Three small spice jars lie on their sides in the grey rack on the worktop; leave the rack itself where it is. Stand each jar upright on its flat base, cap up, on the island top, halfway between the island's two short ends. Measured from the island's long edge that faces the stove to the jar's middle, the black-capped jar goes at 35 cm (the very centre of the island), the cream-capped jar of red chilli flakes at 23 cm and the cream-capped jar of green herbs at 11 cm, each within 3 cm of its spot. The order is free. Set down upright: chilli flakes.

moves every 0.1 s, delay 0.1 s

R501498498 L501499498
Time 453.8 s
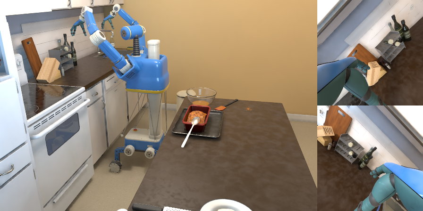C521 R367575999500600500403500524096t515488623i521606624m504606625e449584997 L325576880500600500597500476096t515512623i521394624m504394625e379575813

B500496501
B501486503
B502473506
B502460509
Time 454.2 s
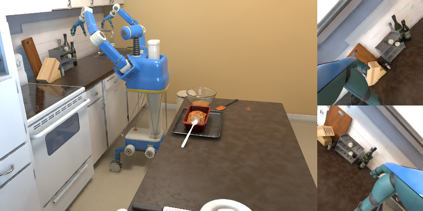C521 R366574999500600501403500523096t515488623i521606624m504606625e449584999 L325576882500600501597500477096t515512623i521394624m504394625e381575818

B503450512
B503443514
B504439514
L501498501 B504439514
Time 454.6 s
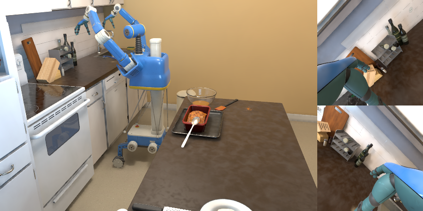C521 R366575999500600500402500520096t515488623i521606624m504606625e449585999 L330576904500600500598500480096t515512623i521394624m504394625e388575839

R500498497 B504442514
B503449513
B502457510
B502468507
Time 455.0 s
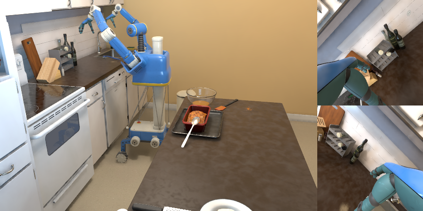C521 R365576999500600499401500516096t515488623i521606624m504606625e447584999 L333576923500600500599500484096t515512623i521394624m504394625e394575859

B501480505
hold
hold
hold
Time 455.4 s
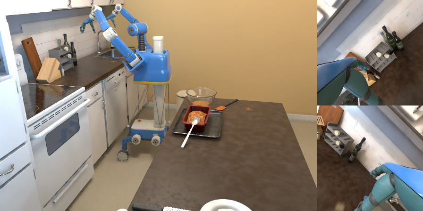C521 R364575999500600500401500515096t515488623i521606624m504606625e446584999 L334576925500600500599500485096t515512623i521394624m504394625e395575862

hold
hold
hold
hold
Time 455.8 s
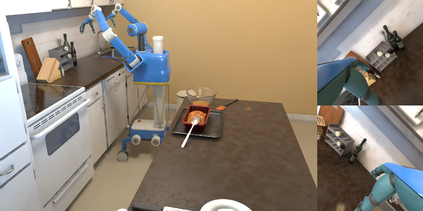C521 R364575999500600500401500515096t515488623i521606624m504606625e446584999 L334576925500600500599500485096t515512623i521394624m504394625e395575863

hold
hold
hold
hold
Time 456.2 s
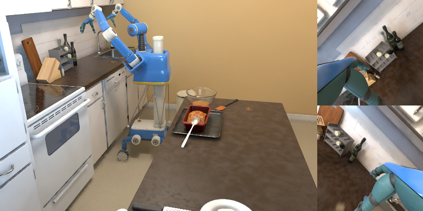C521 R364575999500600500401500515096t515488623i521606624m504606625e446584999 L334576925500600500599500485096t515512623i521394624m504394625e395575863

R496504494505495499500t500506501i500494501m500493500 L497503502495505501500t500494501i500506501m500507500
R490511488511488498500t500512501i500488501m500488500 L493507507489512502500t500489501i500512501m500512500
R484519482518482497500t500512501i500486501m500488500 L488512512482518503500t500487501i500514501m500512500
R480523478523478497500t500512500i500489500m500488500 L484516513478522503500t500487500i500511500m500512500
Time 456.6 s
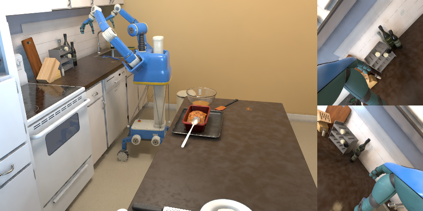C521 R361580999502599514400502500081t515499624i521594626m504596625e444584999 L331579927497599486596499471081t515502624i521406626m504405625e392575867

R480524477524476497500t500512500i500489500m500488500 L484517513476524504500t500488500i500511500m500512500
R481524477524475497500t500503500i500499500m500499500 L485517513475525504500t500497500i500501500m500501500
R482523477524475497500t500513500i500492500m500496500e492498496 L487515512476525504500t500487500i500508500m500505500e492503518
R483524477525475496500t500503500i500499500m500499500 L487516512475525504500t500497500i500501500m500501500e493503516
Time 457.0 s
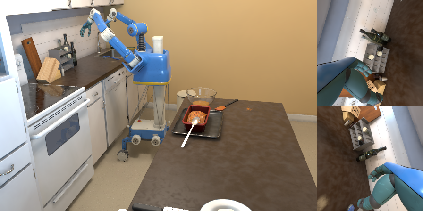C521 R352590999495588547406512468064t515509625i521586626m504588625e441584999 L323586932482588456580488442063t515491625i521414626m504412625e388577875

R483524478524475496500t501513499i500491499m500493499 L487517511476525504500t500487499i500509499m500506499e493504513
R482525478524475496500t500498500i500499500m500496500 L487518511476525504500t500502500i500501500m500503500
R481526478524475497500 L486518511475525504500
R482526479524475497500i500503500 L486518511475525504500i500497500
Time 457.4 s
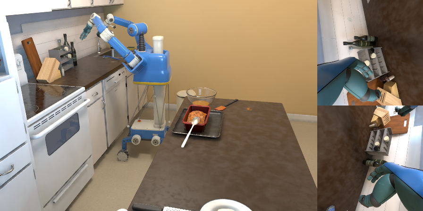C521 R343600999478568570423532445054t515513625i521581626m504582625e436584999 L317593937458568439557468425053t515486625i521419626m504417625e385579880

R482526479524475497500 L486518511476525503500
R482526479524475496500 L486518510476525503500
R482527479525475496500e486499494 L485519510476525504500
R482527480525475497500e487499494 L485519508476525504500
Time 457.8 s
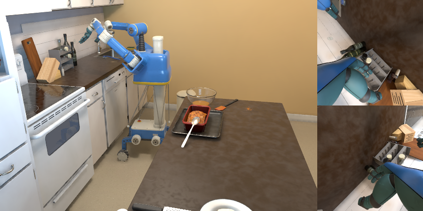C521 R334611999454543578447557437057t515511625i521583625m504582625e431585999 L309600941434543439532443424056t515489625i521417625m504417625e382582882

R483526480524475497500 L486519508476525504500
R483526481524475496500 L486518508475525504500e495507500
R483525483524476496500 L486517507475525504500e495506499
R483525484524475496500 L486517506476525504500
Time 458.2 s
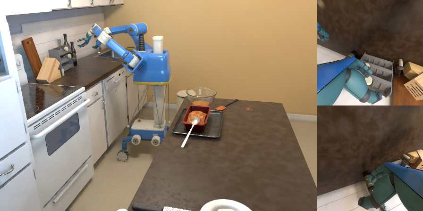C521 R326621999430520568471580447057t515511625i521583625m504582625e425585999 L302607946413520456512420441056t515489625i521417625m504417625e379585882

R483525484525475496500 L485517506476525503500
R483524483525475497500 L485516506476525504500
R482523484524475497500 L485516506476524504500
R482524485524475496500e485504493 L485515506476524504500
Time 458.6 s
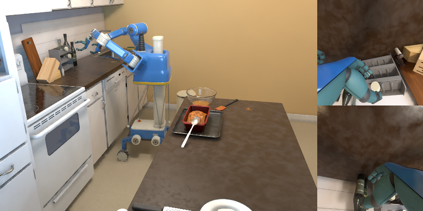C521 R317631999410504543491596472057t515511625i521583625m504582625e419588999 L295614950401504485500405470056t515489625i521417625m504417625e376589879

R483521486521478497500 L486514506478522503500
R486518488518482497500 L487511504481519503500
R490513491513487498500 L491508503487514502500
R494507494508491499500 L495505502492508501500
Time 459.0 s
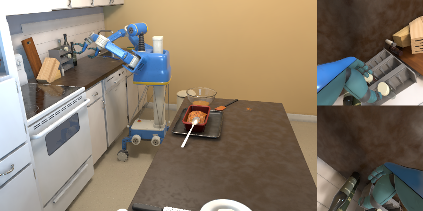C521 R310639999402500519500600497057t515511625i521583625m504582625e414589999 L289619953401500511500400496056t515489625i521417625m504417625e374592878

R498502496 L499501501496504501500
R501499499501499500500
hold
R501498499
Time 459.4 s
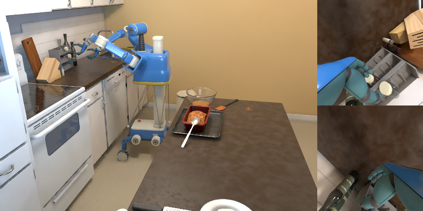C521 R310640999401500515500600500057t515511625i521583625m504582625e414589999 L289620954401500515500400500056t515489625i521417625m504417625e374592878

hold
hold
hold
R502497500 L502497498
hold
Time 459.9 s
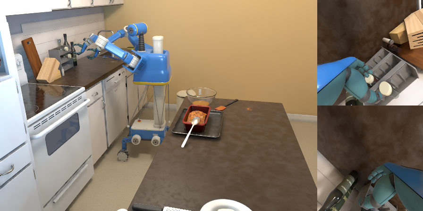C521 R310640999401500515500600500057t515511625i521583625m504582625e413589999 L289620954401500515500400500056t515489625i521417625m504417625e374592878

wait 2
R501498499
hold
L498499500e500499504
L492499501
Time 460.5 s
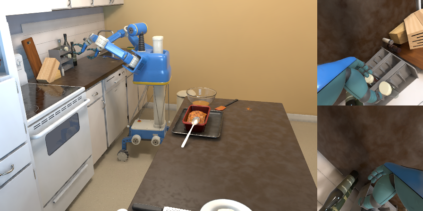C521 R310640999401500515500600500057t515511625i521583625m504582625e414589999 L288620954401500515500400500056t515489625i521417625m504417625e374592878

L485499502
L478500502
L474500502
L475499503
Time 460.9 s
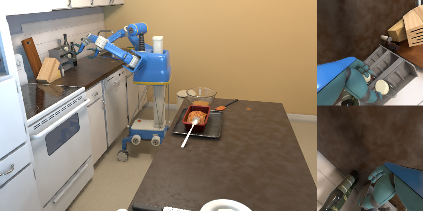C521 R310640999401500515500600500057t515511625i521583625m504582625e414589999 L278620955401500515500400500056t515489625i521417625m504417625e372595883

L478499503
L483499502
L488498501
L491498500
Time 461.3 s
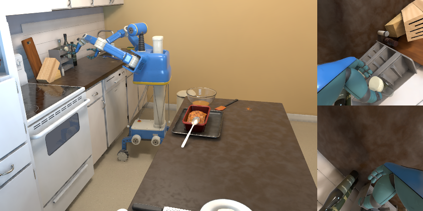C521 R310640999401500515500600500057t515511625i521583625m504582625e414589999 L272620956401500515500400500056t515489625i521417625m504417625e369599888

L495499500
hold
hold
hold
hold
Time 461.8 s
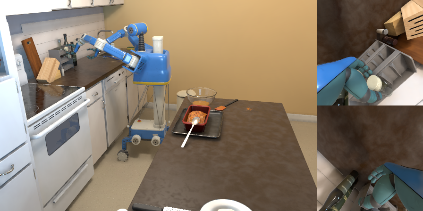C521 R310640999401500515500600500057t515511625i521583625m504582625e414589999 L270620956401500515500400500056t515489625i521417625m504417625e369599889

Lt500495500i500505500m500505500
L501498499
Lt500495500i500505500m500505500
Lt500496500i500505500m500505500
Lt500496500i500505500m500505500
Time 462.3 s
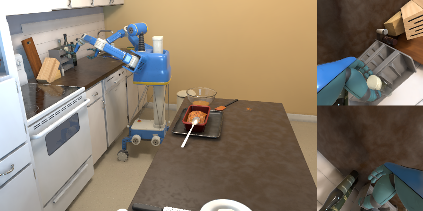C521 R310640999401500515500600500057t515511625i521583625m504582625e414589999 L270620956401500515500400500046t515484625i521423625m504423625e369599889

Lt500496500i500505500m500505500
Lt500495500i500505500m500505500
Lt500495500i500505500m500505500
Lt500495499i500503499m500502499
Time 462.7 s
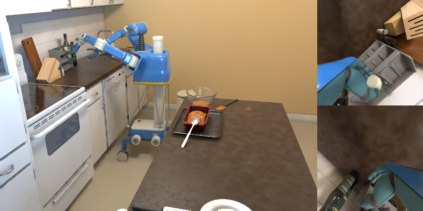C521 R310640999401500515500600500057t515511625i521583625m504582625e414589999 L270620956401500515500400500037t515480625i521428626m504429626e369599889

Lt501484496i500509498m500504498
Lt502473492i499516496m500508497
Lt502471491i499519495m500510497
Lt501479494i499514496m500508497
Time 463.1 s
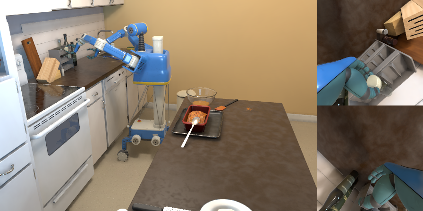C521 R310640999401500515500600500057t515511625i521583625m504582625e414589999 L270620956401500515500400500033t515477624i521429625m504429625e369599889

Lt501481495i500513497m500507498
L502498499
L506497498
L513497497
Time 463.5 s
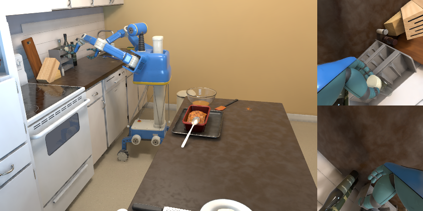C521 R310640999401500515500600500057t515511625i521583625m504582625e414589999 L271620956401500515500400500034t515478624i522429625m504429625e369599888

L526496495e508487486
L538495493
L548496492t502479495i499514497m501508498
L552496491501499500500t502476494i499516496
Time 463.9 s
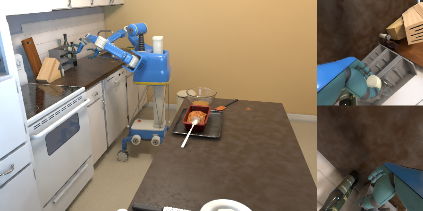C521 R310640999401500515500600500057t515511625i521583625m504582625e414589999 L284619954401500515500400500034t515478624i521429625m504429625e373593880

L551496490503496499500t502474492i499518495m501510497
L548496488507492498500t503472491i499519494e514485483
L538496487515485498500e511488489
L526494486521479497500e507492495
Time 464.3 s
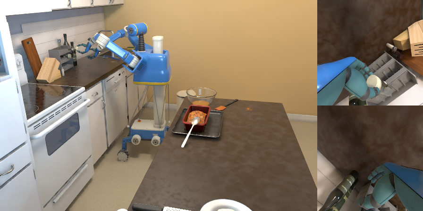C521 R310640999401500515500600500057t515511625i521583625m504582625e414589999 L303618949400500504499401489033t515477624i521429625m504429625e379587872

L518493485525475496500
L516493485525474496500
L516493486525474496500
L517492486525475496500
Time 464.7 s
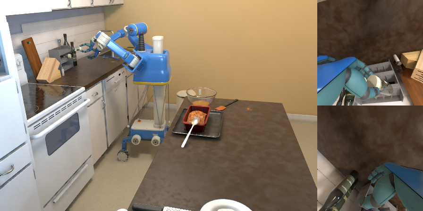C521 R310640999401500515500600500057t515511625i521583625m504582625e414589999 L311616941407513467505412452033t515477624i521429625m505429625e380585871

L516491485526475497500
L516491484526474497500e506496494
L516491483525474497500e507495493
L516491483525474496500e507496491
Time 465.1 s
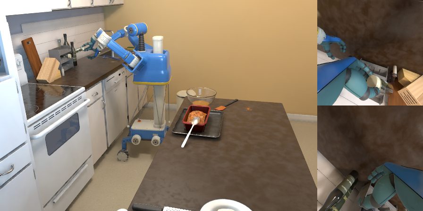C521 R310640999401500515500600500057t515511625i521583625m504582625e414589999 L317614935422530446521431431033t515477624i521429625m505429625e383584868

L516491482525475496500
R500499498 L516491481525475496500
R497499493 L516491480525474497500
R492498487 L515491481525474497500
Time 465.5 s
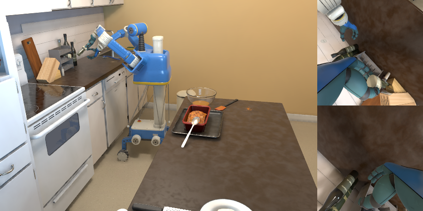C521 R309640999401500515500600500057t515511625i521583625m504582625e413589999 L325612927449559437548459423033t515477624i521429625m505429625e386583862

R486498481 L515492480525474496500
R482499475 L515492480525475496500e511501479
R480500472 L515492479525474497500e513501477
R480499471 L515492479525474497500e513503477
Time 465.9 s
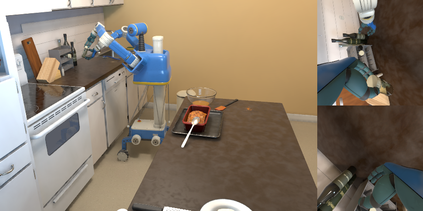C521 R302640991401500515500600500057t515511625i521583625m504582625e405589999 L331610920471579446570479432033t515477624i521429625m505429625e390583854

R480498471 L516492480525475496500e513505476
R481498473 L516492480525475496500e514506474
R485499479 L516492479524475496500
R489499485 L516493479524475496500
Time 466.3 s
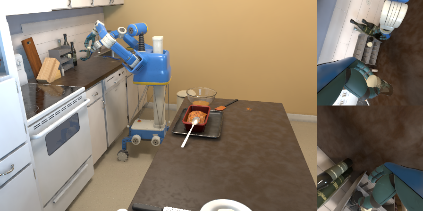C521 R294640980401500515500600500057t515511625i521583625m504582625e397591999 L337608912491595471590495457033t515477624i521429625m505429625e396586843

R495499492 L515494481522477497500
L514494484518481498500
L511495489513487498500
L508496494508492499500
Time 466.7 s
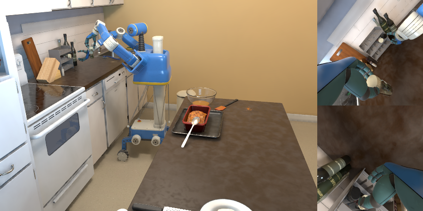C521 R292640977401500515500600500057t515511625i521583625m504582625e396591999 L343607906499600496598500482033t515477624i521429625m505429625e402590834

L504498498504496499500
hold
L501498501
hold
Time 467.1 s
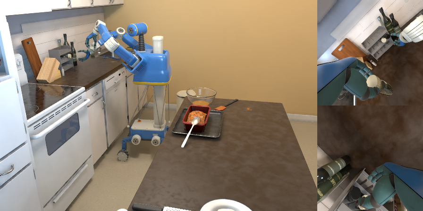C521 R292640977401500515500600500057t515511625i521583625m504582625e396591999 L344607905500600500599500485033t515477624i521429625m505429625e403590833

hold
hold
hold
R502498502 L501498503
hold
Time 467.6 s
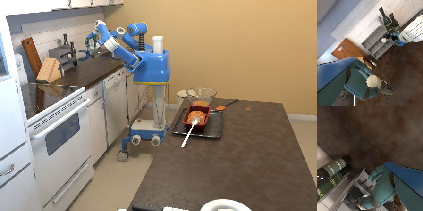C521 R292640978401500515500600500057t515511625i521583625m504582625e396591999 L344607905500600500599500485033t515477624i521429625m505429625e403590833

L502498502
hold
hold
hold
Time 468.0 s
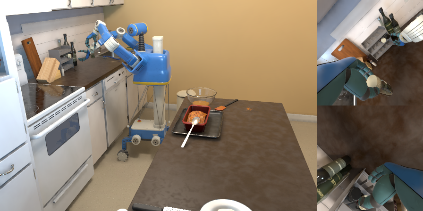C521 R292640978401500515500600500057t515511625i521583625m504582625e396591999 L344607906500600500599500485033t515477624i521429625m505429625e403590833

R495499501
R488499502
R480499503e491507491
R476499505e489509489
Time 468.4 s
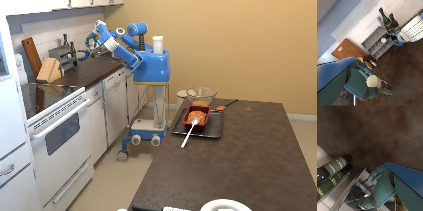C521 R288640978401500515500600500057t515511625i521583625m504582625e394593999 L344607906500600500599500485033t515477624i521429625m505429625e403590833

R474499505e489511489
R476498504500499500500
R480498503
R485498503
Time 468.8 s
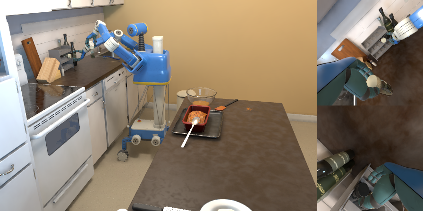C521 R276640980401500514500600500057t515511625i521583625m504582625e389597999 L344607906500600500599500485033t515477624i521429625m505429625e403590833

R490499503
R494499503
R497498501
Lt504473491m500511496
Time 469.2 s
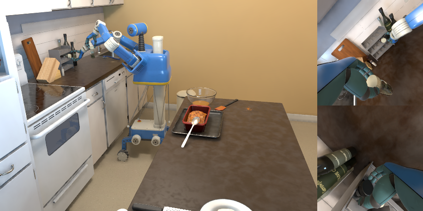C521 R273640980401500514500600500057t515511625i521583625m504582625e388600999 L344607906500600500599500485033t515477624i521429625m505429625e403590833

hold
hold
Rt500505500i500495500m500495500
hold
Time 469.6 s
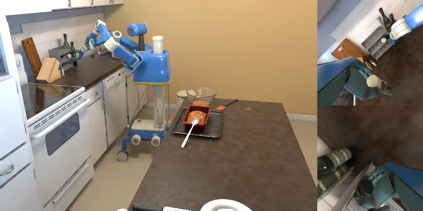C521 R273640980401500514500600500055t515512625i521582625m504581625e388600999 L344607906500600500599500485033t517477624i521429625m504429625e403590833

Rt500505500i500495500m500495500
Rt500504500i500495500m500495500
Rt500504500i500495500m500495500
Rt500504500i500495500m500495500
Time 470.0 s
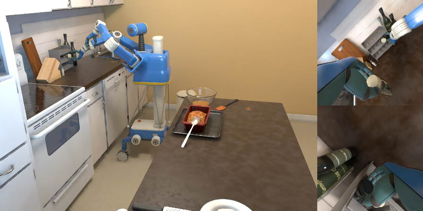C521 R273640980401500514500600500042t515518625i521575625m504574625e388600999 L344607906500600500599500485033t517477624i521429625m504429625e403590833

Rt500504500i500495500m500495500
Rt500505500i500501500m500495500 Lt501473491m500509497
Rt500505499i500497499m500499499
Rt501516496i500490498m500496498
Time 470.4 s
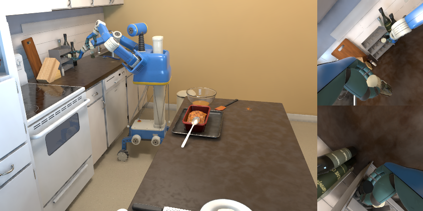C521 R273640980401500514500600500037t516520625i521573625m504571626e388600999 L344607906500600500599500485033t516477624i521429625m504429625e403590833

Rt502526493i499483496m500491497
Rt502528491i499481495m500489496
Rt502528491i499480494m501488496
hold
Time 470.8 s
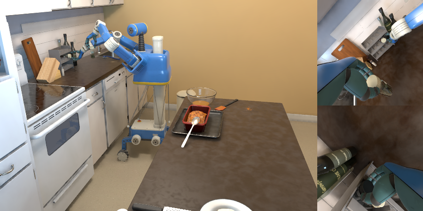C521 R273640980401500514500600500033t515523624i521571625m504571625e388600999 L344607906500600500599500485033t516477624i521429625m504429625e403590833

R504498501
R509497500
R520496499
R533495496
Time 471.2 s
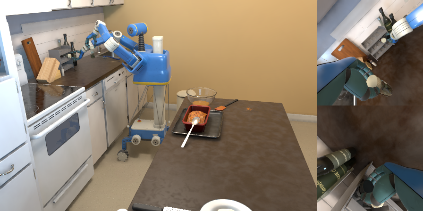C521 R278640980401500514500600500033t515523624i521571625m504571625e389598999 L344607906501600500599499485033t516477624i521429625m504429625e403590833

R543495495e518480513
R549496494e521478513
R552496494499502501500
R552495495495505501500
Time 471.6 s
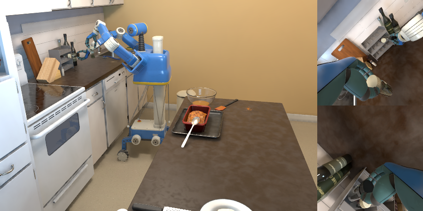C521 R296639977401500515500600499033t515523624i521571625m504571625e398589999 L344607906500600500599500485033t516477624i521429625m504429625e403590833

R545492499489511501500
R534488504482519502500
R525485507477524504500
R521485508475526504500e507494501 Lt501473492m501510497
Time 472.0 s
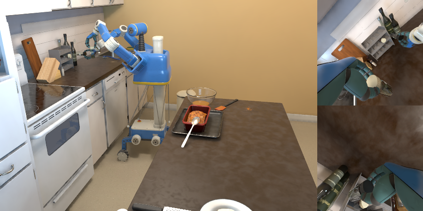C521 R312635979409504541492596474033t515523624i521571625m504571625e403585999 L344607906500600500599500485033t516477624i521429625m504429625e403590833

R520485508474526504500e508493501
R520484508474526504500
R520484510475526504500
R519484510475525504500
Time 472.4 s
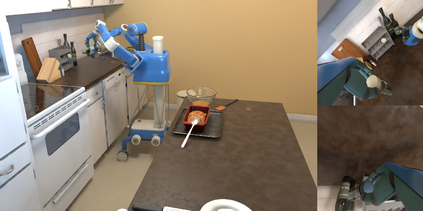C521 R319630983426517565476583450033t515523624i521571625m504571625e407583999 L344607906500600500599500485033t515478624i521429625m504429625e403590833

R519484510475525504500
R520483511475525504500
R521483511475526504500e513495508
R521483512475526504500e515495509
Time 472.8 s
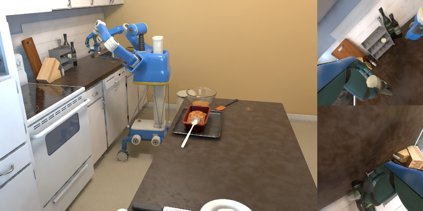C521 R328625988450540577451561437033t515523624i521571625m504571625e411581999 L344607906501600500599500485033t515478624i521429625m504429625e403590833

R521482513475526504500e515496511
R521483514475526504500e515498514
R520483513475525504500t503529491e516499514
R520483514475525504500
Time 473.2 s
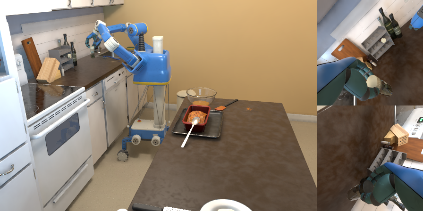C521 R337620993475565572426535443033t515523624i521571625m504571625e418580999 L344607906500600500599500485033t515478624i521429625m504429625e403590833

R520483514475525504500
R521484514476526504500
R521484514475526504500
R521485515475525504500
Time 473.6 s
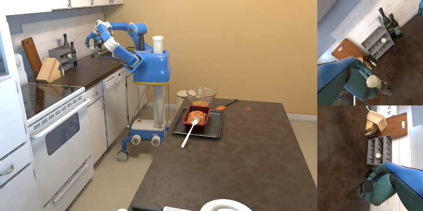C521 R345614997493586550407513465033t515523624i521571625m504571625e426581999 L344607906500600500599500485033t515478624i521429625m504429625e403590833

R521485515475525503500e523505517
R522485515475525503500e524505517
R521485514477524503500e523507516
R519487513480521503500e521509515
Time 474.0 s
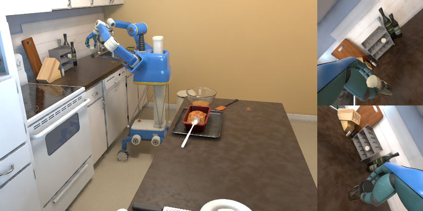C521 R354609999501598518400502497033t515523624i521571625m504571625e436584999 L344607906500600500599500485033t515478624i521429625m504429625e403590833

R515490510484517503500
R511493507489511502500
R507495503494506501500
R503497501 Lt503472492i499518495
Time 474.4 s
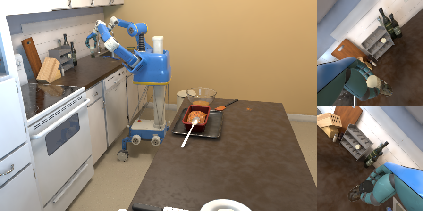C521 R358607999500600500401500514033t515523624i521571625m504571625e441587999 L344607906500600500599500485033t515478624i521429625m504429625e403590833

hold
hold
hold
hold
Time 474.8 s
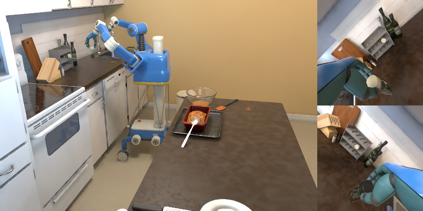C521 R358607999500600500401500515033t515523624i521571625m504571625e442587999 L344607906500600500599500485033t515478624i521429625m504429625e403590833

R502498499
hold
hold
hold
B500500503
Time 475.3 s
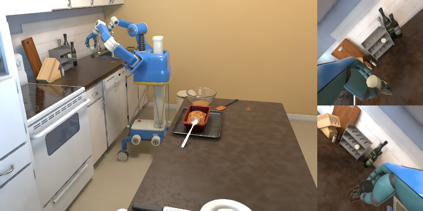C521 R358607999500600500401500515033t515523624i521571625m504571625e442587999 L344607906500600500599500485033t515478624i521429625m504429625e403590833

B499502512
B499505526
R501498497 B498508539
B497511551
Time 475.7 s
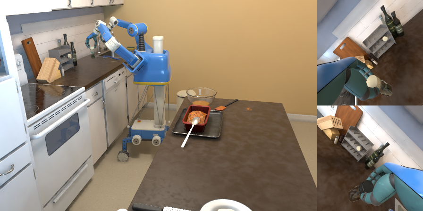C521 R355607998500600500400500509033t515523624i521571625m504571625e433587999 L346606899500600499600500491033t515478624i521429625m504429625e411590827

Rt504529491 B497513560
B497514566
B496514572
B496515574
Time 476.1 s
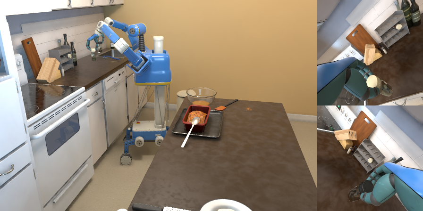C521 R346607968500600500401500490033t516523624i521571625m504570625e412587999 L356607869501600500600499510033t515478624i521429625m504429625e435590811

Lt504472491 B496515572
B496514569
B496512564
B497511556
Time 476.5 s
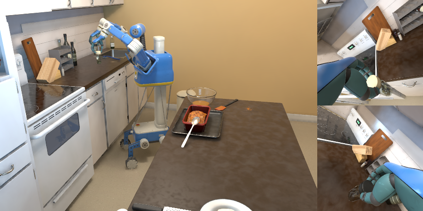C521 R344607934500600500405500469033t516523624i521571625m504570625e394587999 L375607840500600500595500531033t516478624i521429625m504429625e463590800

B498509546
B498507534
B499504520
B500502508
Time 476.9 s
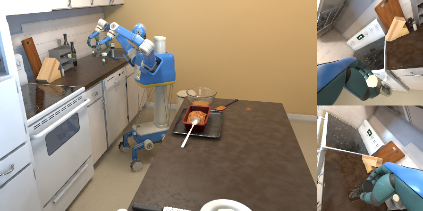C521 R346607914500600500410500457033t516523624i521571625m504570625e387587999 L388607824500600501590500543033t516477624i521429625m504429625e478590797

B502501506
B503502512
B505503520
B507504529
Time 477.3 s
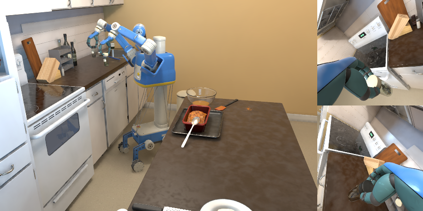C521 R345607910500600500411500454033t516523624i521571625m504570625e383587997 L390607822500600500589500546033t516477624i521429625m504429625e482590796

B509506537
B510507544
B511508551
B513509557
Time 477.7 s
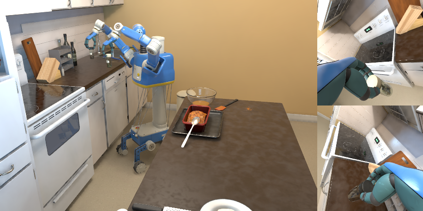C521 R345607890500600500417500444033t516523624i521571625m504570625e371587980 L401607808500600500583500556033t516477624i521429625m504429625e496590794

Rt502529491m500489497 B514510563
B516511569
Lt501472492 B516512573
B517512576
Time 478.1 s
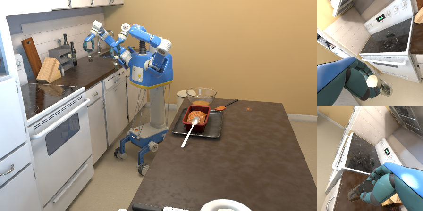C521 R350607858500600500430500428033t516523624i521571625m504570625e357587950 L421607789500600500570500571033t516477624i521429625m504429625e518590793

B517512578
B518513580
B518514583
B519514583
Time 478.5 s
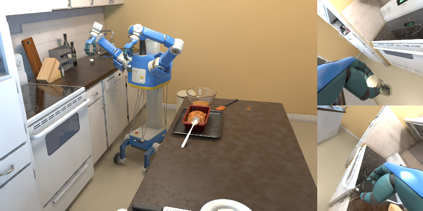C521 R364607821500600500449500414033t516523624i521571625m504570625e349587911 L450607771500600500551500586033t515478624i521429625m504429625e544590799

B518513581
Rt501529491 B518513580
B517512576
B516512573
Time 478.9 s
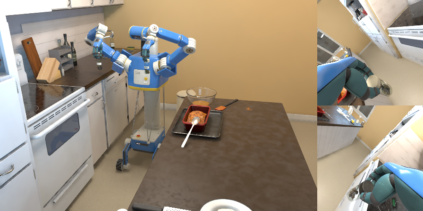C521 R388607787500600500472500404033t516523624i521571625m504570625e351587872 L484607760500600501528499596033t515478624i521429625m504429625e567590810

B515511571
B514510565
B514510561
B513509555
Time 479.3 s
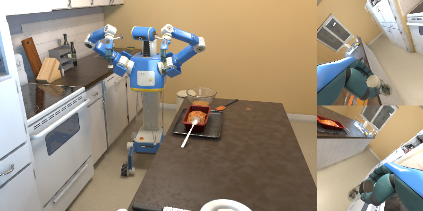C521 R414607765500600500493500400033t515523624i521571625m504570625e360587841 L514607758500600500507500600033t515478624i521429625m504429625e584590824

B511507548
B509506540
B507505533
B506504526
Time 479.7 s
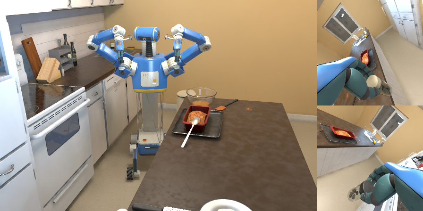C521 R436607752500600500508500400033t515523624i521571625m504570625e369587822 L535607760500600500492500600033t515478624i521429625m504429625e593590835

B504502518
B502501509
B501500504
B501498507
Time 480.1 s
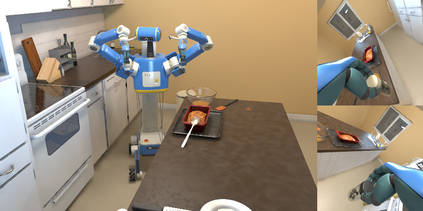C521 R441607750500600500512500401033t515523624i521571625m504570625e371587817 L540607761500600500489499599033t515478624i521429625m504429625e595590838

B503496515
B504493524
B505491532
B507488540
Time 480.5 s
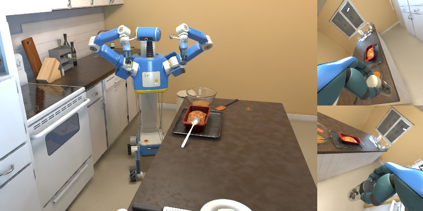C521 R446607747500600500517500401033t515523624i521571625m504570625e373587808 L544607764500600500483500599033t515478624i521429625m504429625e595590844

B509487547
Lt503472491 B510485553
B510484559
B511482565
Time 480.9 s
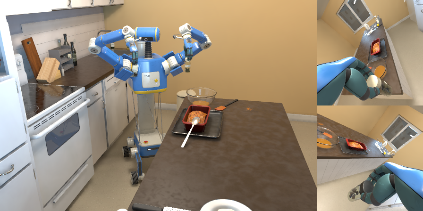C521 R460607738500600500532500405033t515523624i521571625m504570625e379587787 L554607770500600500469500595033t515478624i521429625m504429625e592590858

B513481571
B514479575
B514479577
B514478580
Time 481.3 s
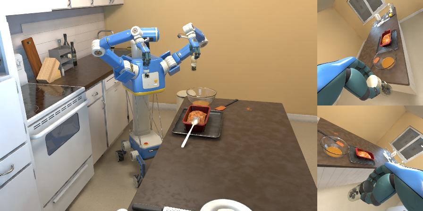C521 R485607730500600500554500416033t515523624i521571625m504570625e393587761 L569607784500600500446500584033t515478624i521429625m504429625e585590877

B515478581
B515477582
B515478581
B515478580
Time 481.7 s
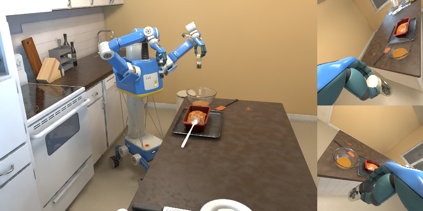C521 R509607729500600500571500430033t515523624i521571625m504570625e416587735 L579607799500600500429500570033t515478624i521429625m504429625e573590895

B514479579
B513480575
B513480571
B512481567
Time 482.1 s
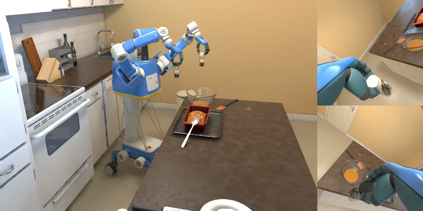C521 R537607733500600500587500451033t515523624i521571625m504570625e441587717 L586607820500600500413500550033t515478624i521429625m504429625e557590909

B511483563
B510484557
B509486551
B508488544
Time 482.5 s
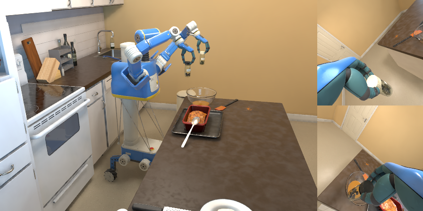C521 R553607740500600500594500465033t515523624i521571625m504570625e464587708 L588607833500600500406500535033t515478624i521429625m504429625e543590918

B506490535
B504492527
Rm501488496 B503495520
B502497512
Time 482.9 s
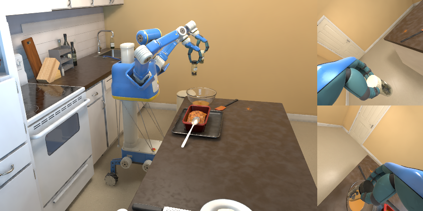C521 R563607745500600500597500475033t515523624i521571625m504570625e475587705 L588607841500600500403500525033t515478624i521429625m504429625e536590921

hold
hold
hold
hold
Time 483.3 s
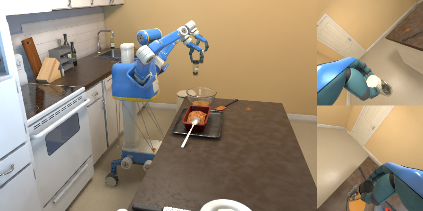C521 R564607746500600500597500476033t515523624i521571625m504570625e476587704 L587607843500600500403500524033t515478624i521429625m504429625e535590921

B500497500
B500492500
B500486500
B500481500
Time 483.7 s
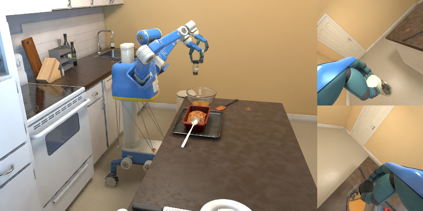C521 R563607744500600499597500476033t515523624i521571625m504570625e475587701 L587607841499600500403500524033t515478624i521429625m504429625e535590918

B500476500
B499471500
B499466500
B499463500
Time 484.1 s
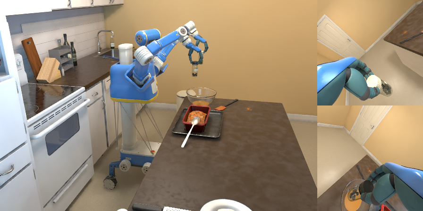C521 R560607733500600500597500476033t515523624i521571625m504570625e472587689 L584607830499600500403499524033t515478624i521429625m504429625e532590906

B500458500
B499455500
B499450499
B499447499
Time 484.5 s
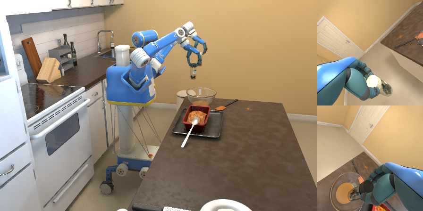C521 R556607715500600500597500476033t515523624i521571625m504570625e467587670 L579607812499600500403499524033t515478624i521429625m504429625e527590886

B499443500
B499439500
B499436500
B499435499
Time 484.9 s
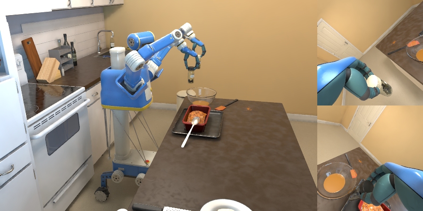C521 R549607690500600500597500476033t515523624i521571625m504570625e460587645 L573607787500600500403500524033t515478624i521429625m504429625e520590861

B499432499
B499430500
B499430500
B498428499
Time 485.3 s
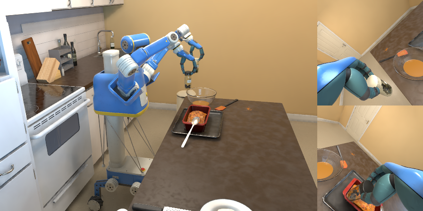C521 R540607657500600500597500476033t515523624i521571625m504570625e452587615 L564607753500600500403500524033t515478624i521429625m504429625e512590832

B498426499
B499427500
B499427500
B499427499
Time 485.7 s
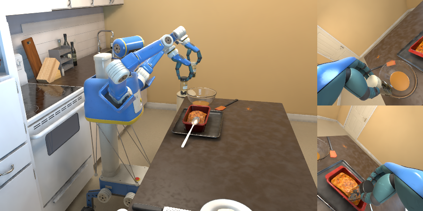C521 R531607625500600500597500476033t515523624i521571625m504570625e443587584 L555607721500600500403500524033t515478624i521429625m504429625e504590800

B499427499
B499429500
B499430500
B499430499
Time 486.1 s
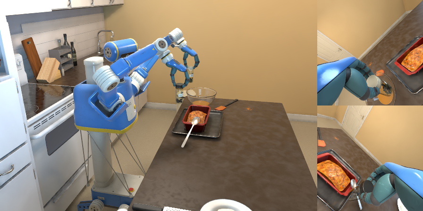C521 R523607594500600500597500476033t515523624i521571625m504570625e435587553 L547607690500600500403500525033t515478624i521429625m504429625e495590769

B499432499
B498435500
B498438500
B499441499
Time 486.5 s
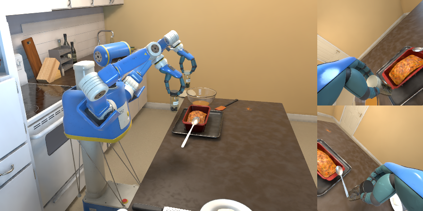C521 R515607565500600500597500475033t515523624i521571625m504570625e427587525 L539607662500600500403500525033t515478624i521429625m504429625e488590741

B500444499
B499447500
B499451500
B499456500
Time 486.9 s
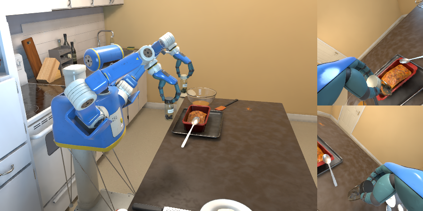C521 R509607545500600500597500475033t515523624i521571625m504570625e420587503 L534607641500600500403499525033t515477624i521429625m504429625e482590718

B500459500
B500464500
B499468499
B499473499
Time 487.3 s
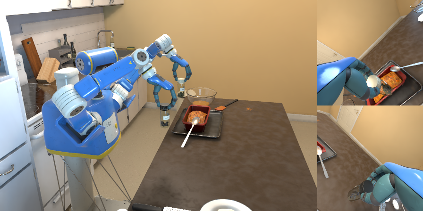C521 R504607528500600500597500475033t515523624i521571625m504570625e416587487 L529607625500600500403500525033t515478624i521429625m504429625e477590703

B500478500
B500483500
B499488500
B500493500
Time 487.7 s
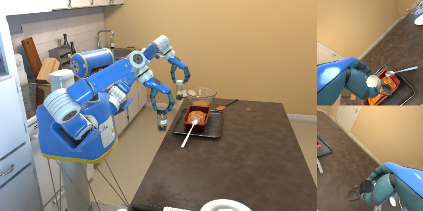C521 R502607519500600500597500475033t515523624i521571625m504570625e414587479 L526607616500600500403500525033t515477624i521429625m504429625e475591695

hold
hold
R511503502500498500500 L498501490500502500500
R523508500500496500500 L496503475500505500500
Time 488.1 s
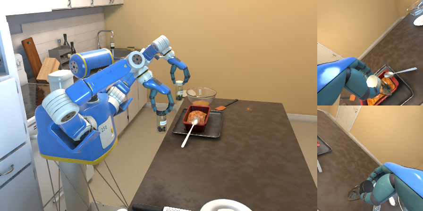C521 R502607519500600500597500475033t515523624i521571625m504570625e415587479 L526607615500600500403500525033t515477624i521429625m504429625e476590693

R537515497500493500500 L494505458500508500500
R547519495500492500500 L494507449500509500500
R551520496500491500500e534502509 L493508445500510500500e516489467
R551520497500491499500e535503510 L493508444499510500500e515489464
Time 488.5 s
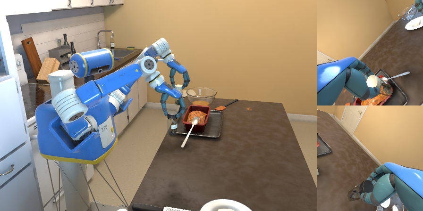C521 R518614518499600500599501485033t515523624i521571625m504570625e426588481 L524610598499600501407499536033t515477624i521429625m504429625e482586682

R550519499500490499500t503529491i498481495m501487495e537506511 L492507446499510500500e515491462
R550519499500490499500e540510512 L491507445499510499500e515494460
R551520498500491499500e541513514 L492507445499510499500e514496459
R551520497500491499500e542515515 L493507446499510500500e513498458
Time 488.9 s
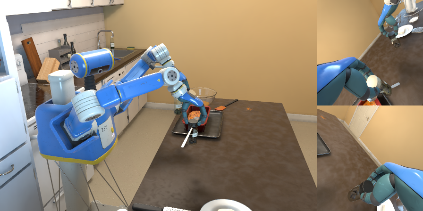C521 R542624517499600500600501500033t516522624i520571625m504570625e442591486 L521614572500600500414500550033t515477624i521429625m504429625e488583665

R551519498500491499500e544519518 L493507446500510500500e512500456
R550519499500491499500e545522522 L492508446500511500500e510502455
R547521499500491499500e544526525 L492509447499510499500e508504456
R544523499500492499500e543529528 L492511449499510499500e507506457
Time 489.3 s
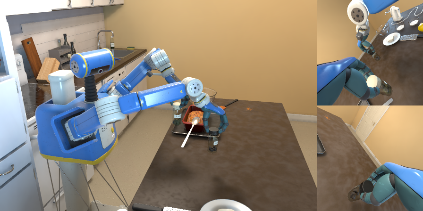C521 R564633515499600500599500513033t516522624i520571625m504570625e460600495 L519618549500600501422499562033t515477624i521429625m504429625e492583647

R534530499499494499500e534528522 L493517453499509500500e507510460
R524534500499496499500e524526514 L494525459499508500500e507513465
R512532500500498499500e512520503 L495534472499505500500e508514477
R503526501500499499500e504513496 L496540483499503499500
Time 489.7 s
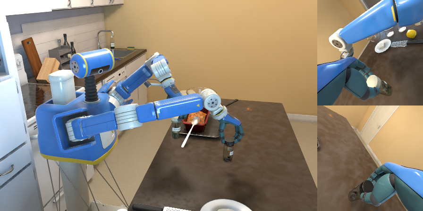C521 R575645515499600500598501520033t516522624i520571625m504570625e470610501 L517626533500600500429499570033t515477624i521429625m504429625e495587633

R498517502 L497544494
R497510502 L498543500
R498505502 L499537503
R499502502 L499530502
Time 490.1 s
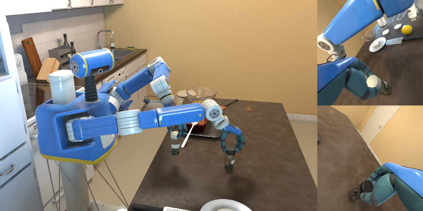C521 R575653515500600500598500520033t516522624i520571625m504570625e470612498 L517645529500600500430500571033t515477624i521429625m504429625e499593632

R499500501t501529491i500481495 L499519501
L499511501
L499504501
L499502501
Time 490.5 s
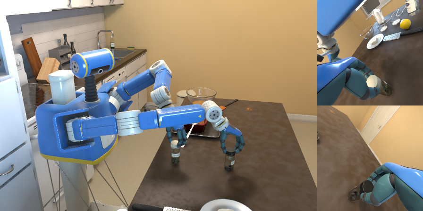C521 R575653515500600500598500520033t516522624i521571625m504570625e470612498 L517653529500600500430500571033t515477624i521429625m504429625e500595631

hold
R499499501
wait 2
Rt500515497i500490498m501494498 Lt501486497i499510498m500505499
Rt500501500i500499500m500499500 Lt499500500i500501500m500501500
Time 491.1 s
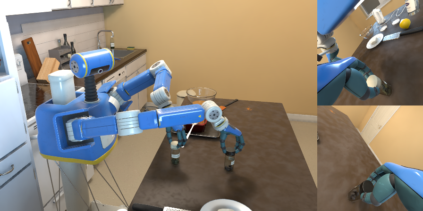C521 R575653515500600500598500520034t515522624i521571625m504570625e470612498 L517653529500600500430501571033t515478624i521429625m504429625e500596631

Rt500498500i500502500m500502500 Lt500502500i500498500m500498500
R499499501t500497500i499504500m500504500 Lt500503500i500496500m500496500
Rt500490500i500511500m500510500 Lt500510500i500489500m500489500
Rt500489500i500513500m500513500 Lt500511500i500488500m500488500
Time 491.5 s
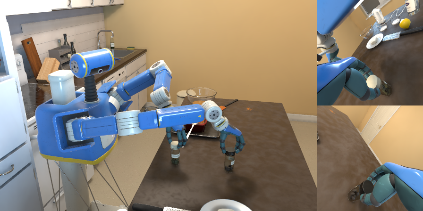C521 R575653515500600500598500520044t515517625i521576625m504575625e470612498 L517653529500600500430500571044t515483624i521424625m504424625e500596631

Rt500493500i500507500m500508500 Lt500507500i500494500m500493500
Rt500498500i500501500m500502500 L499498502t500502500m500499500
hold
Rt500501500
R499494501 L499494501e498497499
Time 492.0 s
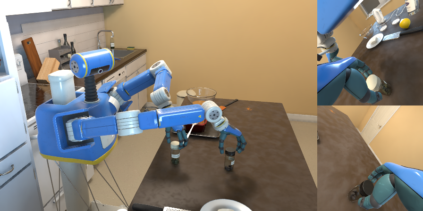C521 R575653515500600500598500520057t515511625i521583626m504582625e470612498 L517653530500600500430500571057t515489625i521417625m504418625e500596631

R499486501 L499486501e496495499
R498476501 L499476501e495493500
R497467501499500500500 L499467502e495492500
R489462496495499501500 L499460502e493490500
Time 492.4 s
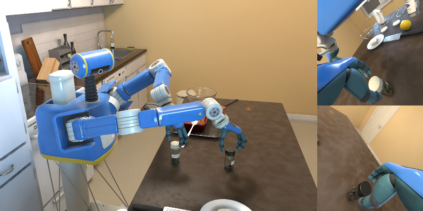C521 R575647514500600500598500520057t515511625i521583626m504582625e470609501 L517647529500600500430500571057t515489625i521418625m504418625e498592632

R477462487489497503500 L499455502e492489498
R466465477484495504500 L499450502e491488497
R458470472480493505500 L499447504e490487497
R454474469477493506500 L500450514500498500500e490487505
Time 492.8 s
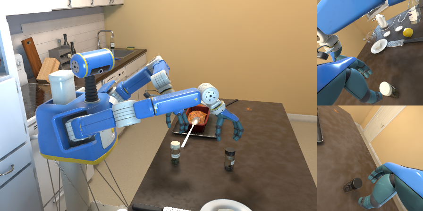C521 R563632505496598479596509526057t515511625i521583626m504582625e462599497 L517626530500600500430500571057t515489625i521418625m504418625e494587631

R453475469476493507500 L502458529500495500500e492487518
R454475470476493507500 L505469543500493500500e495489531
R454475470476493507500 L507481552500491500500e497492539
R454477470477492507500 L507489556500490500500e497496543
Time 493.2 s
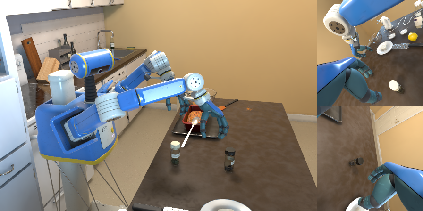C521 R546623492492587451592525529057t515511625i521583626m504582625e448591491 L518613542500600500425500566057t515489625i521418625m504418625e491582643

R453478468478492508500 L506494556500490500500e496499544
R452480466479492510500 L506496556501490500500e494501544
R452481466480492511500 L506496555501491501500e492502542
R452483466482492513500 L506496555501491501500
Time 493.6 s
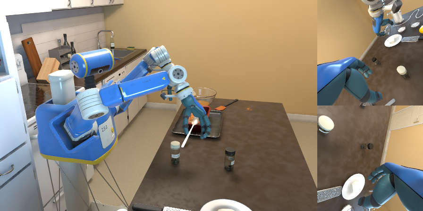C521 R525613476490564424584547528057t515511625i521583626m504582625e434587484 L521611567500600500416500554057t515489625i521418625m504418625e489582662

R451484465483492514500 L506495555500490500500
R451487465484492516500e469503487 L506495555500490500500
R451489465485492517500e469505488 L506496554501490500500
R451490464486492519500e470508487 L506496554501491500500
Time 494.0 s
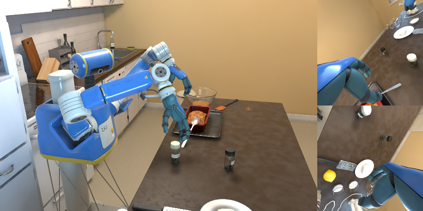C521 R507608462489544411570567525057t515511625i521583626m504582625e419589478 L524610587500600499410500543057t515489625i521418625m504418625e484586679

R451492463487492521500e471511487 L507495554501491500500
R451493463487492522500 L506496551500491500500
R449494462488492523500 L505496546500492500500
R449495463489493524500 L503497535501494500500
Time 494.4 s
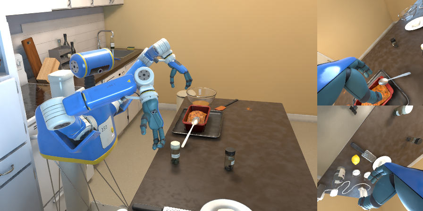C521 R487604446491524403545588517057t515511625i521583626m504582625e407595472 L527609608500600500405500531057t515489625i521418625m504418625e478590692

R448496461489493525500 L502497524501496500500
R452496464489493523500 L501498513501497500500
R458496468490494519500
R467496475493496515500
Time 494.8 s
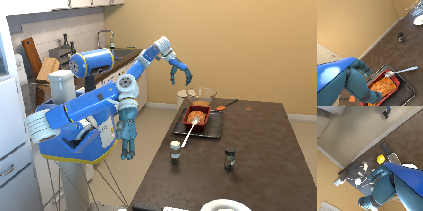C521 R467602431497507400512599506057t515511625i521583626m504582625e395606467 L528608617500600500403500526057t515489625i521418625m504418625e476592695

R478496484495498510500
R488497493497499505500
R495498498
R498498501 L500499502
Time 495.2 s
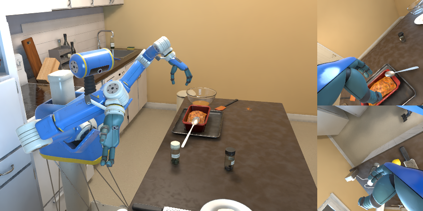C521 R460601424500500400500600500057t515511625i521583626m504582625e391610466 L528608617500600501403500525057t515489625i521418625m504418625e476592695

hold
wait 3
L499499502
R500498502 L499499503
hold
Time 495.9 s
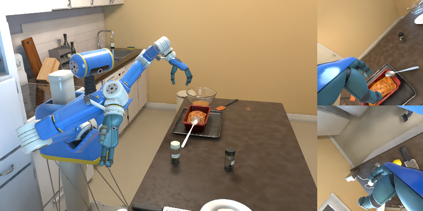C521 R460601425499500400500600500057t515511625i521583626m504582625e391610466 L528608617500600501403500525057t515489625i521418625m504418625e476592695

hold
R499498501
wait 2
B500502500
B500507500
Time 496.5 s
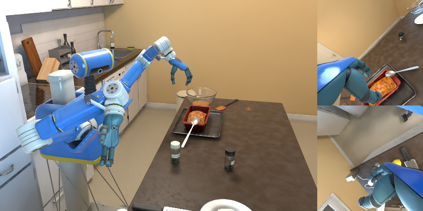C521 R460601425499500400500600500057t515511625i521583626m504582625e392610467 L528608617500600501403500525057t515489625i521418625m504418625e476592696

B500513500
R500496505499500501500 B500520500
B500525501
L501500506 B500530501
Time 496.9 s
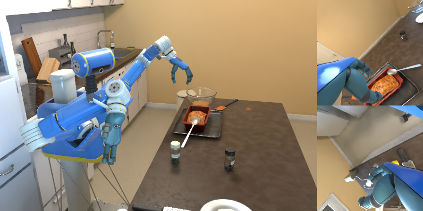C521 R462601432500500400499600500057t515511625i521583626m504582625e394609474 L530608625500600501403500525057t515489625i521418625m504418625e477593704

B500534501
B500539500
B500543500
B500548501
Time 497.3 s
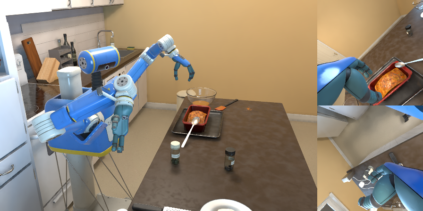C521 R466601449500500400499600500057t515511625i521583626m504582625e398609491 L534608642500600501403500525057t515489625i521418625m504418625e482593720

B500553501
B501556501
B501560501
B500562502
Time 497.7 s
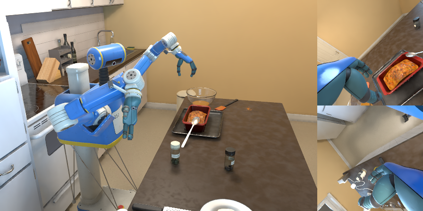C521 R473601473500500400499600500057t515511625i521583626m504582625e405609515 L541608666500600501403500525057t515489625i521418625m504418625e488593744

B500565502
B500567501
B500570501
B500571501
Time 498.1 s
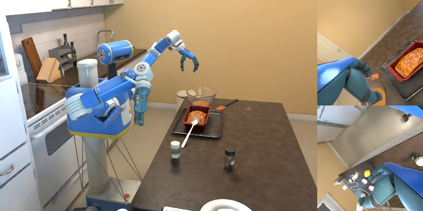C521 R481601502501500400499600500057t515511625i521583626m504582625e413609543 L548608695500600501403500524057t515489625i521418625m504418625e494592773

B500572501
B500572502
B500573502
B500573501
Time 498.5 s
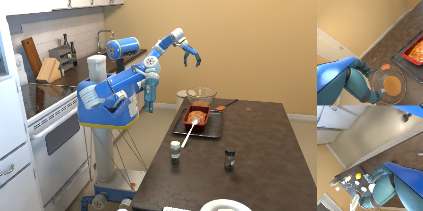C521 R490601534501500400499600500057t515511625i521583626m504582625e421610574 L555608727500600501403500524057t515489625i521418625m504418625e502592805

B500573501
B501572501
B501570502
B500569502
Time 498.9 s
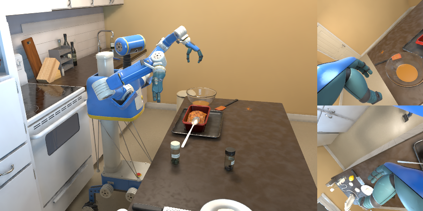C521 R498601565501500400499600500057t515511625i521583626m504582625e429610605 L563608758500600501403500524057t515489625i521418625m504418625e509592836

B500566501
B500563501
B500560501
B500557501
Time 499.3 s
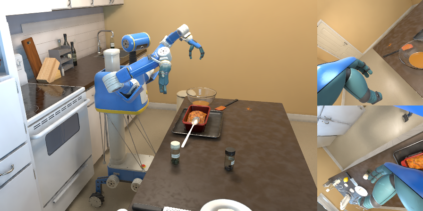C521 R506601596502500400499600500057t515511625i521583626m504582625e436610632 L570608790500600500403500523057t515489625i521418625m504418625e515592863

B500554501
B500551501
B500547501
B500541501
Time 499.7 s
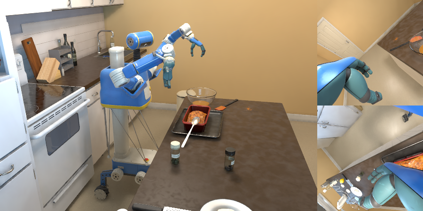C521 R511601615502500400499600500057t515511625i521583626m504582625e442610655 L575608809500600501403500523057t515489625i521418625m504418625e520592886

B500536501
L498498497500500500500 B500531500
B500526500
B500522501
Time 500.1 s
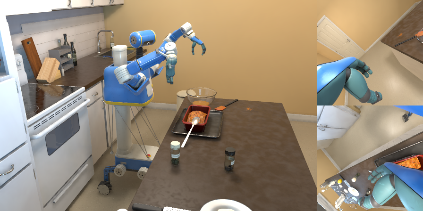C521 R515601629502500400499600499057t515511625i521583626m504582625e445610668 L578608824500600500403500523057t515489625i521418625m504418625e523592900

B500516501
B500510500
B500505500
B499504497
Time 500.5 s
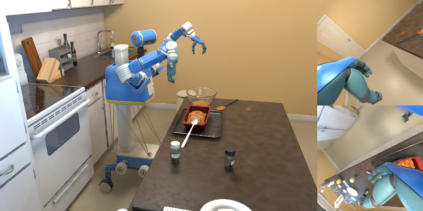C521 R516601634502500400499600500057t515511625i521583626m504582625e447610673 L579608829500600500403500523057t515489625i521418625m504418625e524592905

B497509488
B493518478
B490528468
B488536459
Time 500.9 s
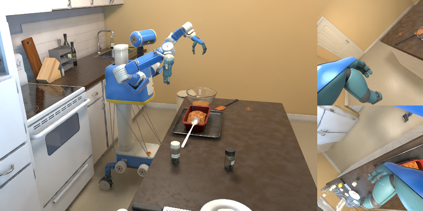C521 R504602635496501400499600501057t515511625i521583626m504582625e438610681 L579608826500600501404499529057t515489625i521418625m504418625e529592908

B485544449
B483550442
B482556435
R499499501 B481560430
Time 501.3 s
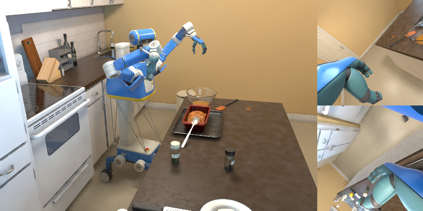C521 R473601653479500402499600500057t515511625i521583626m504582625e415609708 L580608827500600501411500545057t515489625i521418625m504418625e545593916

B481562427
B480564425
B480565424
B480564425
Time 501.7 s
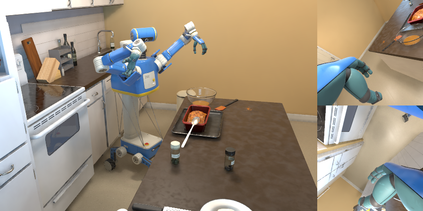C521 R433601686455500411499600500057t515511625i521583626m504582625e393609748 L581608827500600501425500566057t515489625i521418625m504418625e566593920

B480562427
B481559431
B483554437
B484550442
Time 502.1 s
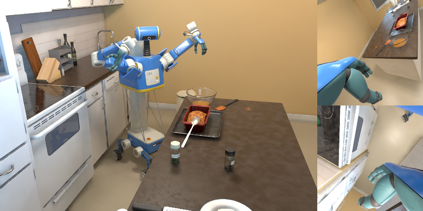C521 R408601718437500422499600500057t515511625i521583626m504582625e381610789 L581608826500600500440500580057t515489625i521418625m504418625e587592920

B485543449
B488535458
B491527468
B493518478
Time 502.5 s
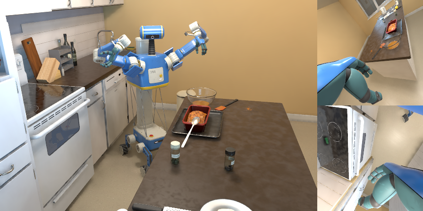C521 R398600738429499429499600500057t515511625i521583626m504582625e378610815 L582608827500600500450500586057t515489625i521418625m504418625e600592918

B496509488
B497503495
B492501493
B483503485
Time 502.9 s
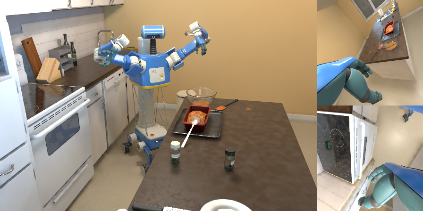C521 R394601742427500432499600501057t515511625i521583626m504582625e377610821 L581609825500600501452499588057t515489625i521418625m504418625e601592917

B473506477
B465508469
B457509462
B450511455
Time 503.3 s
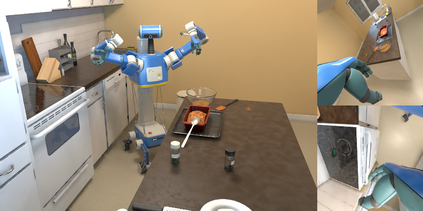C521 R374601766421500439499600500057t515511625i521583626m504582625e365610845 L568608831500600501460500592057t515489625i521418625m504418625e597592921

B445512450
B441513447
B437514443
B433515440
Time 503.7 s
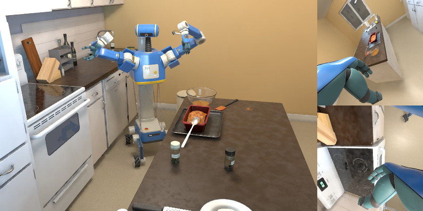C521 R346601809412500452500600501057t515511625i521583626m504582625e350610890 L548608842500600501476499597057t515489625i521418625m504418625e592592927

B433515440
B434515440
R503498499500500500500 B434516440
R502498500 B437515443
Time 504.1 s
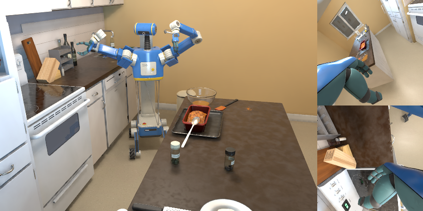C521 R323601865405500469500600501057t515511625i521583626m504582625e342610943 L528608860501600501494499600057t515489625i521418625m504418625e586593935

B443513447
B446512451
B453510457
B460508464
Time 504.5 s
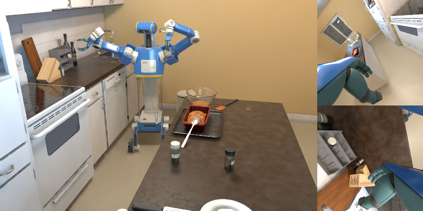C521 R313601913401500484500600500057t515511625i521583626m504582625e343610986 L514608877500600500509500600057t515489625i521418625m504418625e583592941

B467507471
B475505478
B485503486
B494501493
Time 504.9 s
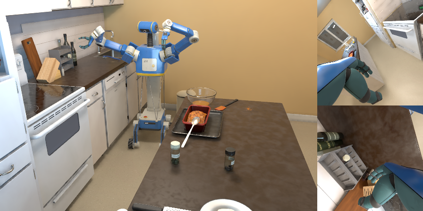C521 R311601936400500491500600500057t515511625i521583626m504582625e346610999 L509608886500600500516500599057t515489625i521418625m504418625e582592945

hold
hold
hold
hold
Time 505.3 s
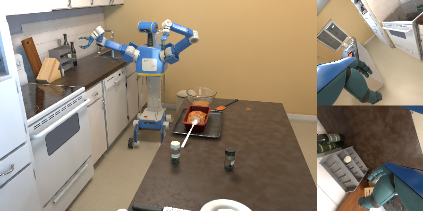C521 R310601935400500491500600501057t515511625i521583626m504582625e346610999 L508608885500600501517499599057t515489625i521418625m504418625e581592944

hold
hold
hold
hold
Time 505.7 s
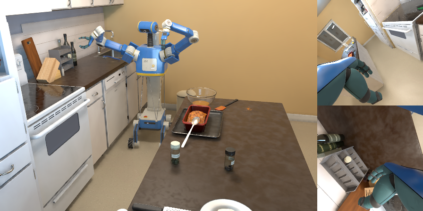C521 R310601936400500491500600500057t515511625i521583626m504582625e346610999 L508608885500600500516500599057t515489625i521418625m504418625e582592945

hold
hold
R496507508500502500500
R491518515500503500500
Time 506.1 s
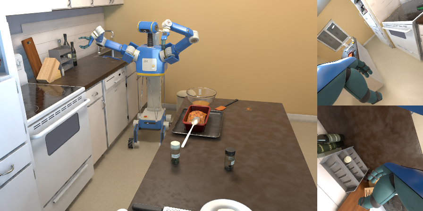C521 R310602937400500492500600500057t515511625i521583626m504582625e345611999 L509608885500600500516500599057t515489625i521418625m504418625e582592945

R485530524500505500500
R481537529500506500500
R479541532500507500500
R479541532500507500500
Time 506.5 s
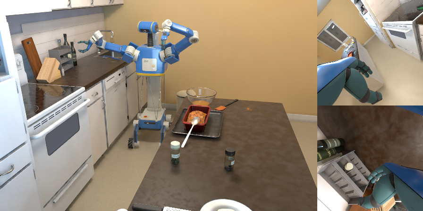C521 R302617947400500500500600501057t515511625i521583626m504582625e344622999 L508608885500600500517500599057t515489625i521418625m504418625e582592945

R479540532499507500500
R480539531499507500500
R482535528500507500500e506515522
R485529523500506500500e506507518
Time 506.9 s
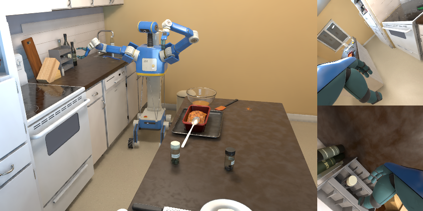C521 R293633960401500510500600500057t515511625i521583626m504582625e346632999 L508608885500600500517500599057t515489625i521418625m504418625e582592945

R490520517500504500500e505503513
R495512511e504499508
R498505506500501500500
hold
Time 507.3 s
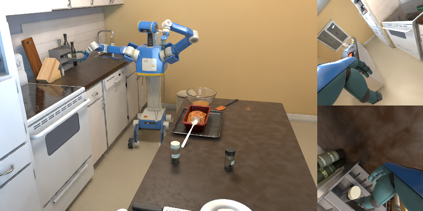C521 R290640965401500514500600500057t515511625i521583626m504582625e347632999 L508608885500600500516500599057t515489625i521418625m504418625e582592945

hold
hold
R496498502
R489498504
R481499506
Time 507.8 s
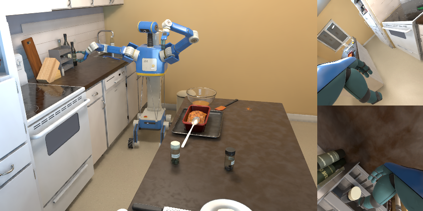C521 R288640965401500514500600500057t515511625i521583626m504582625e347632999 L508608885500600500517500599057t515489625i521418625m504418625e582592945

R476499507
R475499507
R477498506e499502498
R481498505
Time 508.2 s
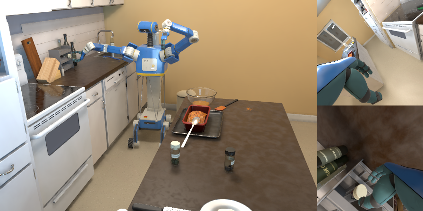C521 R279640968401500515500600500057t515511625i521583626m504582625e348632999 L508608885500600500517500599057t515489625i521418625m504418625e582592945

R485498504
R490499502
R494499501
R497498501
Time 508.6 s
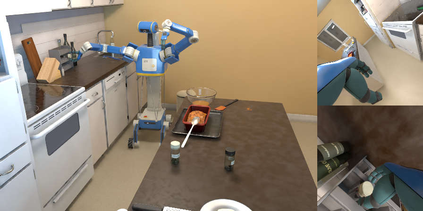C521 R272640969401500514500600500057t515511625i521583626m504582625e347632999 L508608885500600500516500599057t515489625i521418625m504418625e581592945

hold
hold
R502498501
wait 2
Rt500504500i500495500m500495500
hold
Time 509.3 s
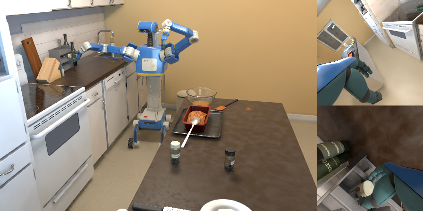C521 R272640969401500514500600500056t515511625i521583626m504582625e347632999 L508608885500600500516500599057t515489625i521418625m504418625e581592945

Rt500504500i500495500m500495500
Rt500504500i500495500m500495500
Rt500504500i500495500m500495500
Rt500504500i500494500m500495500
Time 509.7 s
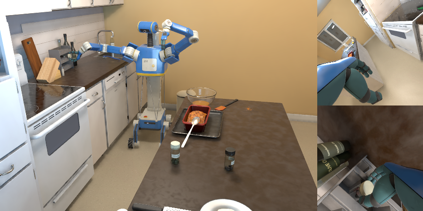C521 R272640969401500514500600500044t515516625i521576626m504575625e347632999 L508608885500600500516500599057t515489625i521418625m504418625e581592945

Rt500504500i500494500m500495500
Rt500505500i500494500m500495500
Rt500501500i500499500m500499500
Rt500512498i500493498m500497499
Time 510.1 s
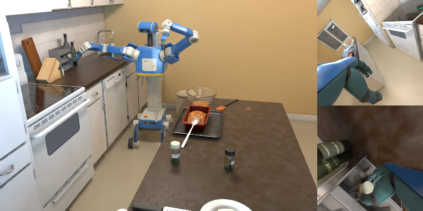C521 R272640969401500514500600500037t515519625i521570626m504571626e347632999 L508608885500600500516500599057t515489625i521418625m504418625e581592945

Rt501523494i500486496m500493497
Rt503531490i499481494m500490496
Rt503529491i499481494
Rt503530490i499479493m500488496
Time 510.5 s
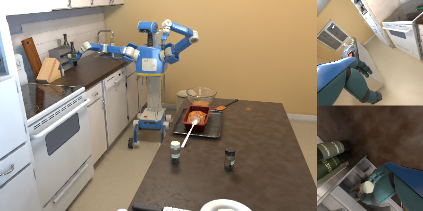C521 R272640969401500514500600500033t515522624i521570625m504571625e347632999 L508608885500600500516500599057t515489625i521418625m504418625e581592945

R502498501t503529491
R506497500
R513496499
R525496498
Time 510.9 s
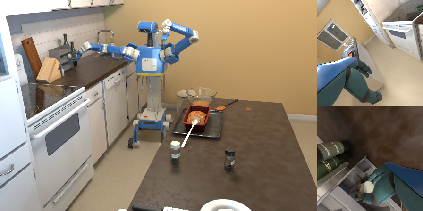C521 R273640969401500514500600500033t516522624i521569625m503570625e347632999 L508608885500600500516500599057t515489625i521418625m504418625e581592945

R535496497e501504503
R544495495500500500500e500505501
R548496494e500499499
R551496492498501500500e500490498
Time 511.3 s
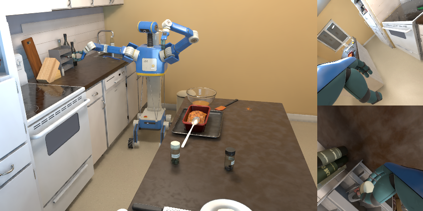C521 R288639967401500514500600500033t516522624i521569625m503570625e348633999 L508608885500600500516500599057t515489625i521418625m504418625e582592945

R551494488495502499500e499481492
R549489475486506496500e493479478
R546484463477510494500
R543480456471512493500
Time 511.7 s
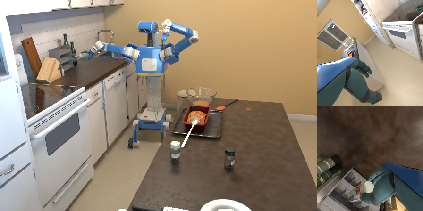C521 R310636957402508520504598482033t516522624i521569625m503570625e346625999 L508608885500600500517500599057t515489625i521418625m504418625e582592945

R542480455469512492500t501530491
R542479457469513492500
R544478458469513491500
R545479460471513490500
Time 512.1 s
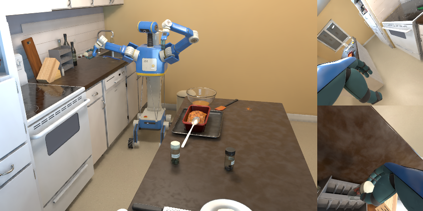C521 R325631941408527529507584446033t515522624i521569625m503570625e344615999 L508608885501600500516500599057t515489625i521418625m504418625e582592945

R548479462472513488500
R550480465475513487500
R552479468477514485500e511473473
R553480472479513483500e513474477
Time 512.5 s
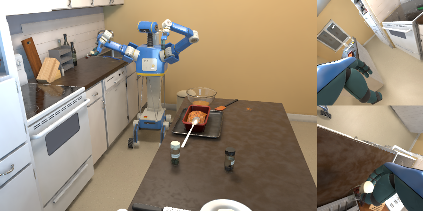C521 R348623924423557530506553416033t515522624i521569625m503570625e348604999 L508608885500600500516500599057t515489625i521418625m504418625e582592945

R555480475480513482500
R555481478482512480500
R555482480483512479500
R555483482484511478500
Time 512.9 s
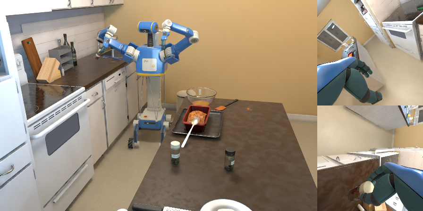C521 R368617915444579525502531405033t515522624i521569625m503570625e353596990 L509608885500600500516500599057t515489625i521418625m504418625e581592945

R556483483485511477500e511486488
R556483484486511477500e510488488
R556484485486511477500
R549487487487509479500
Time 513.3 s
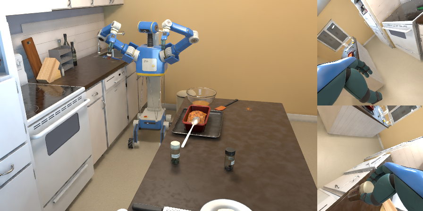C521 R395611906480597511492510401033t515522624i521569625m503570625e357591985 L509608885500600500516500599057t515489625i521418625m504418625e581592945

R541488489489507483500
R529491493493505488500
R519494496495504492500
R509497498
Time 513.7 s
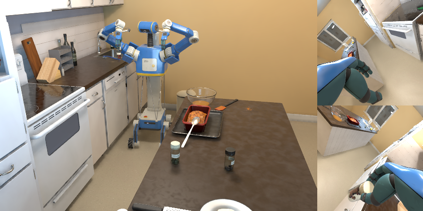C521 R409608902498600502485501401033t515522624i521569625m503570625e359589982 L509608885500600500516500599057t515489625i521418625m504418625e581592945

hold
hold
hold
hold
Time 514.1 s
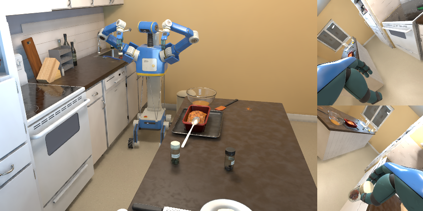C521 R410608902500600500484500401033t515522624i521569625m503570625e359589982 L509608885500600500516500599057t515489625i521418625m504418625e582592945

hold
hold
R500499502
Rt503530490i499480494m501488496
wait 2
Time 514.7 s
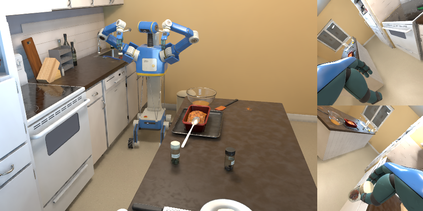C521 R410608902500600500484500401033t515522624i520569625m503570625e359589982 L509608885500600500516500599057t515489625i521418625m504418625e582592945

R500498501 B502500502
B508499507
B517498514
B526498522
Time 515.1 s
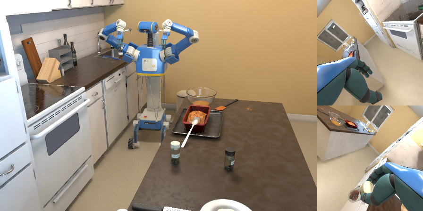C521 R412608898500600499486499401033t515522624i520569625m503570625e359589976 L511608884500600500514500599057t515489625i521418625m504418625e582592943

B535497529
B543496535
B550496541
B555497546
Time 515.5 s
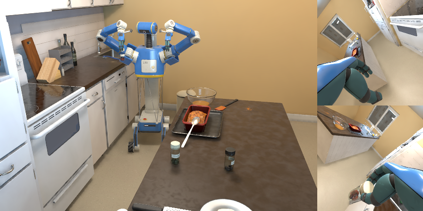C521 R420608873500600500496500400033t515522624i520569625m503570625e359589946 L520608869500600500504500600057t515489625i521418625m504418625e585592937

B560497551
R502498501 B564496554
B566496556
B568496557
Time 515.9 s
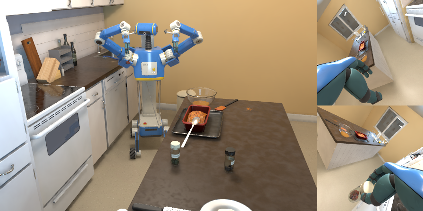C521 R438608838500600500513500401033t515522624i520569625m503570625e366589900 L537608850500600500487500599057t515489625i521418625m504418625e590592928

B568496557
B567496557
B565497555
B561497551
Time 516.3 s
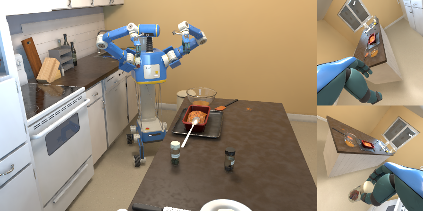C521 R463608804500600500530500405033t515522624i520569625m503570625e382589854 L559608834500600501470500596057t515489625i521418625m504418625e598592920

B558496548
B552496544
B545497538
B537497532
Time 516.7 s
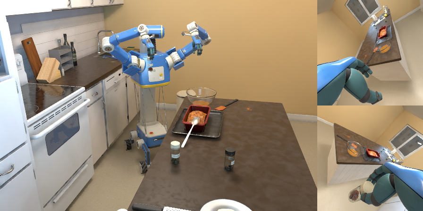C521 R487608781500600500543500410033t515522624i520569625m503570625e400589820 L578608823500600501458499591057t515489625i521418625m504418625e605592915

B529498525
B520498518
B511499510
B505498505
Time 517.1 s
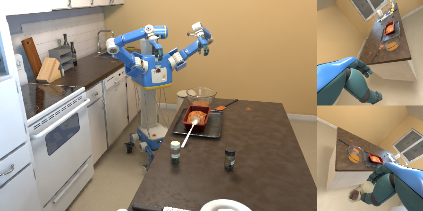C521 R499608773500600500548500412033t515522624i520569625m503570625e409589806 L587609821500600501453499588057t515489625i521418625m504418625e608592913

B503494507
B505485517
B509476528
B513467538
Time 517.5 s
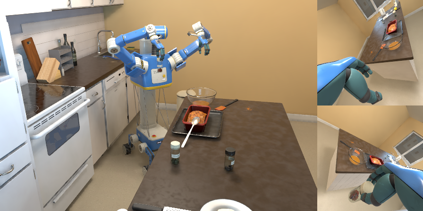C521 R502607771500600499552499415033t515522624i520569625m503570625e409589797 L588608823500600500448500585057t515489625i521418625m504418625e603592914

B516461546
B520454555
B522449561
B525444567
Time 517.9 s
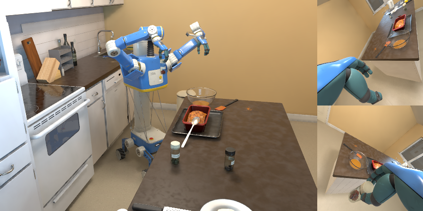C521 R509608757500600500565500424033t515522624i520569625m503570625e414590769 L585608822500600500435500576057t515489625i521418625m504418625e587592915

B526442571
B527440573
B528439574
B529438576
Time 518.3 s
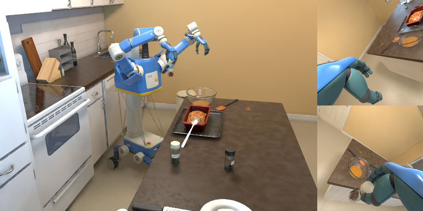C521 R524608742500600500580500441033t515522624i520569625m503570625e429589734 L584608823500600500420500560057t515489625i521418625m504418625e565592915

B528439574
B525443569
B524446566
B522451560
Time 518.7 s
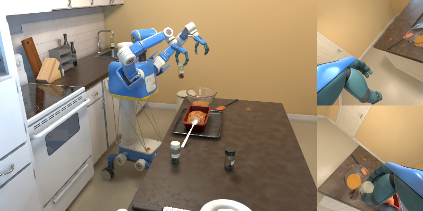C521 R542608731500600500591500459033t515522624i520569625m503570625e451589703 L583608822500600501409500541057t515489625i521418625m504418625e544592909

B519456552
B515464544
B512471535
B509479525
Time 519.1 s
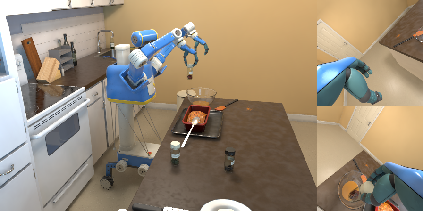C521 R554608726500600500596500472033t515522624i520569625m503570625e469589686 L582608822500600501404500528057t515489625i521418625m504418625e532593903

B505488515
B501495505
B500495500
B500489499
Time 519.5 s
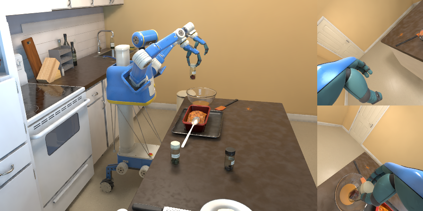C521 R557608726500600499597500475033t515522624i520569625m503570625e472589683 L582608823500600500403500525057t515489625i521418625m504418625e529593901

B499481500
B499473500
B500466500
B500460500
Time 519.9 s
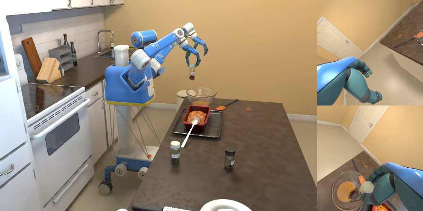C521 R554608716500600499597500475033t515522624i520569625m503570625e468590671 L579608813500600500403500525057t515489625i521418625m504418625e527592890

B499455500
B499450500
B500445500
B500441500
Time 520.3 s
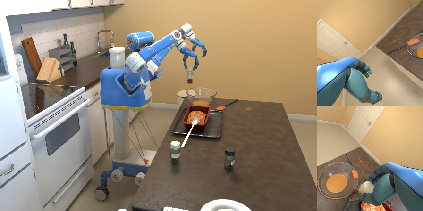C521 R548608694500600500597500475033t515522624i520569625m503570625e463590650 L573608791500600500403500525057t515489625i521418625m504418625e521592868

B499437500
B499433499
B499431499
B499429500
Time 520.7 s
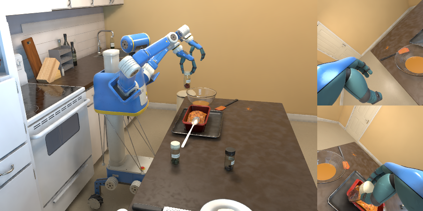C521 R540608666500600500597500475033t515522624i520569625m503570625e455589623 L566608763500600500403500526057t515489625i521418625m504418625e514592841

B499428500
B499429500
B499431500
B499431500
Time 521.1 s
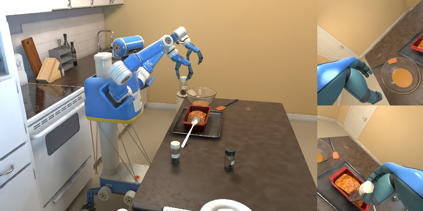C521 R532608636500600500597500475033t515522624i520569625m503570625e447589592 L558608732500600500403500526057t515489625i521418625m504418625e505592811

B499434500
B499437500
B500440499
B500445499
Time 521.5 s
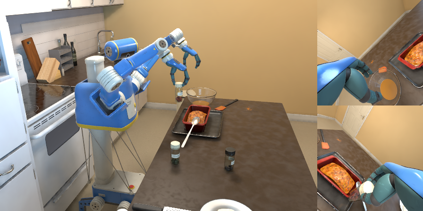C521 R524608608500600500597500475033t515522624i520569625m503570625e439589565 L550608705500600501403500526057t515489625i521418625m504418625e498592783

B499449500
B499455500
B500462500
B500468500
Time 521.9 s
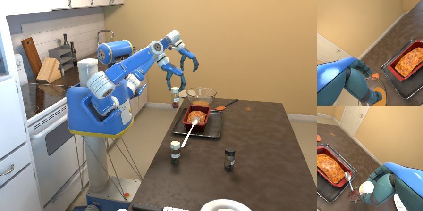C521 R519608588500600500597500475033t515522624i520569625m503570625e434589546 L544608685500600501403500526057t515489625i521418625m504418625e492593764

B500474500
B500480500
B500488500
hold
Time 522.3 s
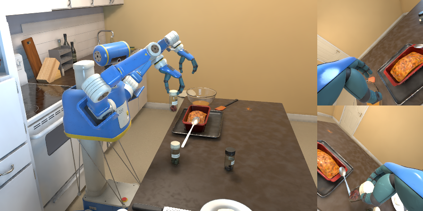C521 R517608579500600500597500475033t515522624i520569625m503570625e432589537 L542608676500600501403500526057t515489625i521418625m504418625e490593755

hold
hold
hold
hold
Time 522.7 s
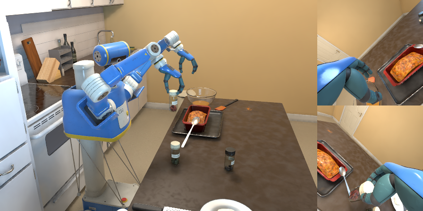C521 R517608581500600500597500475033t515522624i520569625m503570625e432589537 L543608678500600500403500526057t515489625i521418625m504418625e490593755

hold
hold
hold
hold
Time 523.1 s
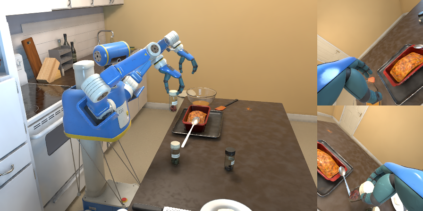C521 R517608580500600500597500475033t515522624i520569625m503570625e432589537 L542608677500600500403500526057t515489625i521418625m504418625e490592755

hold
R504501490500501500500
R511504477500502500500
R518507463500504500500
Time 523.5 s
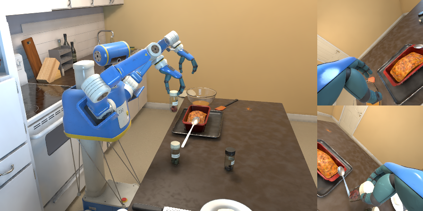C521 R519609576500600500596500474033t515522624i520569625m503570625e432590536 L542608677500600500403500526057t515489625i521418625m504418625e490592755

R523509455500505500500
R525510451500505500500
R525510451500505499500
R524510451500505499500e508506498
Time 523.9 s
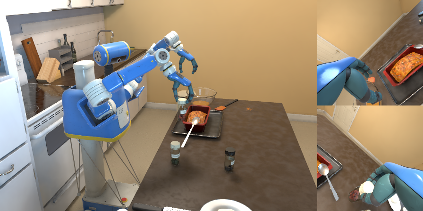C521 R529614557500600500594500467033t515522624i520569625m503570625e434595534 L543608677500600500403500526057t515489625i521418625m504418625e490592755

R524510451499505500500e510504500
R524510453499504500500
R524513454499505499500
R522520458500505499500
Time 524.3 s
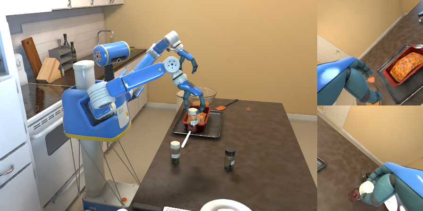C521 R540619537500600500592500461033t515522624i520569625m503570625e439597533 L543608677500600500403500526057t515489625i521418625m504418625e490592755

R519527463500504499500
R513535474
R507540485499501500500
R502543494499501500500e498510494
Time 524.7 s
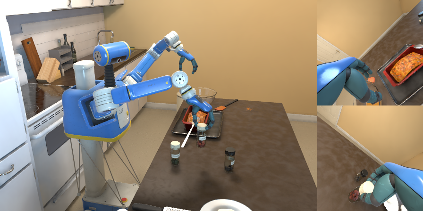C521 R546633525500600500590500457033t515522624i520569625m503570625e442602531 L543608677500600500403500526057t515489625i521418625m504418625e490593755

R500544499
R498538501
R498529501
R499518501
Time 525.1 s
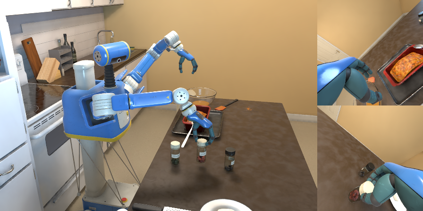C521 R546650524500600500590500457033t515522624i520569625m503570625e441606529 L543608677500600500403500526057t515489625i521418625m504418625e490592755

R499510501
R499505501
R499502501
R499500501
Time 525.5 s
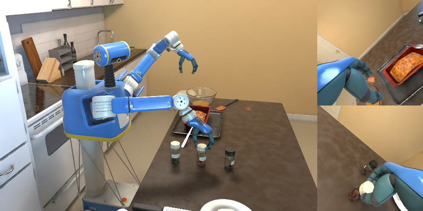C521 R546653524500600500590500457033t515522624i520569625m503570625e440607528 L542608677500600500403500526057t515489625i521418625m504418625e490592755

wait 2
Rt501516497i500490498m501494499
Rt500500501i500499500m500499500
Rt500498500i500502500m500502500
Rt500497500i500504500m500504500
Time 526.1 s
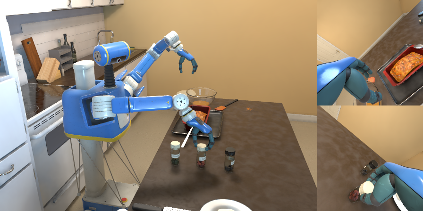C521 R546653524500600500590500457037t515519625i520570626m504571625e441607528 L542608677500600500403500526057t515489625i521418625m504418625e490592755

Rt500491499i500511500m500511500
Rt501490499i500513499m500512499
Rt501493500i500508500m500507500
Rt500498500
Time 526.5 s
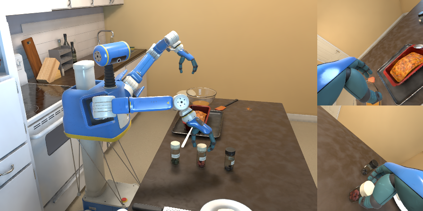C521 R546654524500600500590500457057t515510624i520583625m504583625e440607528 L543608677500600500403500526057t515489625i521418625m504418625e490592755

Ri501500500
Rt500501500
R499494500
R499487500
R499479501
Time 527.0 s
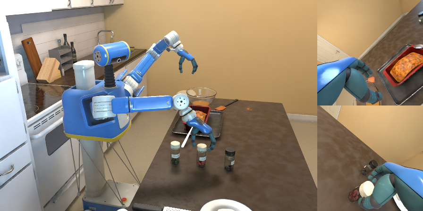C521 R546652524500600500590500457057t515511624i521583625m504583626e440607529 L543608677500600500403500526057t515489625i521418625m504418625e490592755

R499471502
R496465502e500489505
R491462503
R484460504
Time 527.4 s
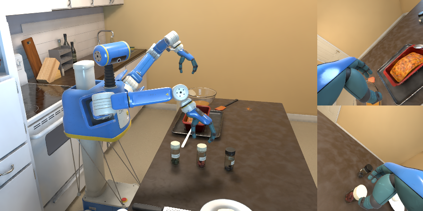C521 R544637525500600500590500457057t515511624i521583625m504583626e440603530 L543608677500600500403500526057t515489625i521418625m504418625e490592755

R478459506
R473459507
R471459508
R473462507
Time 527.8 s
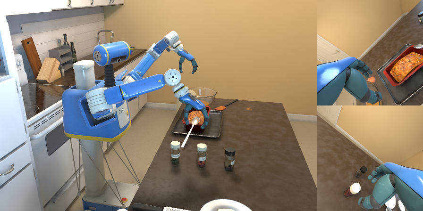C521 R535623527500600500590500457057t515511624i521583625m504583626e434601530 L542608677500600500403500526057t515489625i521418625m504418625e490592755

R477466507
R482474505e492493503
R488482504
R493489502
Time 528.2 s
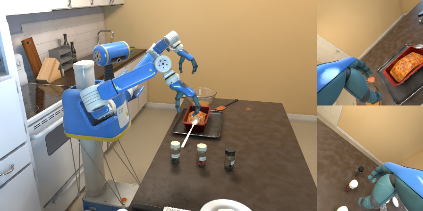C521 R528612529500600500590500457057t515511624i521583625m504583626e430598531 L542608677500600500403500526057t515489625i521418625m504418625e490592755

R496494501
hold
hold
hold
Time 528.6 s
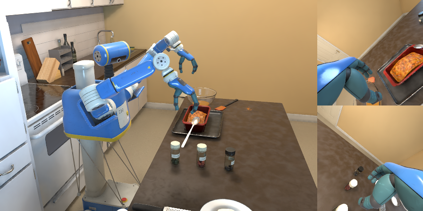C521 R527611529500600500590500457057t515511624i521583625m504583626e430598531 L543608677500600500403500526057t515489625i521418625m504418625e490592755

hold
hold
hold
hold
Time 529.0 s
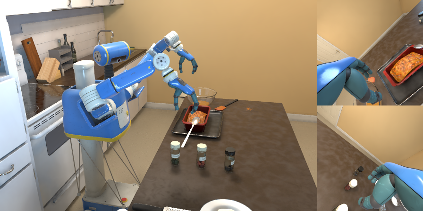C521 R527611529500600500590500457057t515511624i521583625m504583626e430598531 L542608677500600500403500526057t515489625i521418625m504418625e490592755

hold
hold
hold
hold
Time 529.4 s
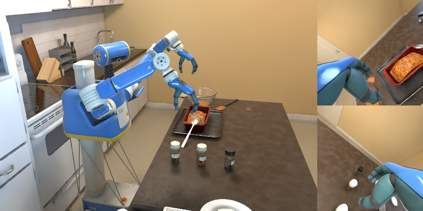C521 R527611529500600500590500457057t515511624i521583625m504583626e430598531 L542608677500600500403500526057t515489625i521418625m504418625e490592755

done
